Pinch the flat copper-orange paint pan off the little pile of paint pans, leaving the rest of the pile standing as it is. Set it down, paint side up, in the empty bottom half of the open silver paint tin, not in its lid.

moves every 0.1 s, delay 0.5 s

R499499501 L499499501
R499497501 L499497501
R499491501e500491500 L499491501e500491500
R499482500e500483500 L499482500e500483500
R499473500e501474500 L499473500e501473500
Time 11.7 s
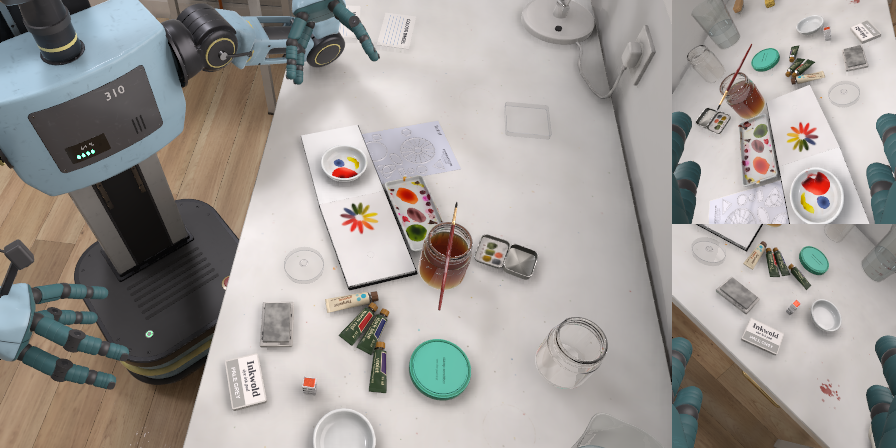C555 R429660323575564513548459422112t519434631i519566631m481566631r481434631e339681333 L497655438521552418406533496112t519566631i519434631m481434631r481566631e489697509

R499469500e502471499 L499469500e502469501
R499469501e502472499 L499469501e502469501
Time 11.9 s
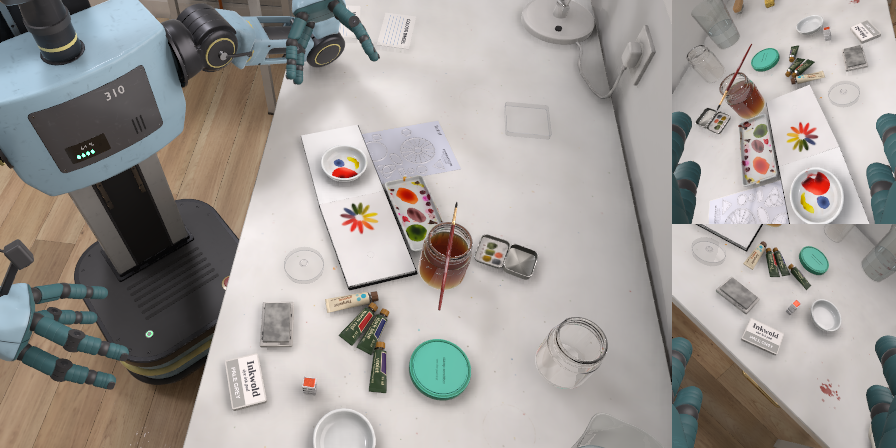C555 R429659323575564513548460422112t519434631i519566631m481566631r481434631e339681333 L497655438521552418406533496112t519566631i519434631m481434631r481566631e489697509

R499472501e501474500 L499472501e501472500
R499474501e500475500 L499474501e500475500
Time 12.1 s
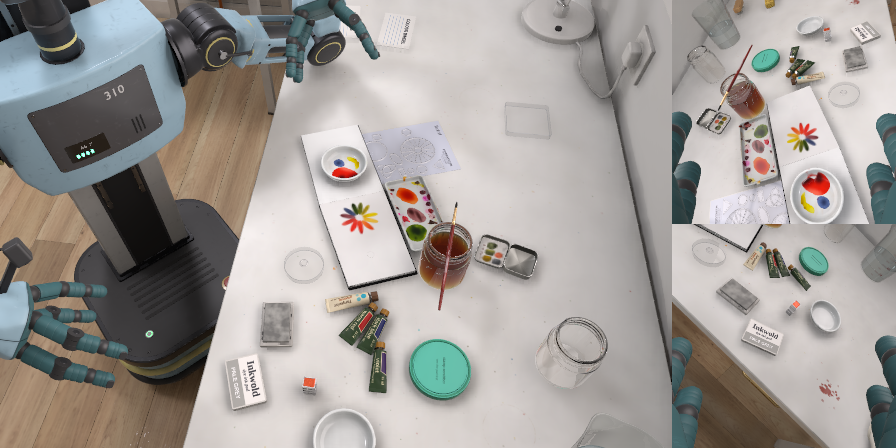C555 R429657323575565513548460422112t519434631i519566631m481566631r481434631e339678333 L497652438521552418406533496112t519566631i519434631m481434631r481566631e490695509

R499475500e500476500 L499475500e500476500
R499478500e499478500 L499478500e498479500
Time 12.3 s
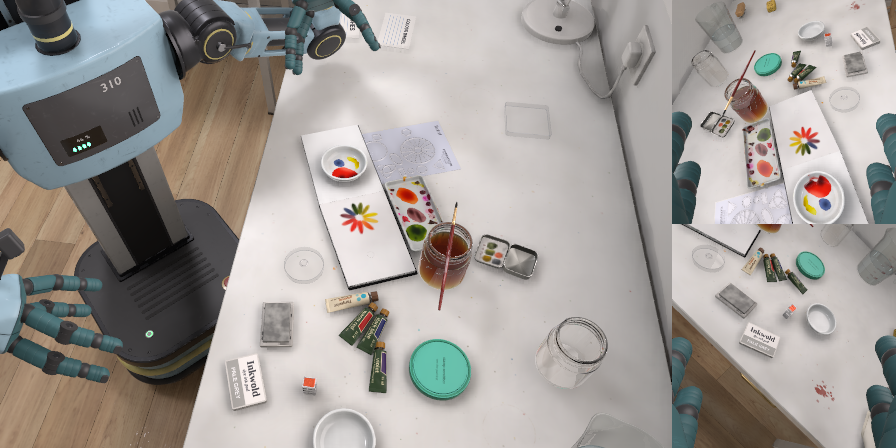C555 R429652322575565513548460422112t519434631i519566631m481566631r481434631e340673333 L497647438521552418406533496112t519566631i519434631m481434631r481566631e490689510

R499485500e497483501 L499484500e496486499
L499492501
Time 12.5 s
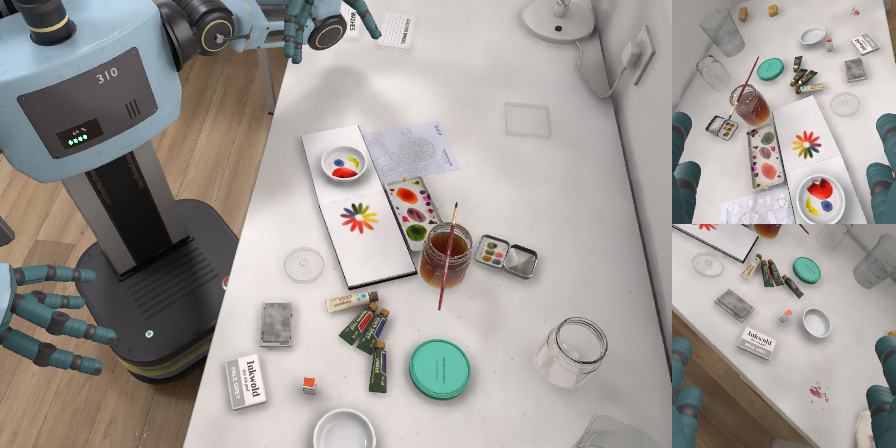C555 R429646323575565513548459422112t519434631i519566631m481566631r481434631e340668333 L497642438521553418406533496112t519566631i519434631m481434631r481566631e490684510

hold
hold
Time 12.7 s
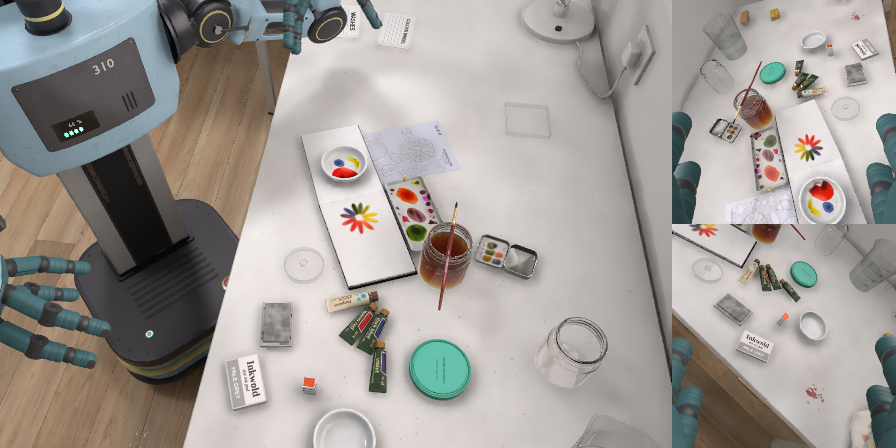C555 R429642323575565513548460422112t519434631i519566631m481566631r481434631e340664333 L497637438521552418406533496112t519566631i519434631m481434631r481566631e490680510

hold
hold
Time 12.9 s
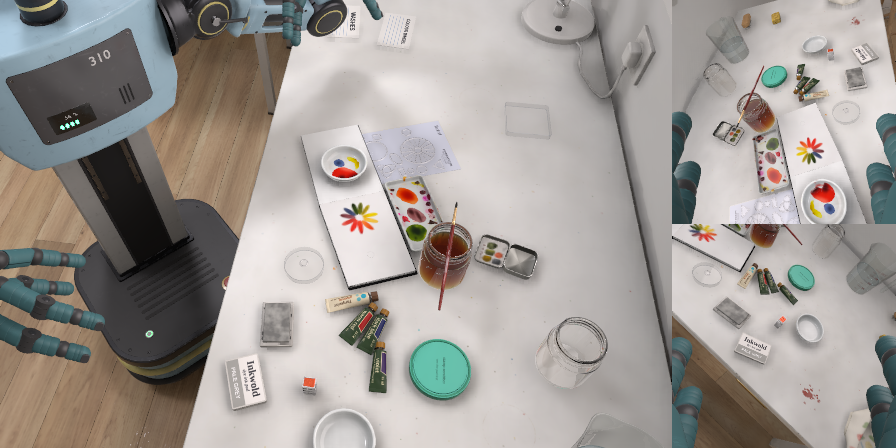C555 R429639322575564513548460422112t519434631i519566631m481566631r481434631e340660333 L497634438521552417406533496112t519566631i519434631m481434631r481566631e490676510

L508509497t500494500i500506500m500506500r500494500
L518519493t500488500i500512500m500512500r500488500
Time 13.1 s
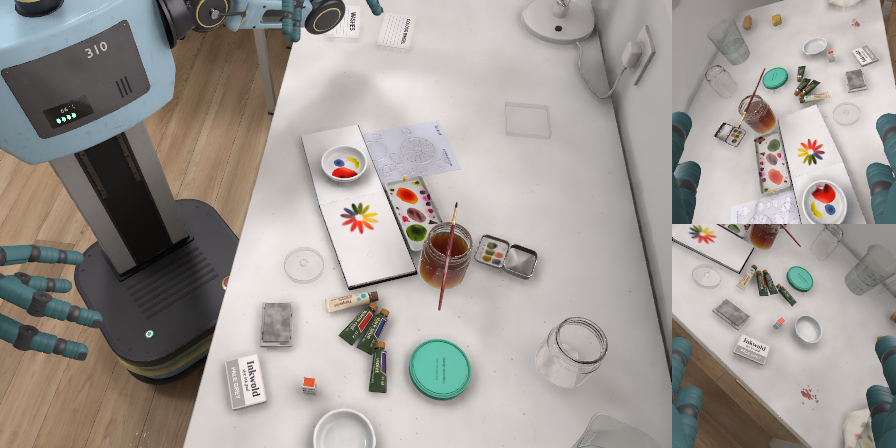C555 R429638322575564513548459422112t519434631i519566631m481566631r481434631e339660333 L497634438521552417406533496112t519566631i519434631m481434631r481566631e489676509

L527531487t500488500i500512500m500512500r500488500
L531538482t500489500i500511500m500511500r500489500
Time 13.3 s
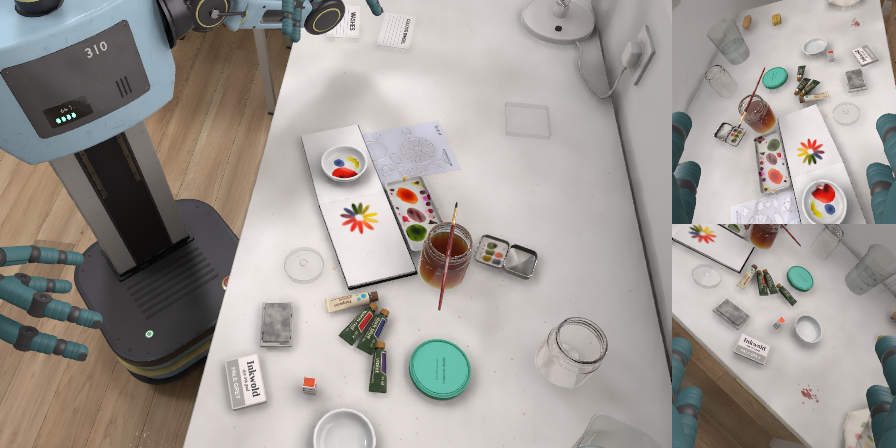C555 R429639322575564513548460422112t519434631i519566631m481566631r481434631e339660333 L497634438521552418406533496112t519566631i519434631m481434631r481566631e489676509

L530542475t500489500i500511500m500511500r500489500
R499499501 L526544469t500489500i500511500m500511500r500489500
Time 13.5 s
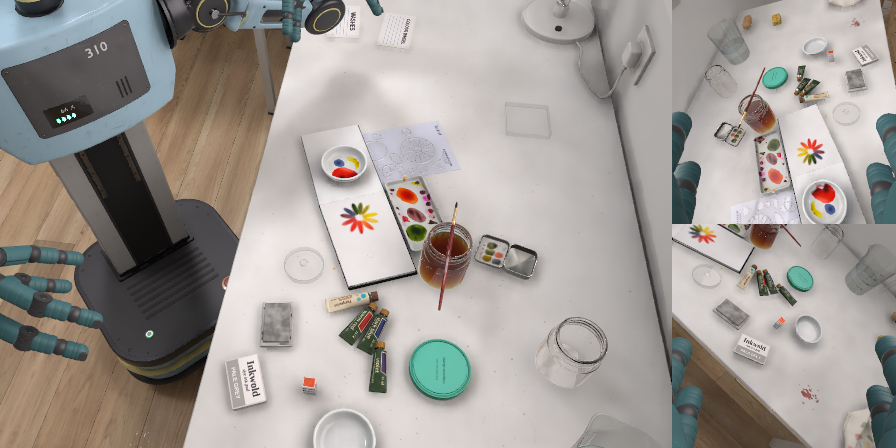C555 R429638322575564513548460422112t519434631i519566631m481566631r481434631e339660333 L498634438521552418406533496112t519565631i519435631m481435631r481565631e489677509

L520545464t500489500i500511500m500511500r500489500
L514545460t500489500i500511500m500511500r500489500
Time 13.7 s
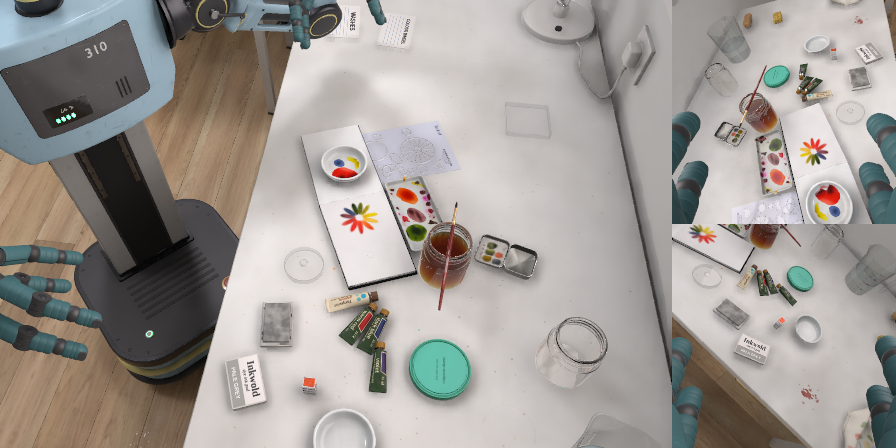C555 R429638322575564513548460422112t519434631i519566631m481566631r481434631e339660333 L502639435521552417406533497096t519555631i519444631m481444631r481556631e486681509

L507543457t500489500i500511500m500511500r500489500
L502541454t500488500i500511500m500511500r500489500
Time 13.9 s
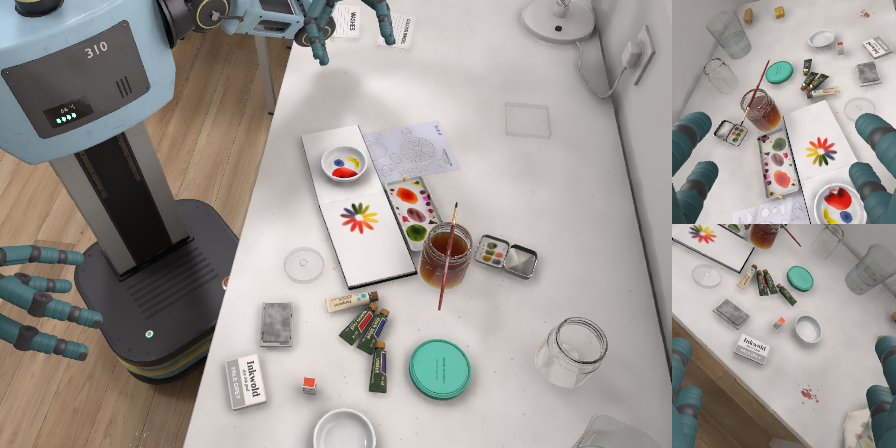C555 R429638322575565513548460422112t519434631i519566631m481566631r481434631e339660333 L508646431521552417405532497084t519549631i519449631m481449631r481551631e483686508

L496538452t500490500i500512500m500512500r500488500
L493534449t500495500i500506500m500506500r500494500
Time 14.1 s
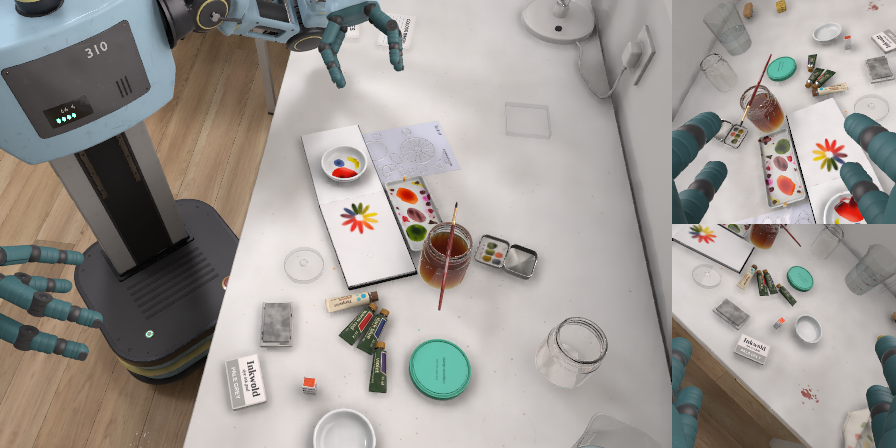C555 R429638323575565513548459422112t519434631i519566631m481566631r481434631e339659333 L512654425521553417405532497071t519542631i519456631m481456631r481544631e481688508

L489529447502501501500t500497500i500506500m500506500r500494500
L487525444504502503500t500497499i500504499m500504499r500496499
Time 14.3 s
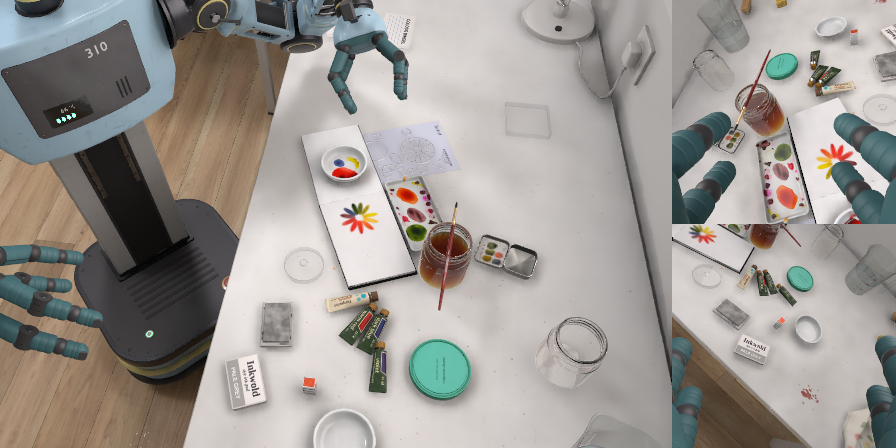C555 R429638323575565513548459422112t519434631i519566631m481566631r481434631e339659333 L514662418521553418405532497058t519536631i519462631m481462631r481538631e479690508

L485521444506502505500t500496499i500505499m500505499r500495499e540477466
L485518444506502506500t500499500i500502500m500502500r500498500e533489451
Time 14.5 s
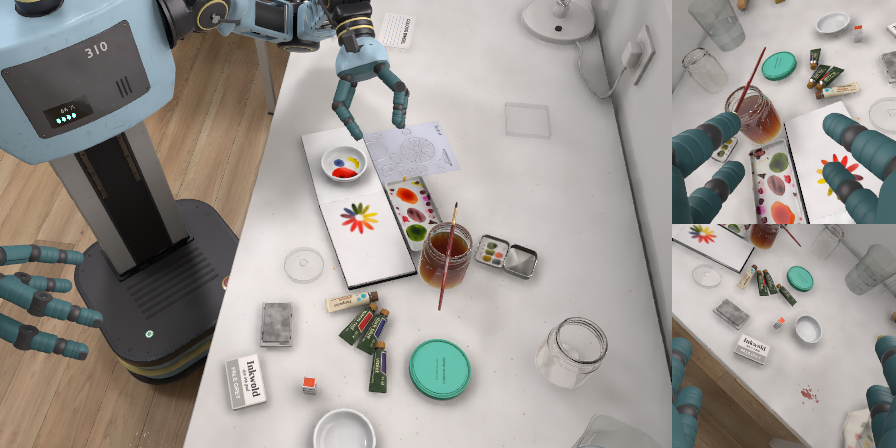C555 R429638323575565513548459422112t519434631i519566631m481566631r481434631e339659333 L514669409521553418405533497044t519529631i519468632m481468632r481532632e480689508

L484514444507502506500i500501500m500501500r500499500e523503438
L481511442507503506500e514510429
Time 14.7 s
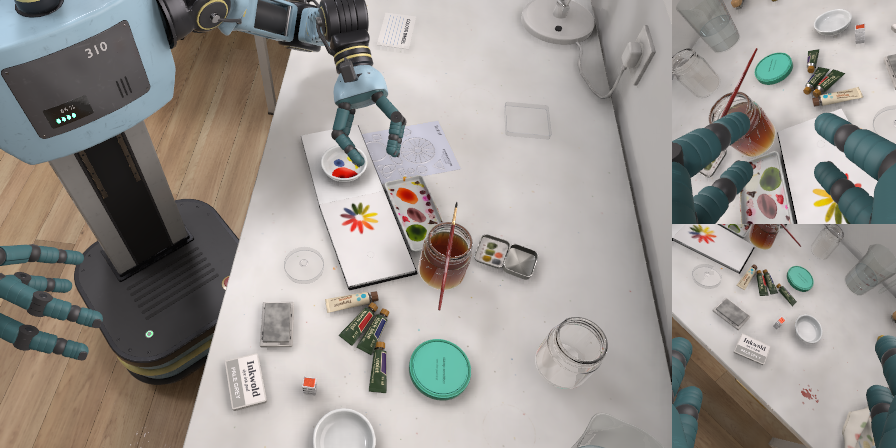C555 R429638323575565513548459422112t519434631i519566631m481566631r481434631e339659333 L513674400521553418405532497039t519527631i519471632m481471632r481529632e483687506

L479508441508503506500e507509424
L477507440508503507500e501506424
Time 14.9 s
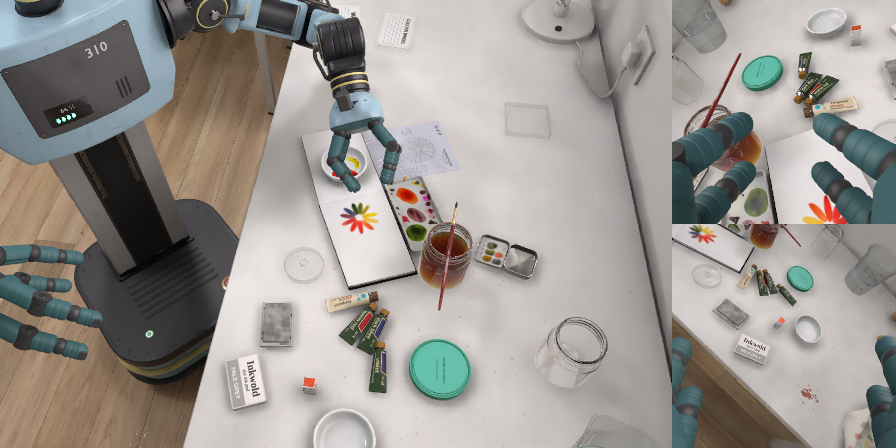C555 R429638323575565513548459422112t519434631i519566631m481566631r481434631e339659333 L510679390518557420405530500034t519524631i519474631m481474631r481526631e491682501

L477505440508503507500e496500425
L476505441509503507500
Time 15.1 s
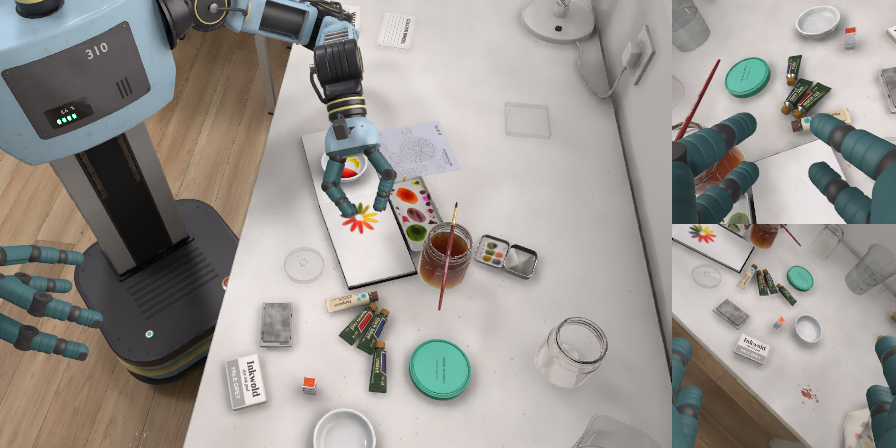C555 R429638322575565513548460422112t519434631i519566631m481566631r481434631e339660333 L508682380515561422403526501033t519524631i519475631m481475631r481525631e495682491

L476505442509503507500
L476507443509503507500
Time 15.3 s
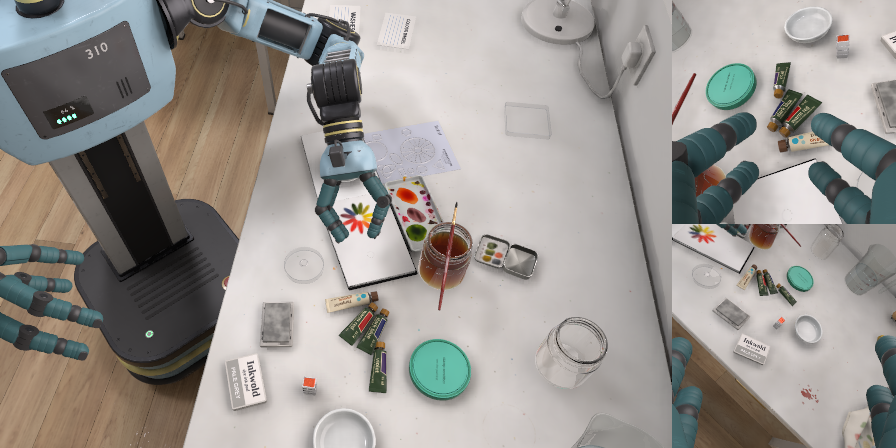C555 R429638323575565513548460422112t519434631i519566631m481566631r481434631e339660333 L504684370511565425403522504034t519525631i519475631m481475631r481525631e497684478

L478510447509503507500
L481513453508503507500
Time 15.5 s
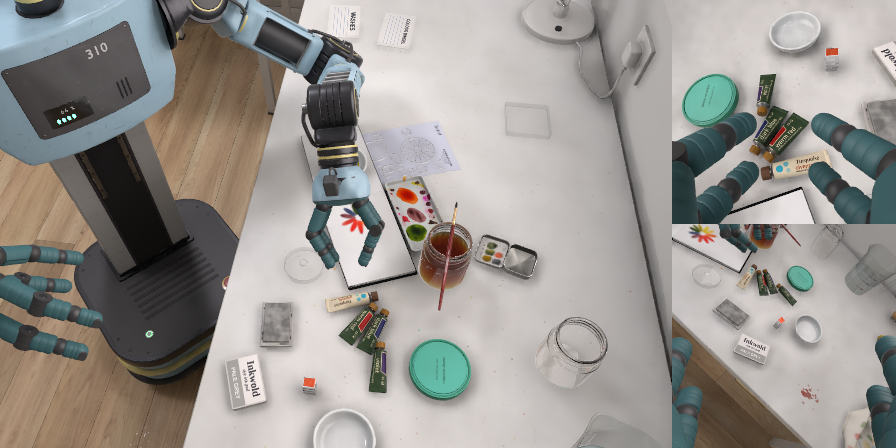C555 R429638322575565513548460422112t519434631i519566631m481566631r481434631e339660333 L501685359507570429402517507034t519525631i519475631m481475631r481525631e496685465

L485516464506502506500
L489518475504502504500
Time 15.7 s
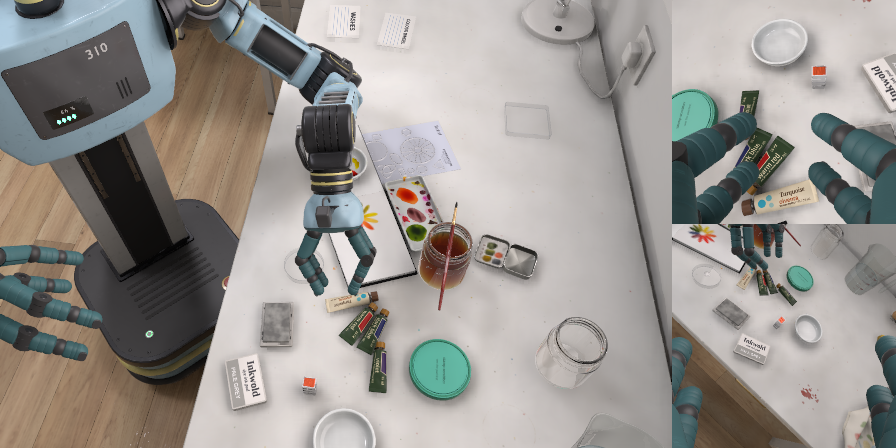C555 R429638322575565513548460422112t519434631i519566631m481566631r481434631e339660333 L497687349503574433401512510034t519525631i519475631m481475631r481525631e495683453

L493513487502501502500
hold
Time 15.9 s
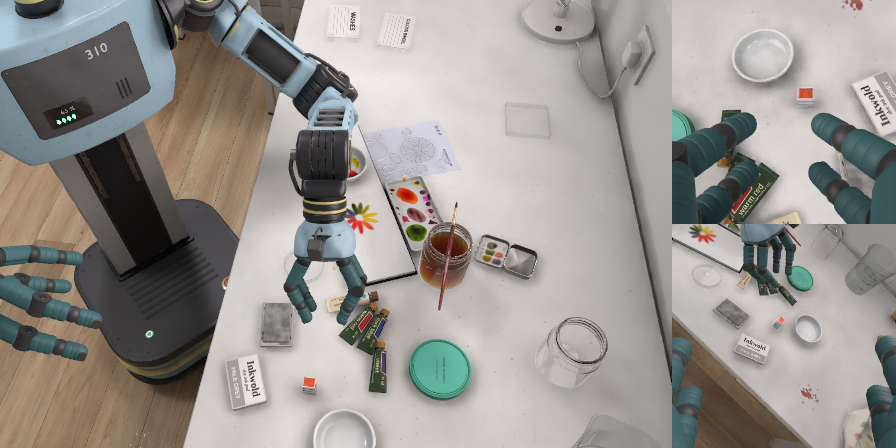C555 R429638322575565513548460422112t519434631i519566631m481566631r481434631e339660333 L492689339498578438401507512034t519525631i519475631m481475631r481525631e492680442

hold
L500500501500500500500
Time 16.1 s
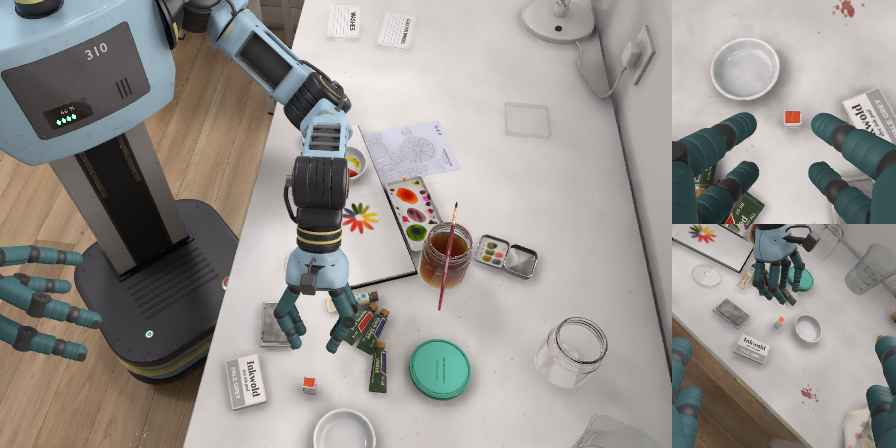C555 R429638322575565513548460422112t519434631i519566631m481566631r481434631e339660333 L490691332494581441401503514034t519525631i519475631m481475631r481525631e489677435

L500500501
hold
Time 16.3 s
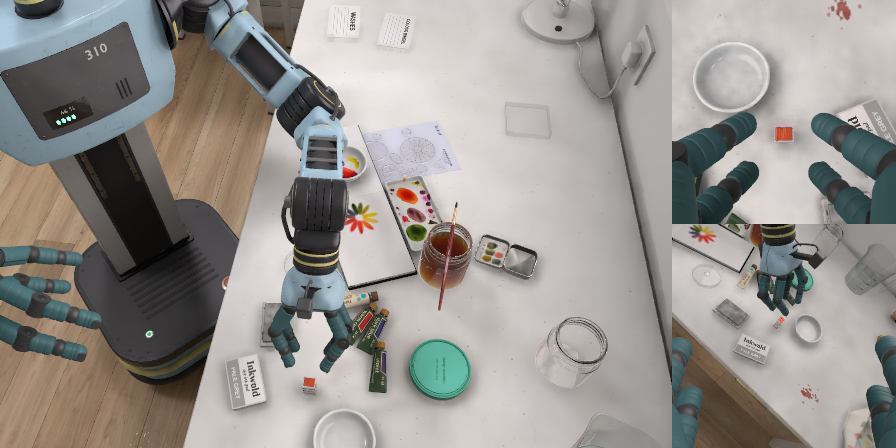C555 R429638322575564513548460422112t519434631i519566631m481566631r481434631e339660333 L488695329492582443401501515034t519525631i519475631m481475631r481525631e487676432

L499500500t500499500i500501500m500501500r500499500
L499507495t500497499i500504499m500504499r500495499
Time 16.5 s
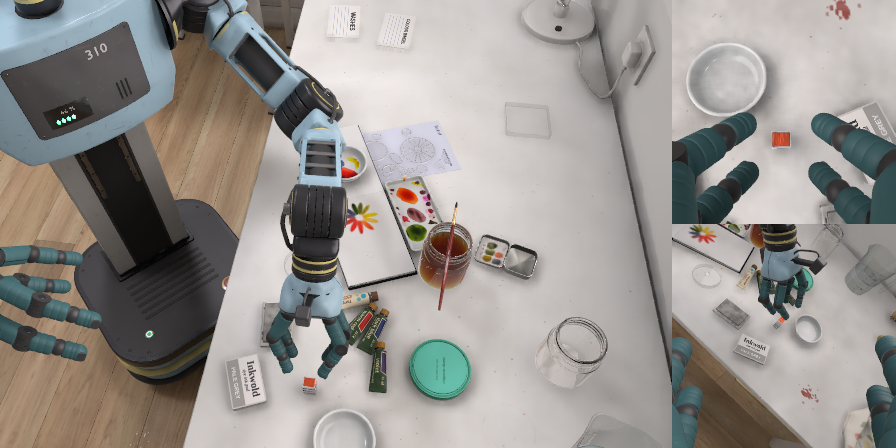C555 R429638322575564513548459422112t519434631i519566631m481566631r481434631e339660333 L488695328492582443401500515034t519525631i519475631m481475631r481525631e487676432

L499515490t500499500i500501500m500501500r500499500
L499521487500499500500t500497499i500504499m500504499r500496499
L499521487t500500501i500500501m500500501r500501500e488503489
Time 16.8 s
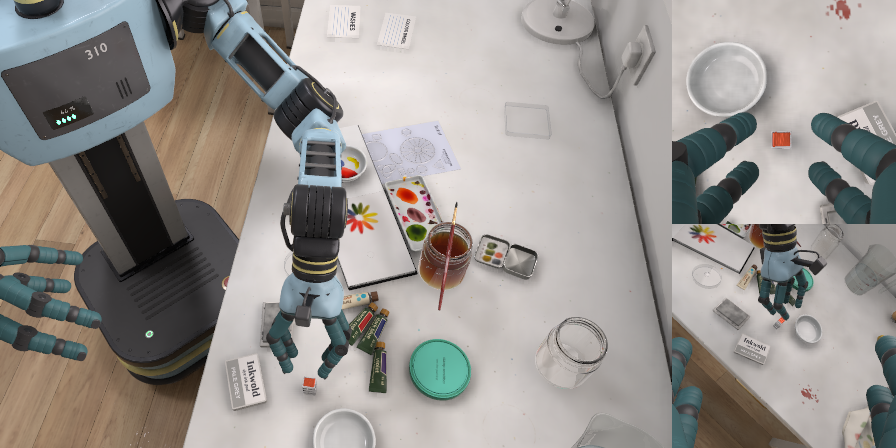C555 R429638322575564513548460422112t519434631i519566631m481566631r481434631e339660333 L488695328491582443401500515034t519525631i519475631m481475631r481525631e487676431

L499518489
L500514492
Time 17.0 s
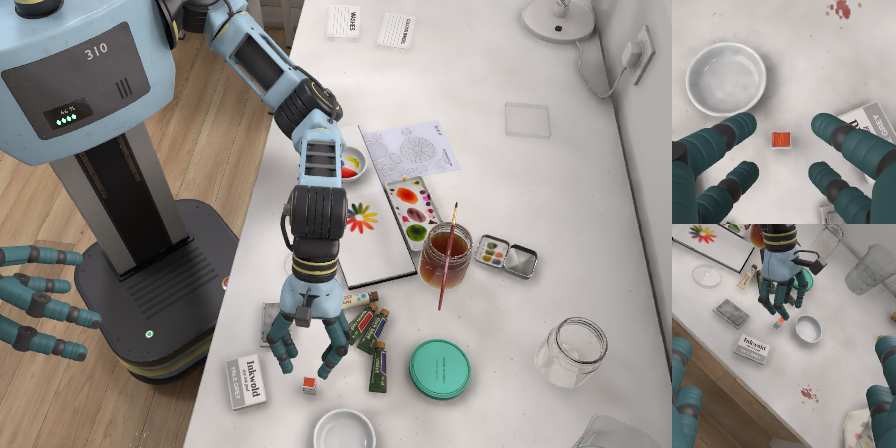C555 R429638322575564513548460422112t519434631i519566631m481566631r481434631e339660333 L488695328491582443401500515033t519524631i519475631m481475631r481525631e486676431

L500508496
hold
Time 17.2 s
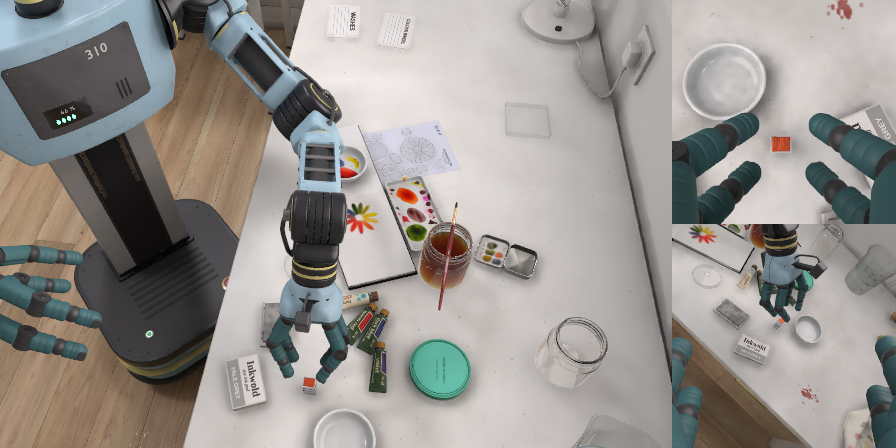C555 R429638322575564513548460422112t519434631i519566631m481566631r481434631e339660333 L488698326491582444401500516030t519523631i519477631m481477631r481523631e485676429

hold
Lt500500499
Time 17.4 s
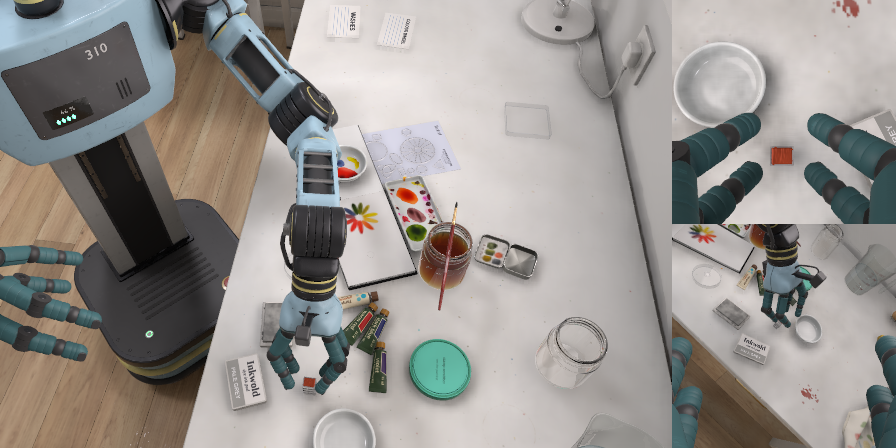C555 R429638322575564513548460422112t519434631i519566631m481566631r481434631e339660333 L488702323492582444401500515029t519522631i519478631m481478631r481522630e483677428

hold
hold
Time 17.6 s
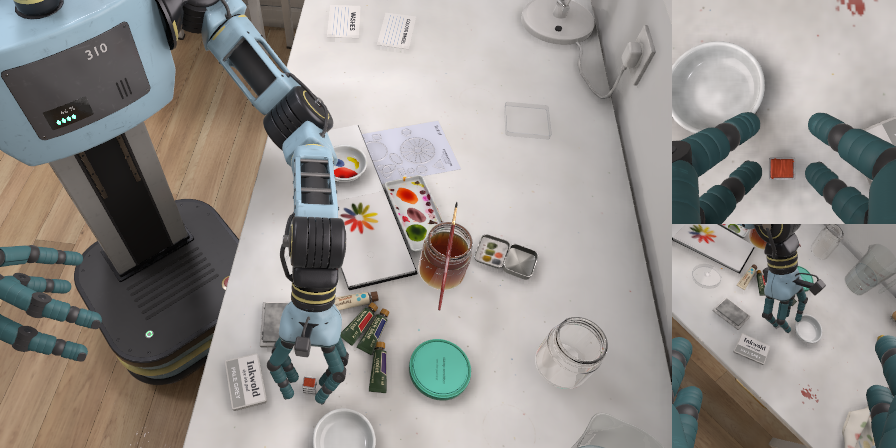C555 R429638322575564513548460422112t519434631i519566631m481566631r481434631e339660333 L487705322492582444401500515030t519523632i519477631m481477631r481523631e482677427

hold
hold
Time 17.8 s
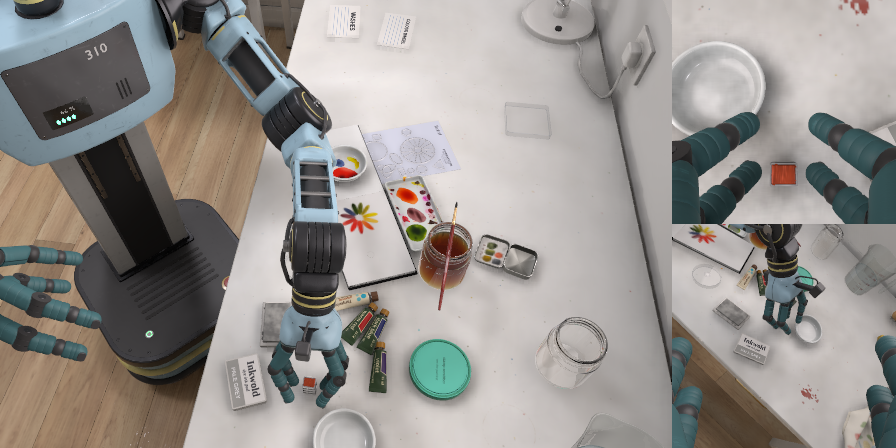C555 R429638322575564513548460422112t519434631i519566631m481566631r481434631e339660333 L487705321492582443401500515030t519523632i519477632m481477632r481523631e482677427

L500498502
hold
hold
L500499501500500501500
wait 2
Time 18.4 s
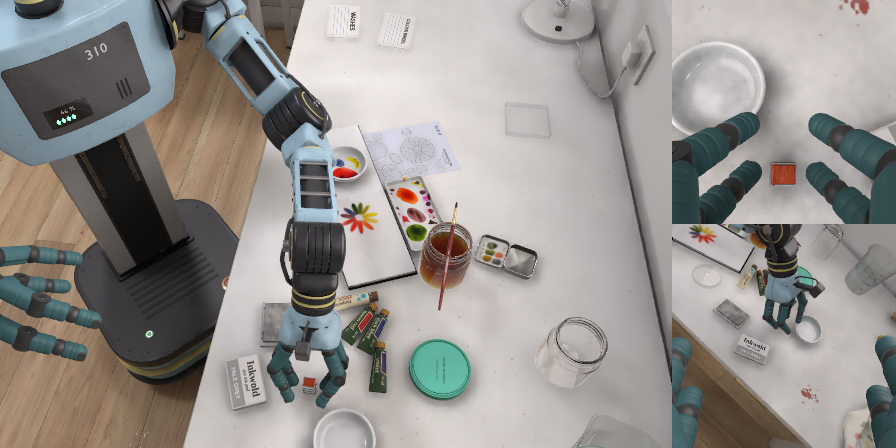C555 R429638322575564513548460422112t519434631i519566631m481566631r481434631e339660333 L487705321492582443401500515030t519523631i519477632m481477632r481523631e482677427

L500500501t500496500i500506499m500506499r500496500
hold
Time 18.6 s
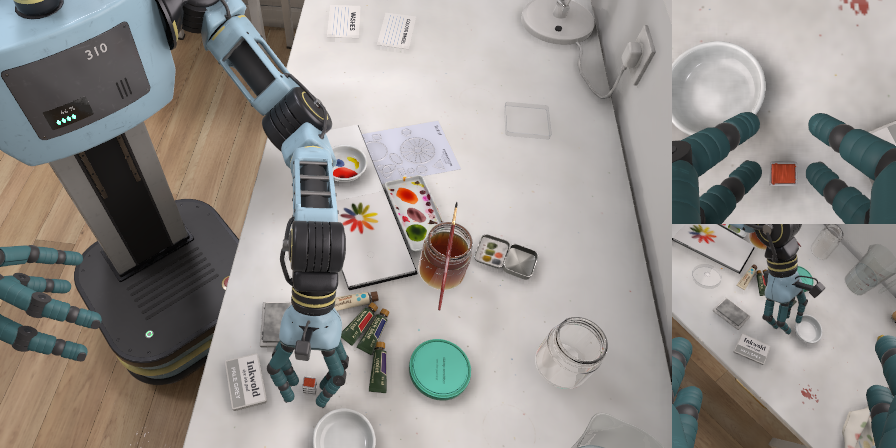C555 R429638322575564513548460422112t519434631i519566631m481566631r481434631e339660333 L487705322492582443401500515030t519523631i519477632m481477632r481523631e482677427

Lt500496501i500506500m500506500
Lt500496500i500505500m500505500r500496500
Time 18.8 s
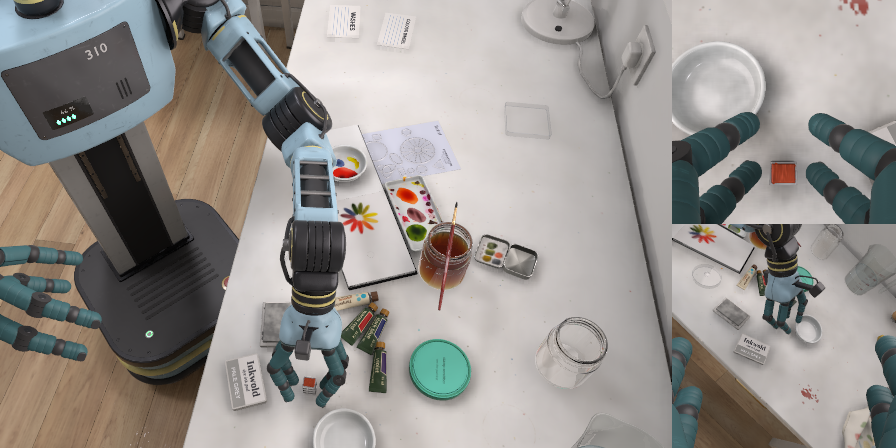C555 R429638322575564513548460422112t519434631i519566631m481566631r481434631e339660333 L488705321492582443401500515030t519523631i519477632m481477632r481523631e482677427

Lt500495500i500505500m500505500r500496500
Lt500494500i500505500m500505500
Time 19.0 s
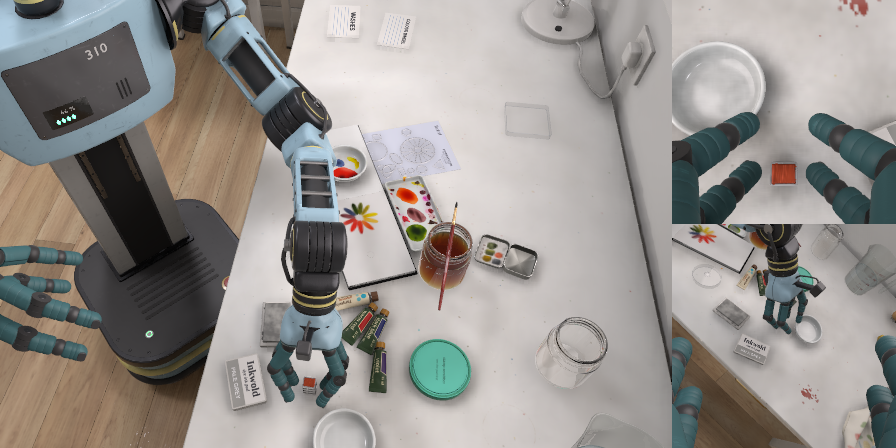C555 R429638322575564513548460422112t519434631i519566631m481566631r481434631e339660333 L488705321491582444401500515030t519523631i519477632m481477632r481523631e482677427

Lt500495500i500505500m500505500r500496500
Lt500495500i500505500m500500499r500501500
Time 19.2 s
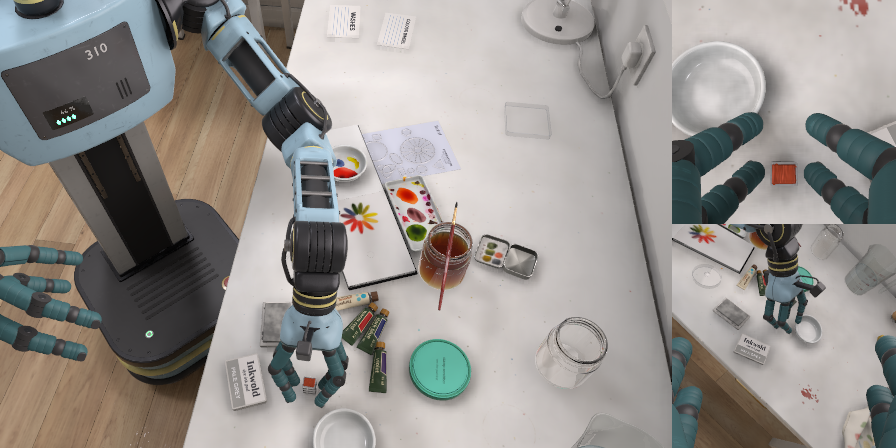C555 R429638322575564513548460422112t519434631i519566631m481566631r481434631e339660333 L488705321491582444401500515022t519520631i519481631m481481631r481520631e482677427

Lt500495500i500505500m500499499
Lt500495500i500505500
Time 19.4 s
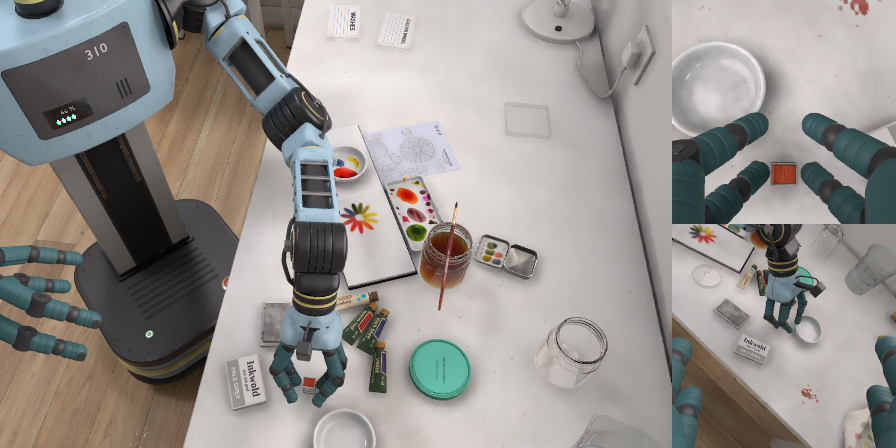C555 R429638322575564513548460422112t519434631i519566631m481566631r481434631e339660333 L488705321491582444401500515018t519517631i519484631m481484631r481519631e482677427

L499498501t500495500i500505500
L499494502t500499499i500502499m500502499r500498499
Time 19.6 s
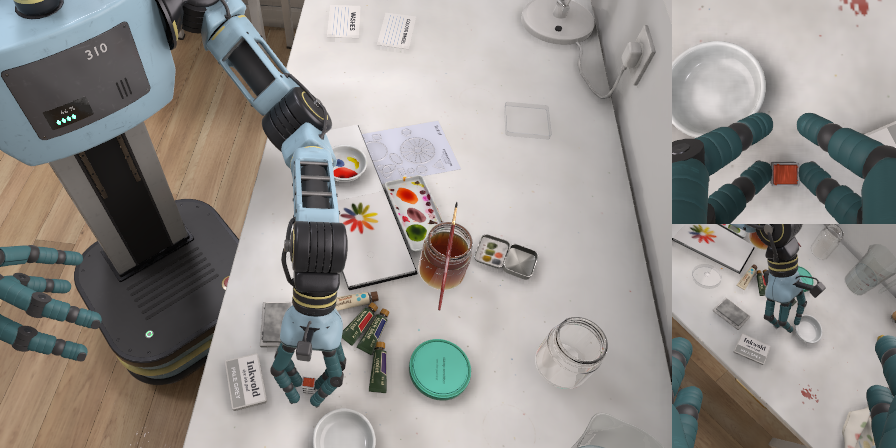C555 R429638322575564513548460422112t519434631i519566631m481566631r481434631e339660333 L488705321491582444401500515011t519514631i519487631m481485631r481518631e482677427

L499489502t500498499i500503499m500504499r500496499
L500485502m500504499r500496499
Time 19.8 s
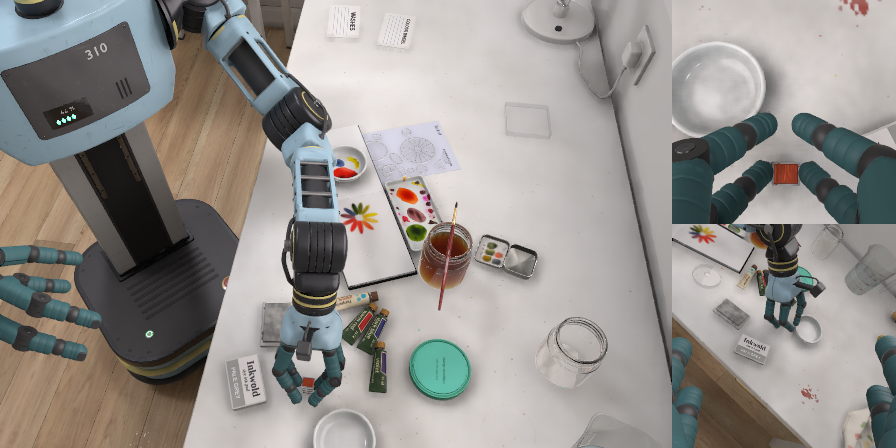C555 R429638322575564513548460422112t519434631i519566631m481566631r481434631e339660333 L488705321491582444401500515006t519511631i519489631m481485631r481518631e482677427

L500480501
L500478501
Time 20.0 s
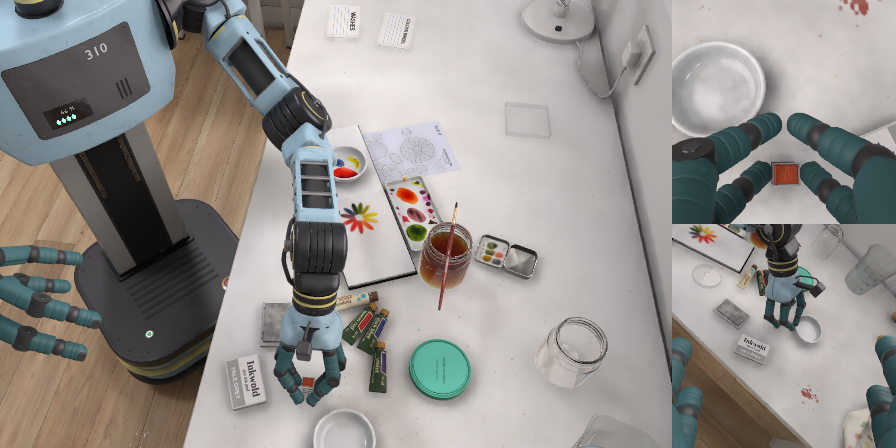C555 R429638322575564513548460422112t519434631i519566631m481566631r481434631e339660333 L488705321491582444401500515000t519508631i519492631m481484631r481519631e482677427

L500483501
hold
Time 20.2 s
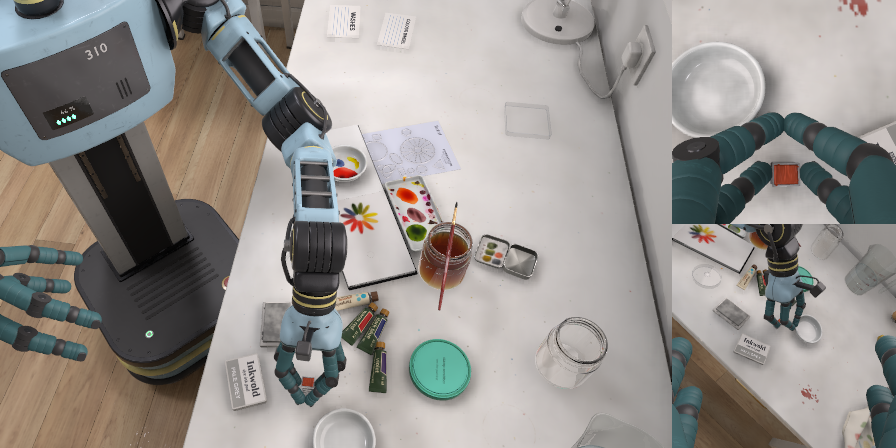C555 R429638322575564513548460422112t519434631i519566631m481566631r481434631e339660333 L487704321491582443401500515000t519507631i519493631m481485631r481518631e482676427

hold
L500499501
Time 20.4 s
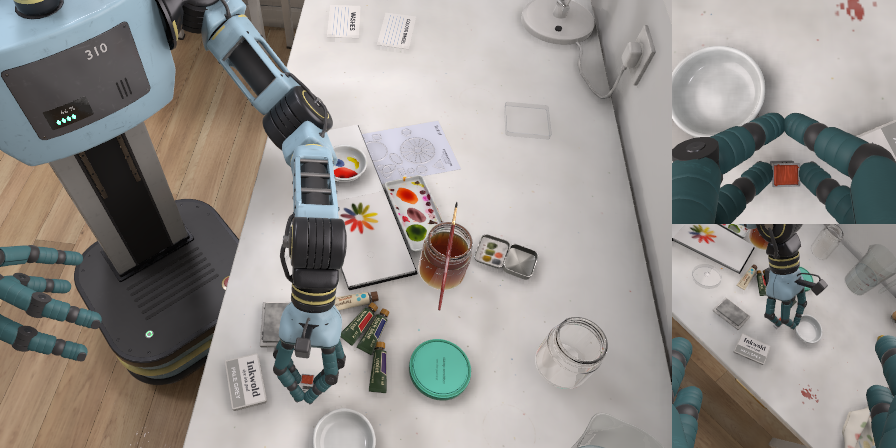C555 R429638322575564513548460422112t519434631i519566631m481566631r481434631e339660333 L487702322491582444401500515000t519507631i519493631m481486631r481518631e483675426

hold
L501497502
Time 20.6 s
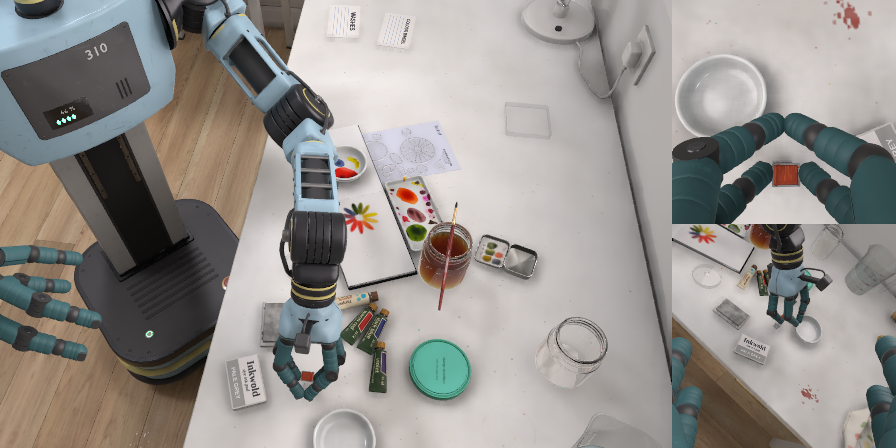C555 R429638322575564513548460422112t519434631i519566631m481566631r481434631e339660333 L487698322491582443401500515000t519507631i519493631m481486631r481518631e483674426

L507488504500498500500
L514476506499496500500
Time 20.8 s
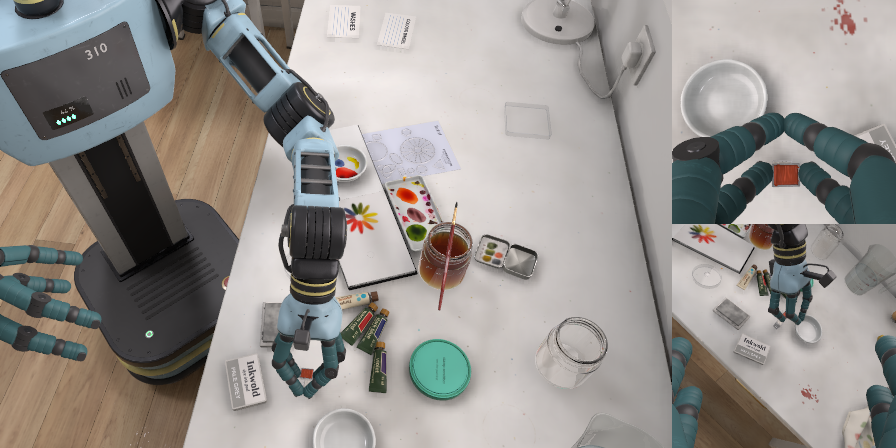C555 R429638322575564513548460422112t519434631i519566631m481566631r481434631e339660333 L487696321491582444401499515000t519507631i519493631m481486631r481518631e483673426

L524466510499494499500
L532461514499493499500
L539461519500492500500e512483505
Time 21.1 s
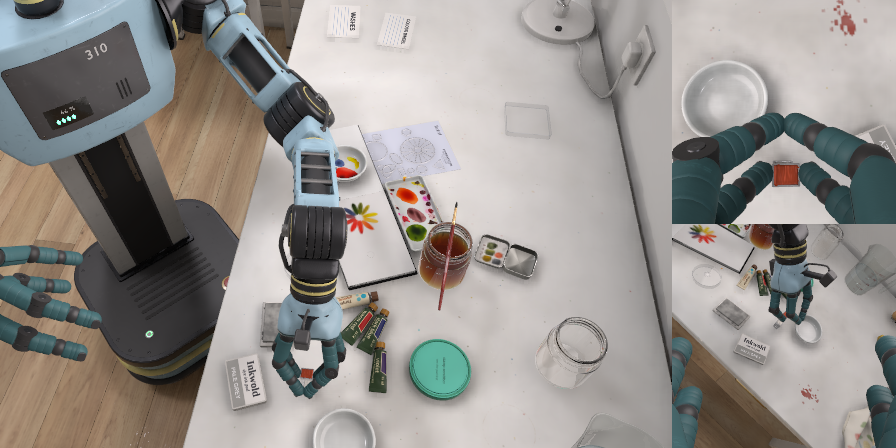C555 R429638322575564513548460422112t519434631i519566631m481566631r481434631e339660333 L487696321491582444401499515000t519507631i519493631m481486631r481518631e483673426

L544463522499491500500
L546468525500491500500
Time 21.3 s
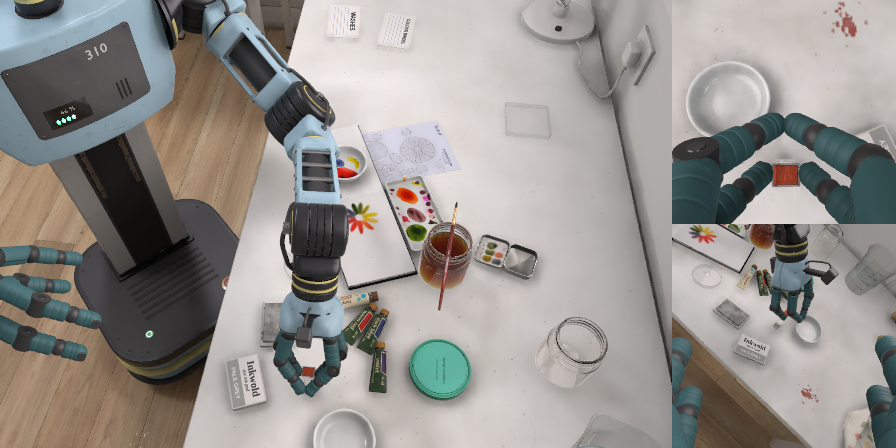C555 R429638322575564513548460422112t519434631i519566631m481566631r481434631e339660333 L489693322492582443401499513000t519507631i519493631m481486631r481518631e484672426

L549473527499491500500
L550478529500491500500
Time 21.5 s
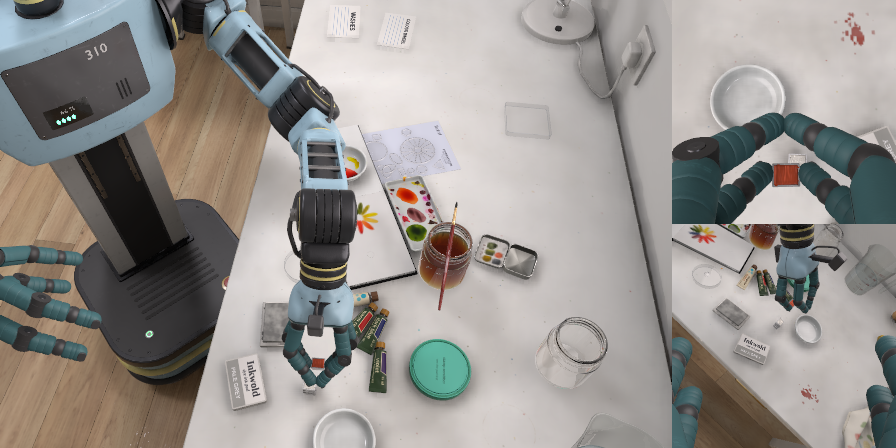C555 R429638322575564513548460422112t519434631i519566631m481566631r481434631e339660333 L495687324495582442400500509000t519507631i519493631m481486631r481518631e486669427

L552483530499491499500
L552487531500491499500
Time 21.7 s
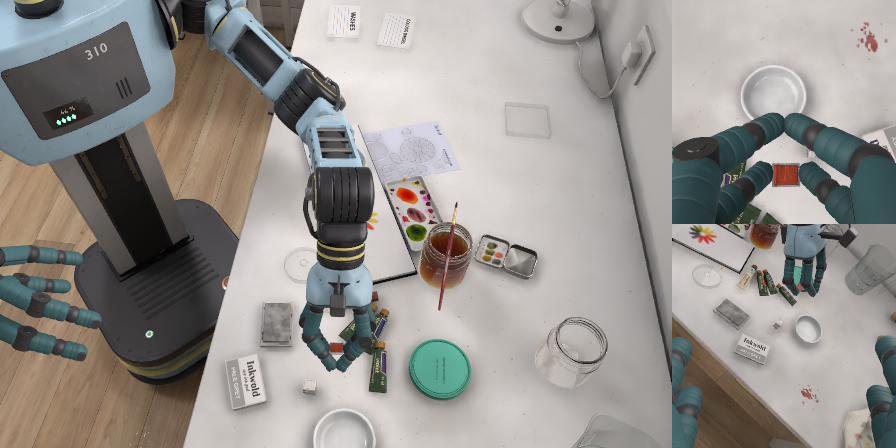C555 R429638322575564513548460422112t519434631i519566631m481566631r481434631e339660333 L502680327498581442400500503000t519507631i519493631m481486631r481518631e489666428

L552491532499491499500e511494514
L552496533500491500500
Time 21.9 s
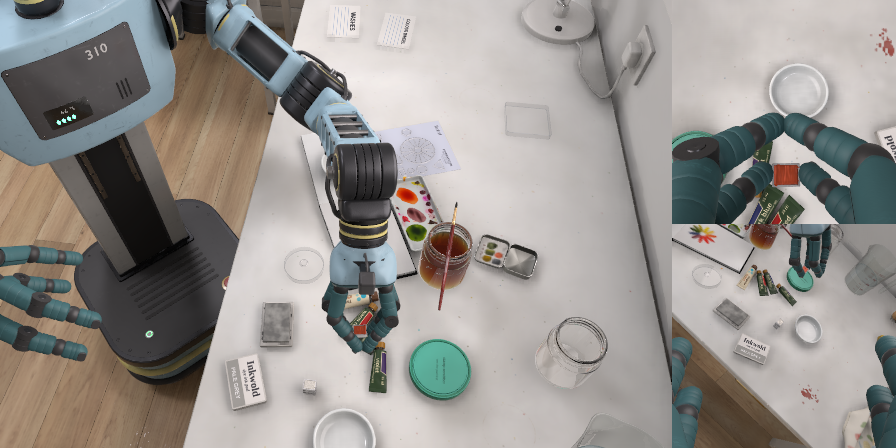C555 R429638322575564513548460422112t519434631i519566631m481566631r481434631e339660333 L511675332501581442400500498000t519507631i519493631m481486631r481518631e492664430

L552499533499491500500
L552503534500491499500
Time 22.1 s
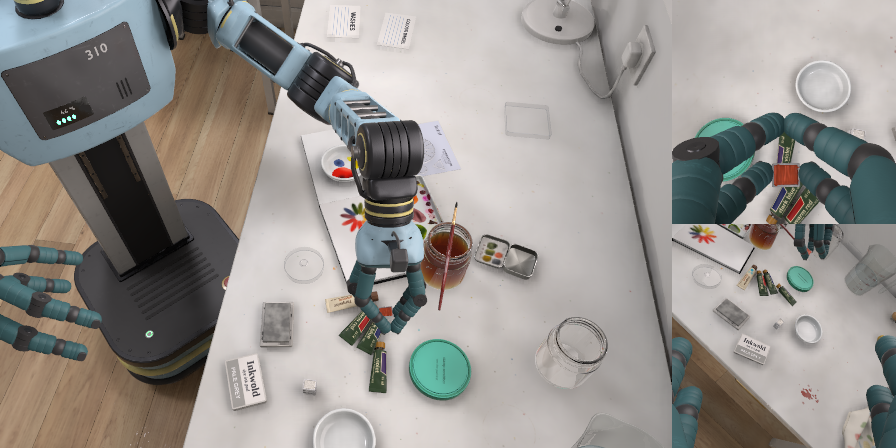C555 R429638322575564513548460422112t519434631i519566631m481566631r481434631e339660333 L520672337504581442400500493000t519507631i519493631m481486631r481518631e494662434

L551507534499491499500
L549511534499492499500
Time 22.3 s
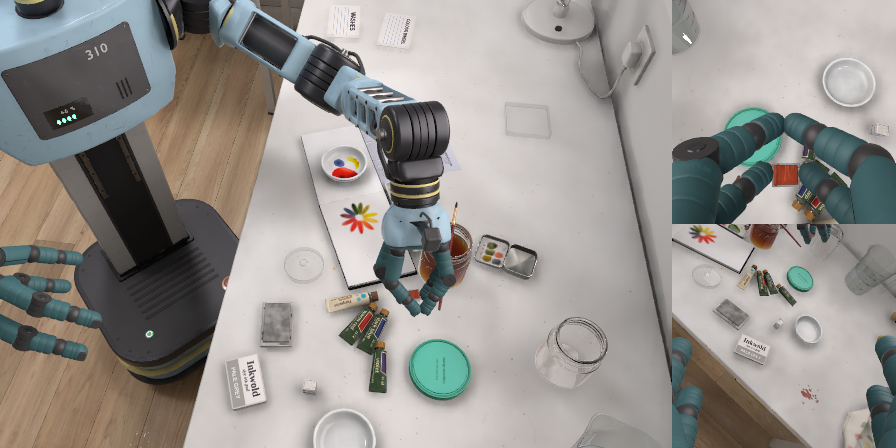C555 R429638322575564513548460422112t519434631i519566631m481566631r481434631e339660333 L529670342508581442401500487000t519507631i519493631m481486631r481518631e497660437

L548516533499491499500
L547521533500491499500
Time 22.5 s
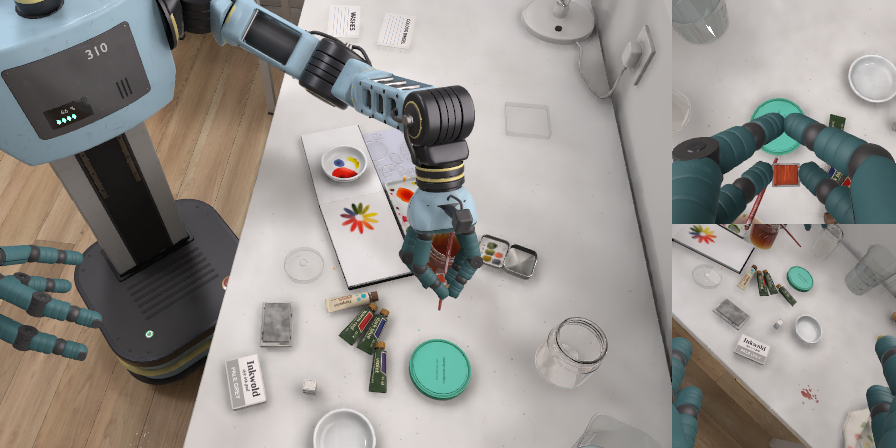C555 R429638322575564513548459422112t519434631i519566631m481566631r481434631e339660333 L539670347510581442402500482000t519507631i519493631m481486631r481518631e498660439

L545525533500491499500
L541531532500491499500
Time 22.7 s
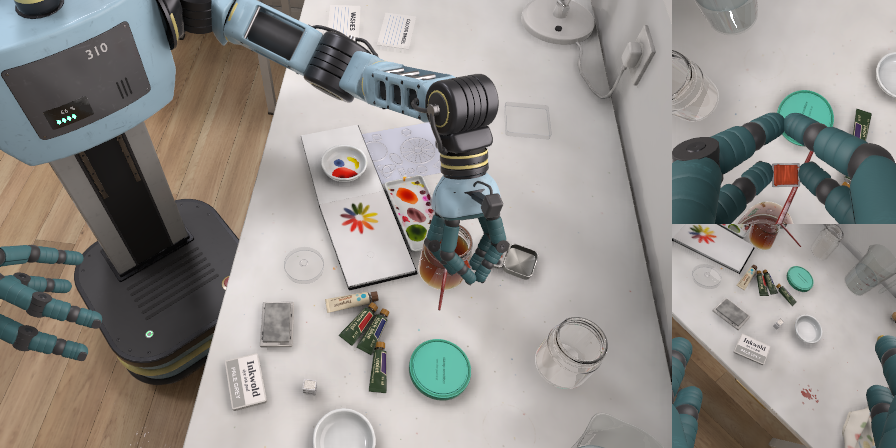C555 R429638322575564513548460422112t519434631i519566631m481566631r481434631e339660333 L548671353514580442403500477000t519507631i519493631m481486631r481518631e500659442

L537536530499491499500
L530539526499491499500
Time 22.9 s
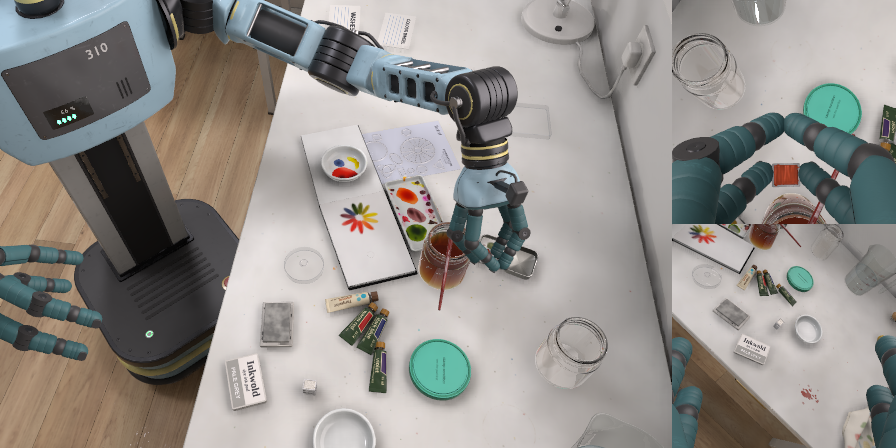C555 R429638322575564513548459422112t519434631i519566631m481566631r481434631e339660333 L557674359516580442404500473000t519507631i519493631m481486631r481518631e502658445

L524540522499492499500
L516536517500494499500
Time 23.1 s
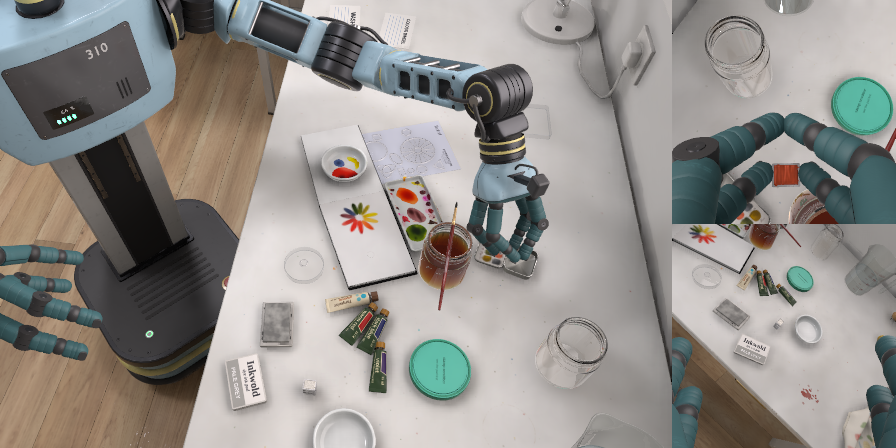C555 R429638322575564513548460422112t519434631i519566631m481566631r481434631e339660333 L565678364520580443405500467000t519507631i519493631m481486631r481518631e502658447

L510530512500495500500
L504518507
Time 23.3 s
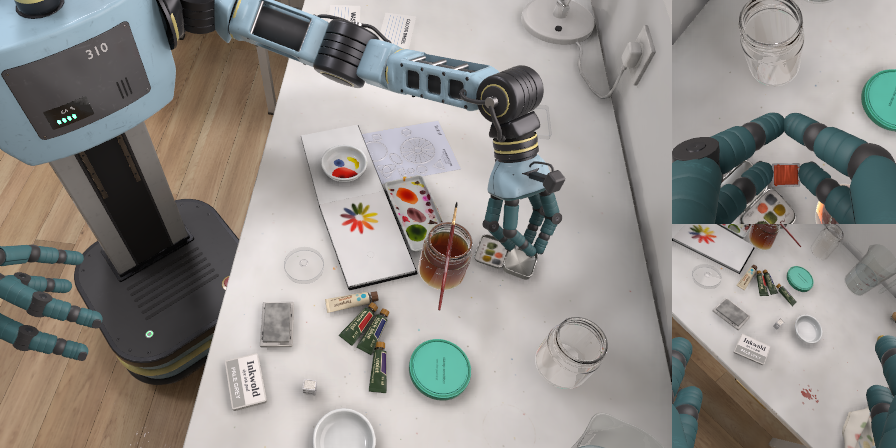C555 R429638322575564513548459422112t519434631i519566631m481566631r481434631e339660333 L572684370523580444407500462000t519507631i519493631m481486631r481518631e503659449

L501508504
hold
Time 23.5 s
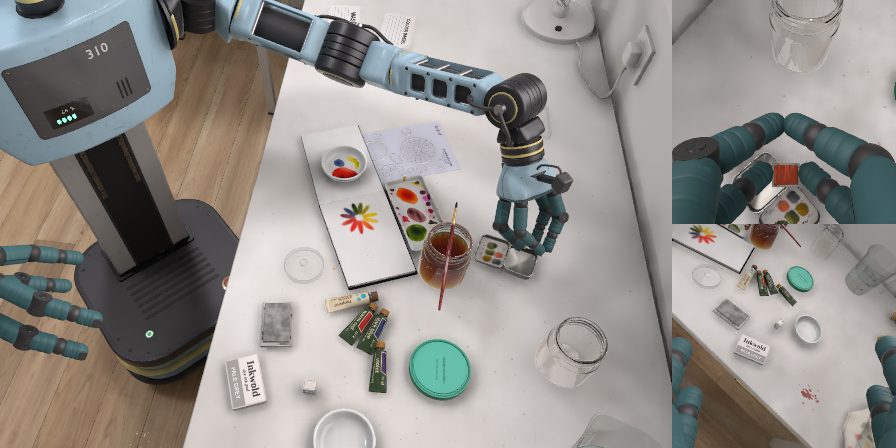C555 R429638323575564513548460422112t519434631i519566631m481566631r481434631e339660333 L577691374526579445409500458000t519507631i519493631m481486631r481518631e503661450

hold
hold
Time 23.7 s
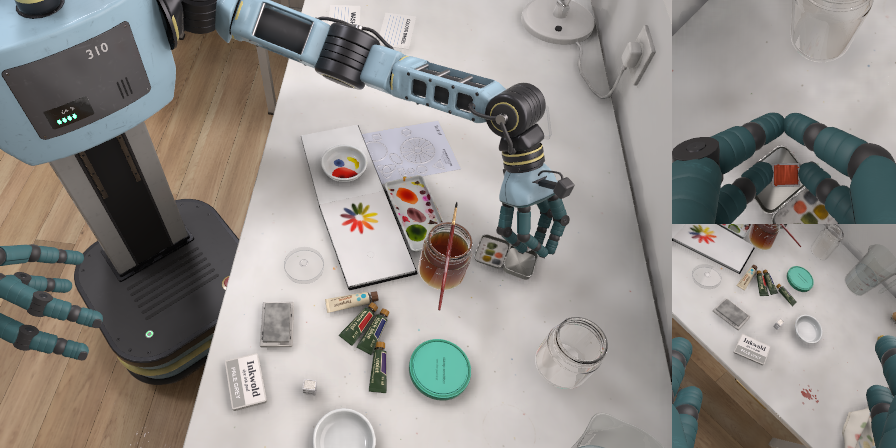C555 R429638323575564513548460422112t519434631i519566631m481566631r481434631e339660333 L580697376527579446411500455000t519507631i519493631m481486631r481518631e503663451

hold
hold
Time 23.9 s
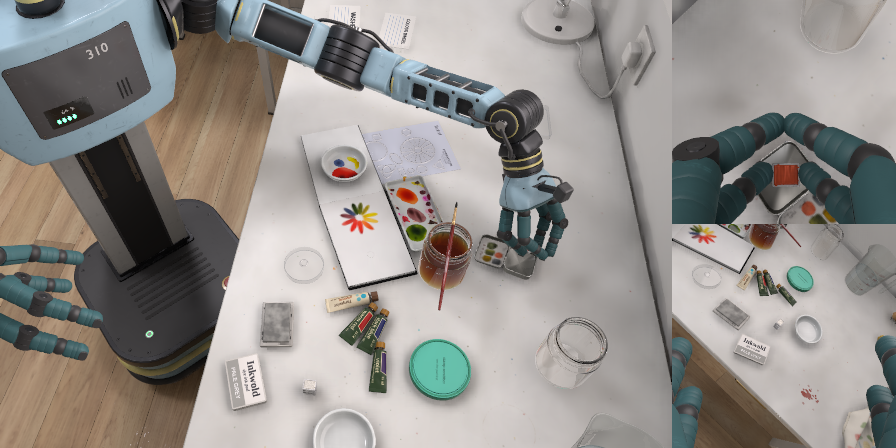C555 R429638322575564513548460422112t519434631i519566631m481566631r481434631e339660333 L580699377528579446411500454000t519507631i519493631m481486631r481518631e503663451

L497499500
Le497503497
hold
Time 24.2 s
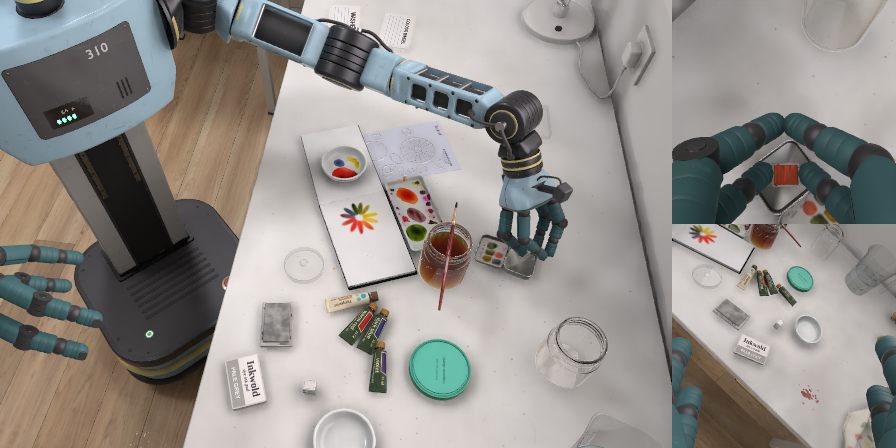C555 R429638322575564513548460422112t519434631i519566631m481566631r481434631e339660333 L580699377528579446411500454000t519507631i519493631m481486631r481518631e503664452

hold
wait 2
L499506500
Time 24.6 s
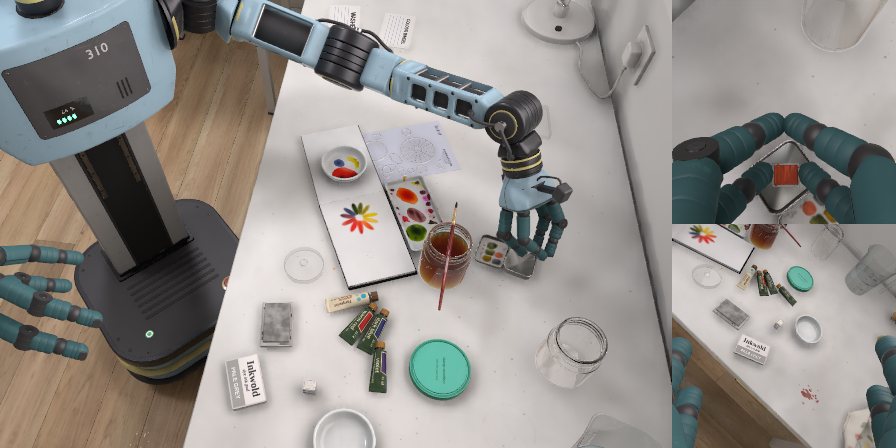C555 R429638323575564513548460422112t519434631i519566631m481566631r481434631e339660333 L580699377528579446411500454000t519507631i519493631m481486631r481518631e503664452

L499514500
L499521500
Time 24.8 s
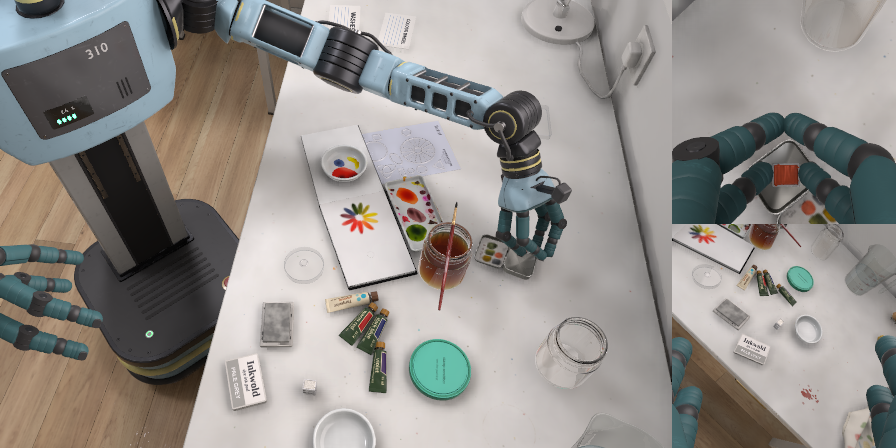C555 R429638322575564513548460422112t519434631i519566631m481566631r481434631e339660333 L580699377528579446411500454000t519507631i519493631m481486631r481518631e503665451

L499522501
L499519501
L499516501
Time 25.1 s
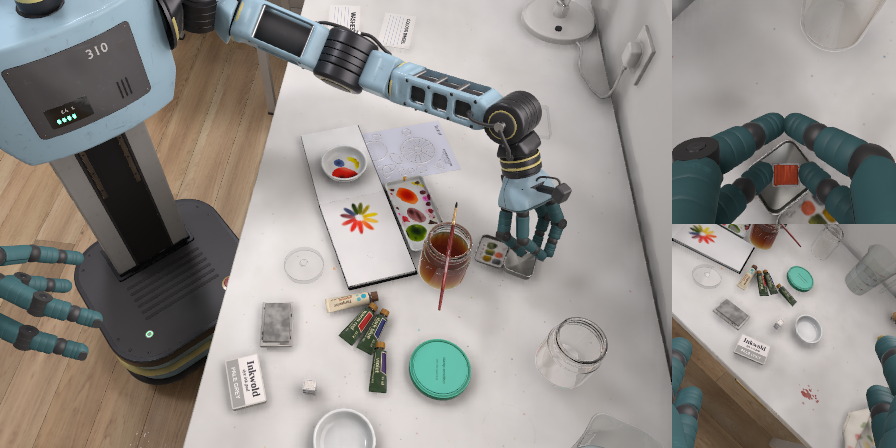C555 R429638323575564513548460422112t519434631i519566631m481566631r481434631e339660333 L580699377528579446411500454000t519507631i519493631m481486631r481518631e502665451

L499512501
L498508501500501499500
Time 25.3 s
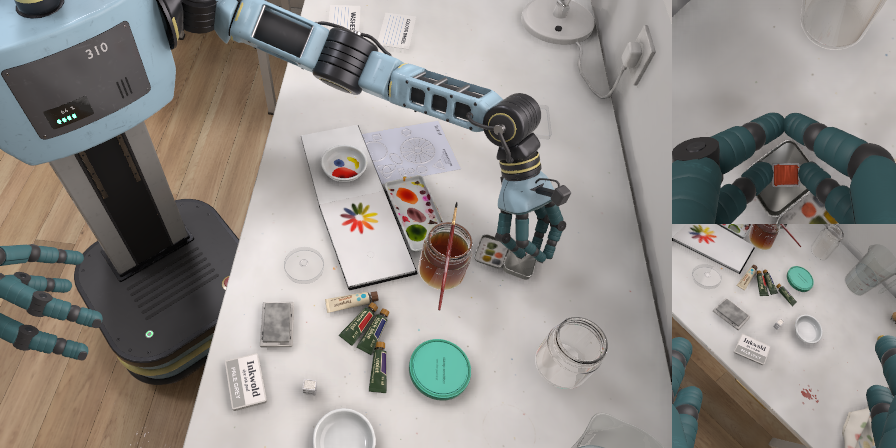C555 R429638323575564513548460422112t519434631i519566631m481566631r481434631e339660333 L580702376528579446411500454000t519507631i519493631m481486631r481518631e502665451

L498504501
hold
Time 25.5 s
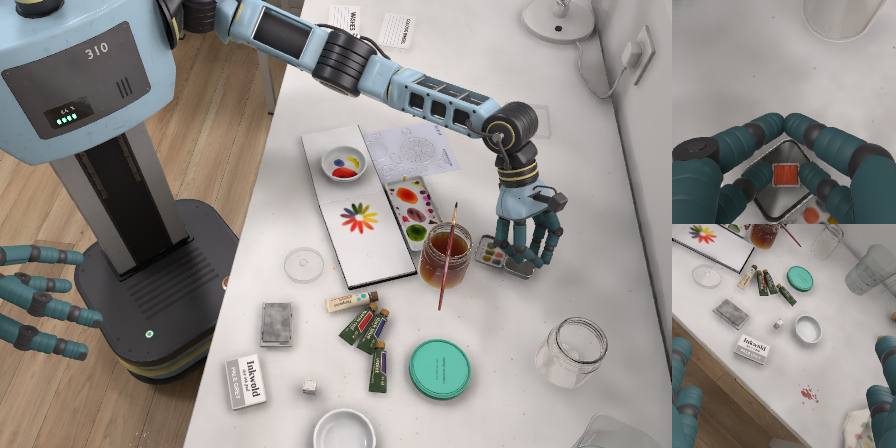C555 R429638322575564513548460422112t519434631i519566631m481566631r481434631e339660333 L580706376528579446411500454000t519507631i519493631m481486631r481518631e502666450

hold
hold
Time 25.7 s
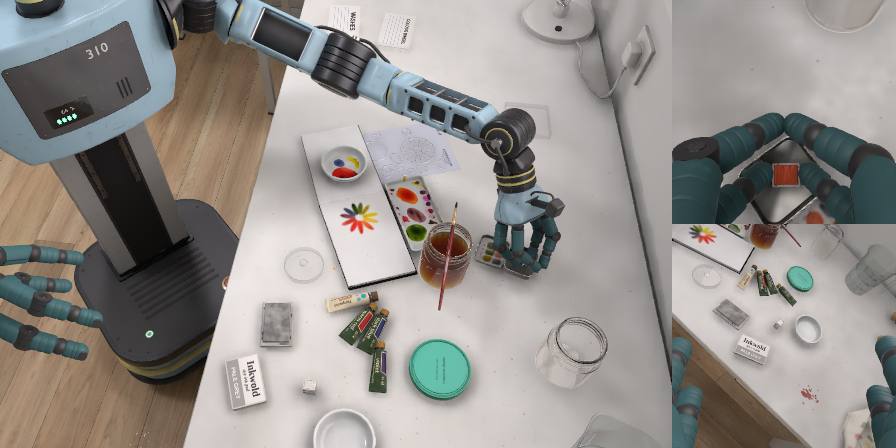C555 R429638323575564513548460422112t519434631i519566631m481566631r481434631e339660333 L580709376528579446411500454000t519507631i519493631m481486631r481518631e501667450

Lt500500499i500501499r500497500
Lt500504500i500496500m500501500r500499500
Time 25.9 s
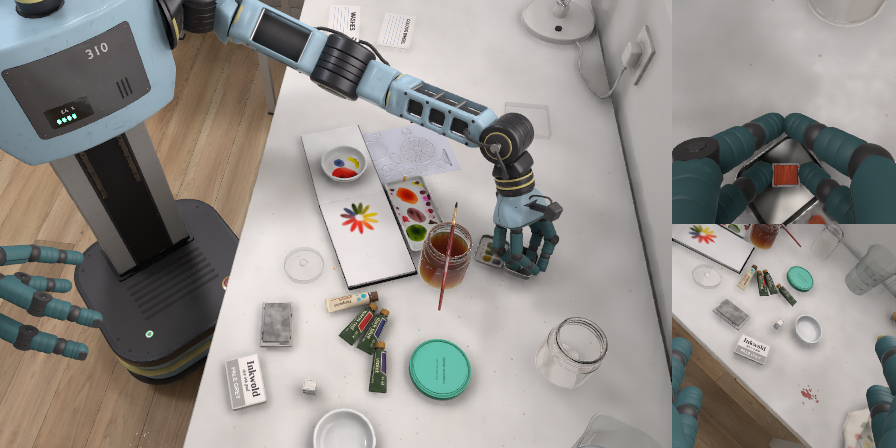C555 R429638322575564513548460422112t519434631i519566631m481566631r481434631e339660333 L580711376528579446411500455000t519507631i519493631m481486631r481518631e501667450

Lt500510500i500490500m500497500r500500501
Lt500510500i500489500m500496500r500501500
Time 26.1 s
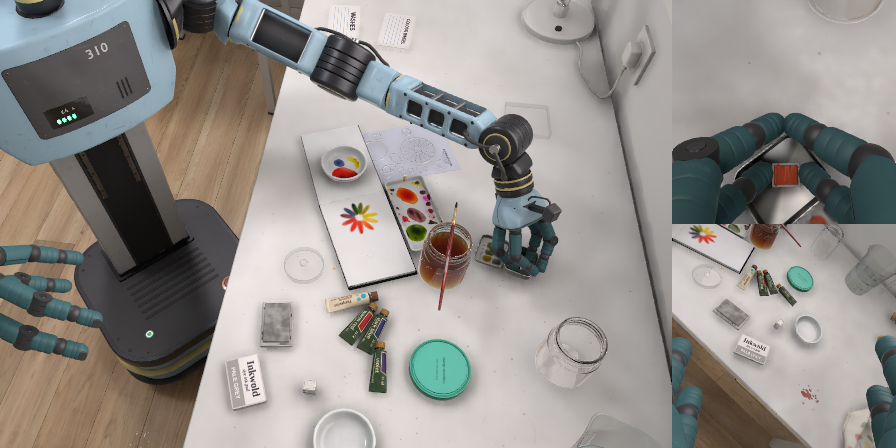C555 R429638323575564513548460422112t519434631i519566631m481566631r481434631e339660333 L580711376528579446411501455000t519507631i519493631m481486631r481518630e501667450

Lt500508500
hold
L499498501r500502500
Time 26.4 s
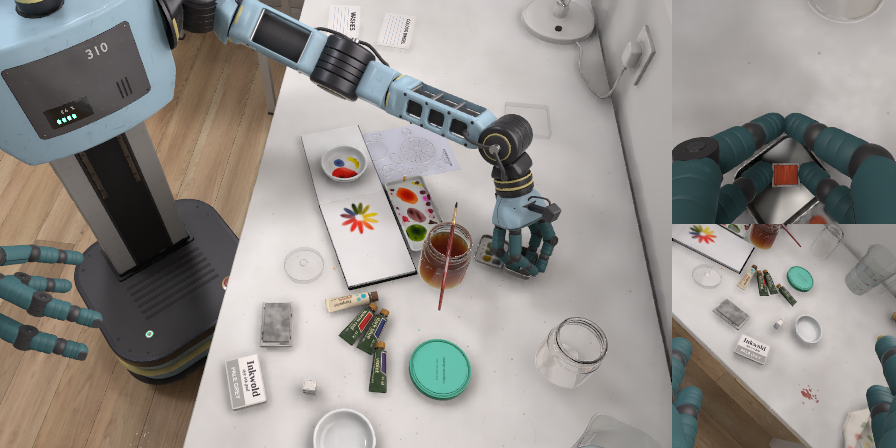C555 R429638323575564513548460422112t519434631i519566631m481566631r481434631e339660333 L580711376528579446411501455000t519508630i519493631m481485631r481517631e501667450

L499495501
L499490501
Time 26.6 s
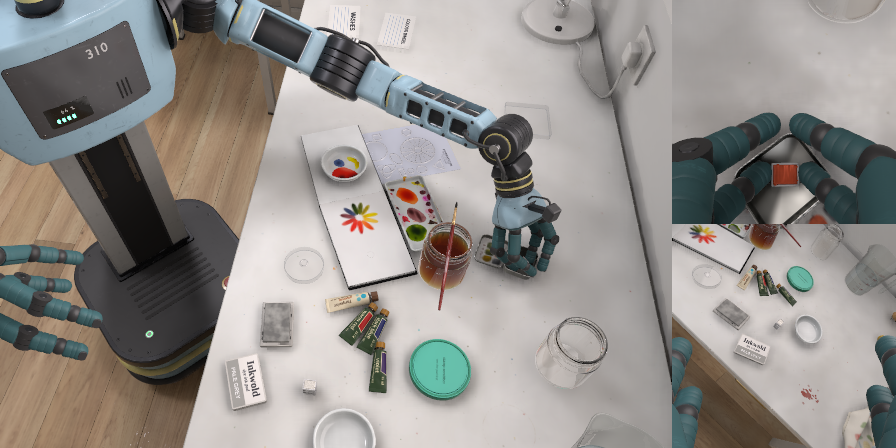C555 R429638323575564513548460422112t519434631i519566631m481566631r481434631e339660333 L580711376528579446411501455013t519515631i519486631m481483631r481517631e501667450

L498485501r500500501
L498484501
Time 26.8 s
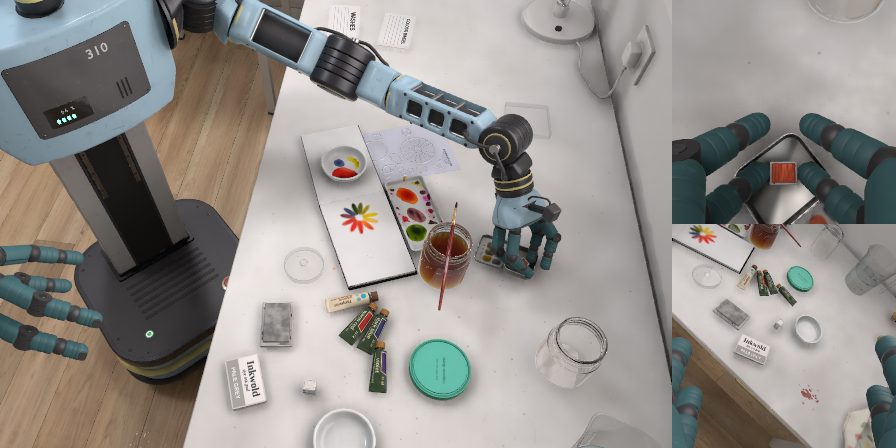C555 R429638322575564513548460422112t519434631i519566631m481566631r481434631e339660333 L580711376528579446411501455020t519518631i519482631m481482631r481517631e501667450

Lr500499500
hold
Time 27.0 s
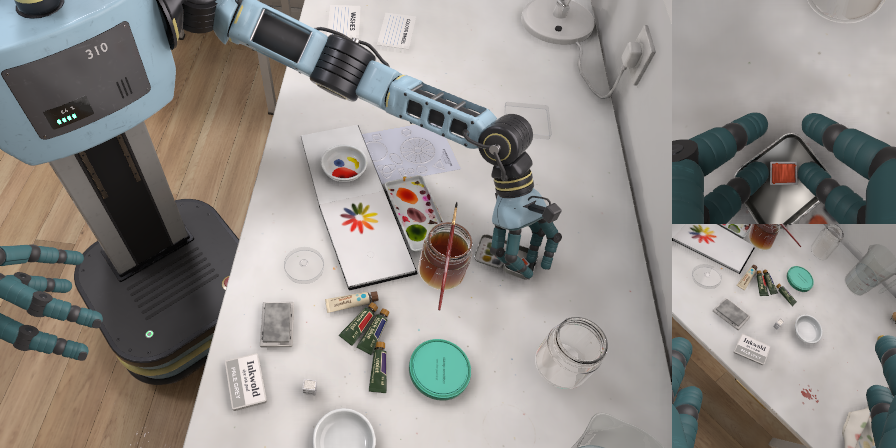C555 R429638322575564513548460422112t519434631i519566631m481566631r481434631e339660333 L580711376528579446411501455021t519519631i519482631m481482631r481519631e501667450

hold
hold
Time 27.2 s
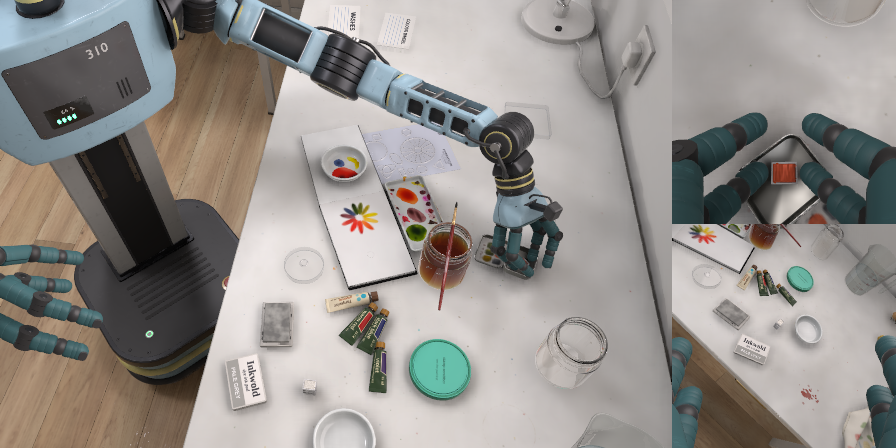C555 R429638322575564513548460422112t519434631i519566631m481566631r481434631e339660333 L580709376528579446411501455021t519519631i519482631m481481631r481519631e502667450

L498487502t500512500i500487500m500487500r500513500
L497475505t500519500i500480500m500481500r500520500
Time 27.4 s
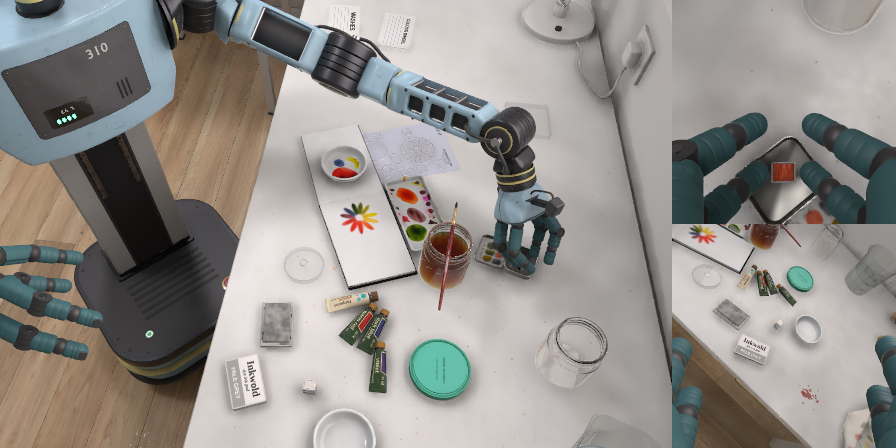C555 R429638323575564513548460422112t519434631i519566631m481566631r481434631e339660333 L580706376528579446411501455021t519519631i519482631m481481631r481519631e502666451

L494463511
L490459517
L487460522m500495500
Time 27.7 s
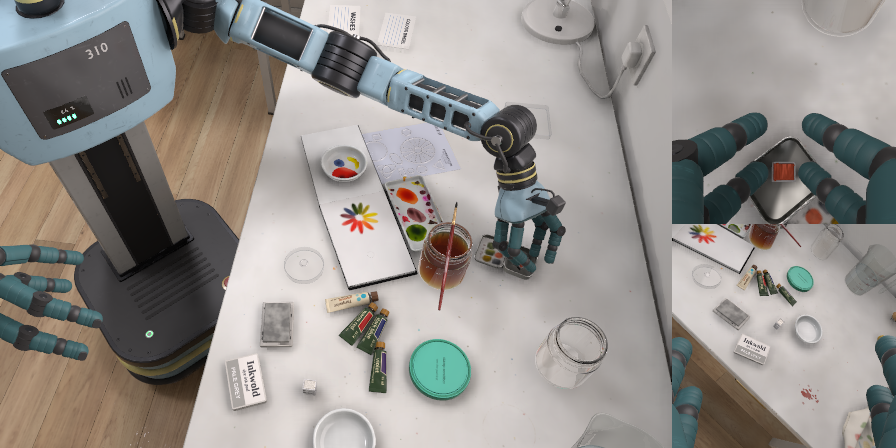C555 R429638322575564513548460422112t519434631i519566631m481566631r481434631e339660333 L580706376528579446411501455021t519519631i519482631m481481631r481518631e502666451

L486464524e504504525
L487471523
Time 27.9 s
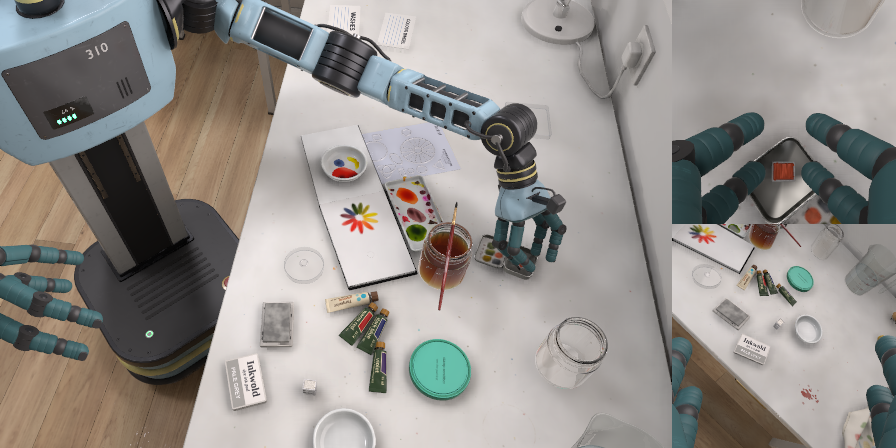C555 R429638322575564513548460422112t519434631i519566631m481566631r481434631e339660333 L580703377528579446411501455040t519529631i519473631m481473631r481527631e502666452

L489478520
L492487514
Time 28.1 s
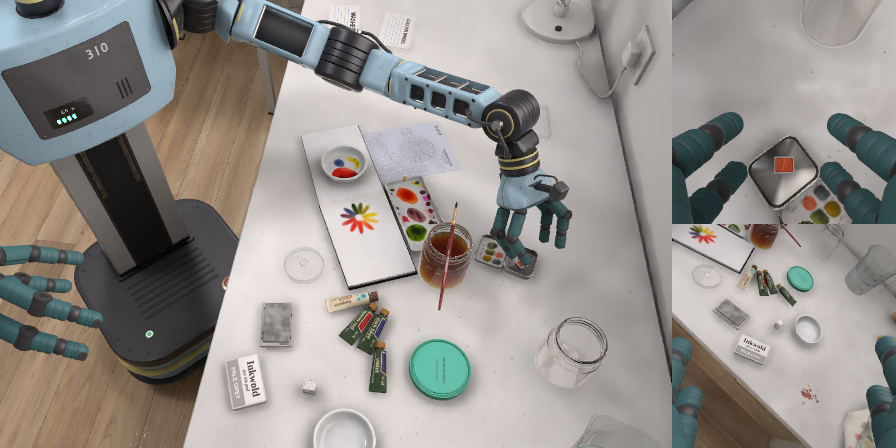C555 R429638322575564513548460422112t519434631i519566631m481566631r481434631e339660333 L579696379528579446411501455057t519537631i519464631m481464631r481536631e504666456

hold
hold
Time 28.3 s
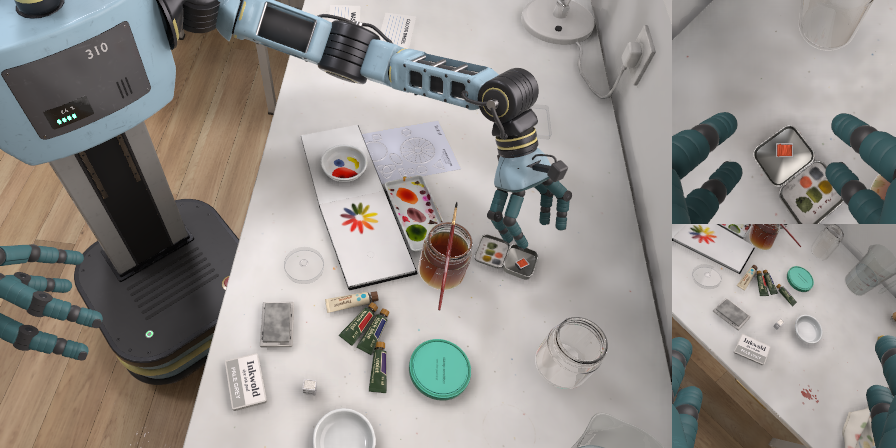C555 R429638323575564513548460422112t519434631i519566631m481566631r481434631e339660333 L576689383529579446411501454059t519538631i519462631m481463631r481538631e504666461

L499499501
hold
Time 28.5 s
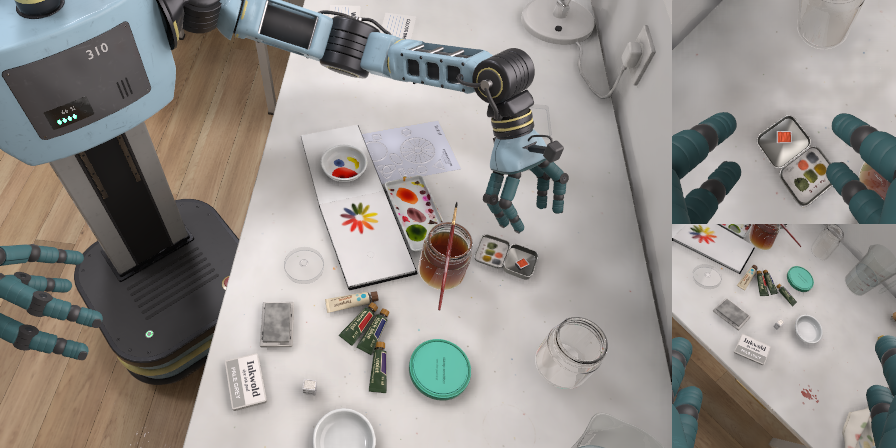C555 R429638323575564513548460422112t519434631i519566631m481566631r481434631e339660333 L575685387529579446411501455059t519538631i519462631m481462631r481538631e505667465

hold
hold
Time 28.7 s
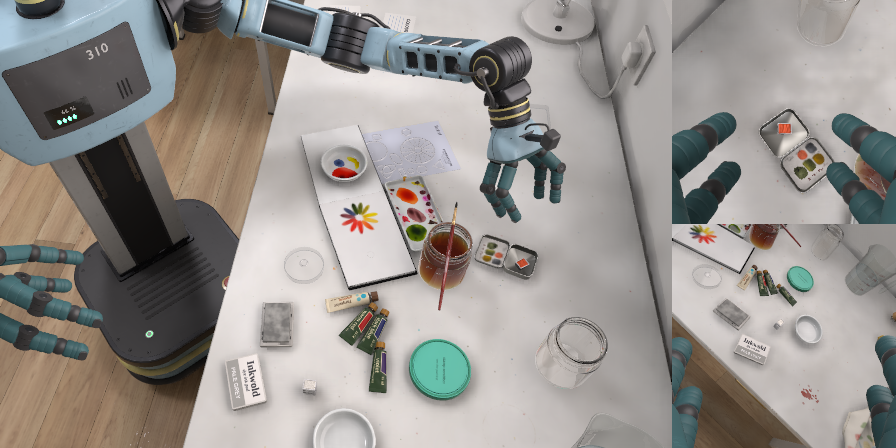C555 R429638323575564513548460422112t519434631i519566631m481566631r481434631e339660333 L574684388528579446411501455059t519538631i519462631m481462631r481538631e505667467

hold
hold
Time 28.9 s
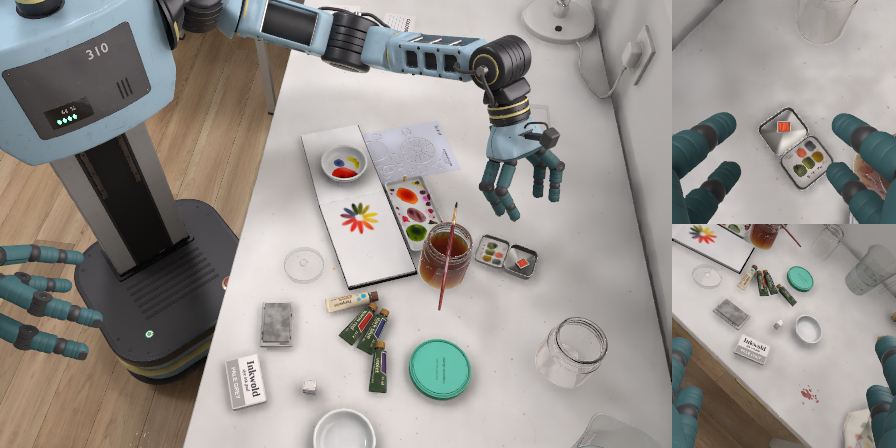C555 R429638322575565513548460422112t519434631i519566631m481566631r481434631e339660333 L574684389528579446411501455059t519538631i519462631m481462631r481538631e505667467

hold
hold
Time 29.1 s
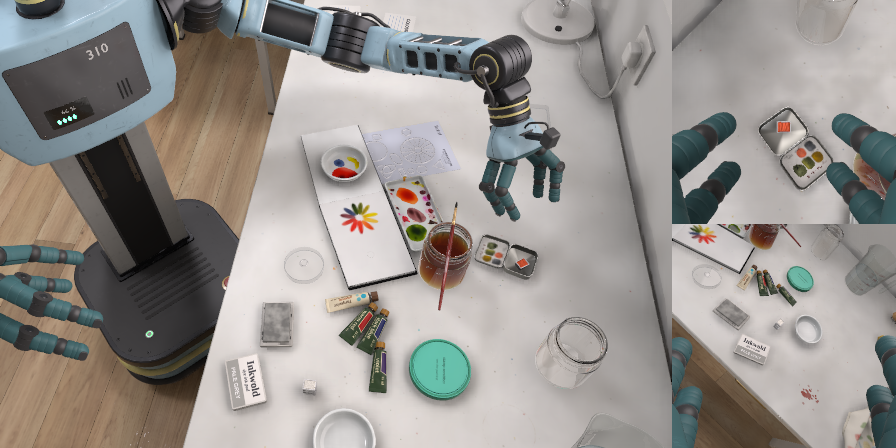C555 R429638323575564513548460422112t519434631i519566631m481566631r481434631e339660333 L574683389528579446411501455059t519538631i519462631m481462631r481538631e505667467

hold
hold
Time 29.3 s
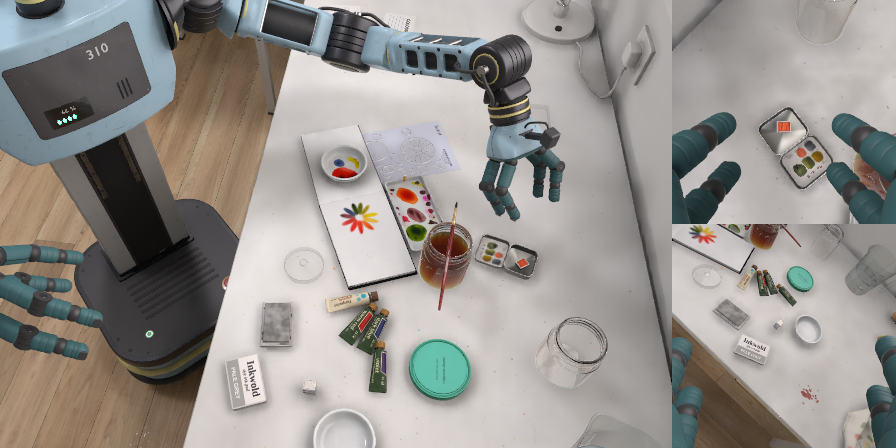C555 R429638323575564513548460422112t519434631i519566631m481566631r481434631e339660333 L574683389528579446411501455059t519538631i519462631m481462631r481538631e505667467

hold
hold
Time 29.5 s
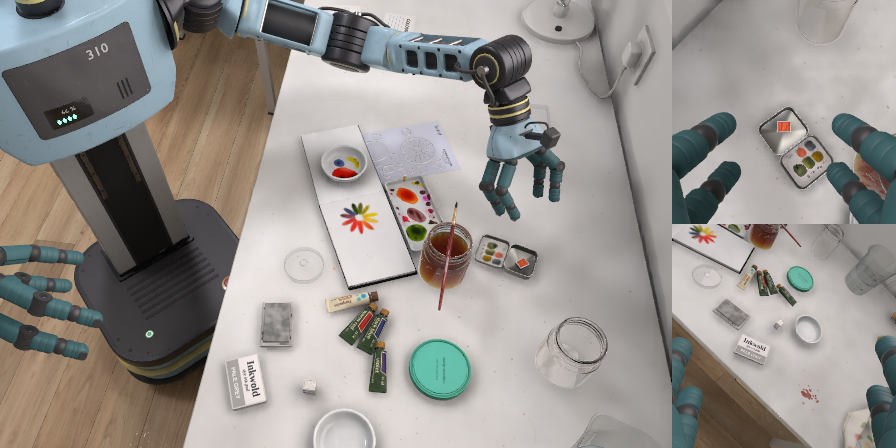C555 R429638323575565513548460422112t519434631i519566631m481566631r481434631e339660333 L574684389528579446411501455059t519538631i519462631m481462631r481538631e505667467

hold
hold
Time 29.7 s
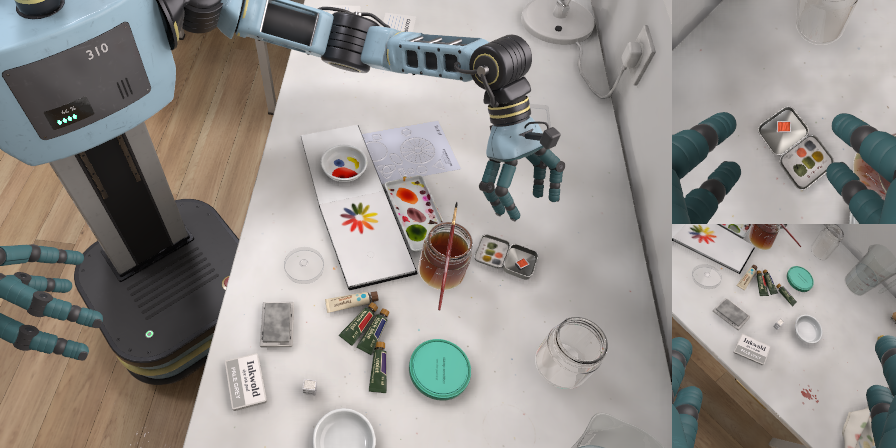C555 R429638323575565513548460422112t519434631i519566631m481566631r481434631e339660333 L574684389528579446411501455059t519538631i519462631m481462631r481538631e505667467

done
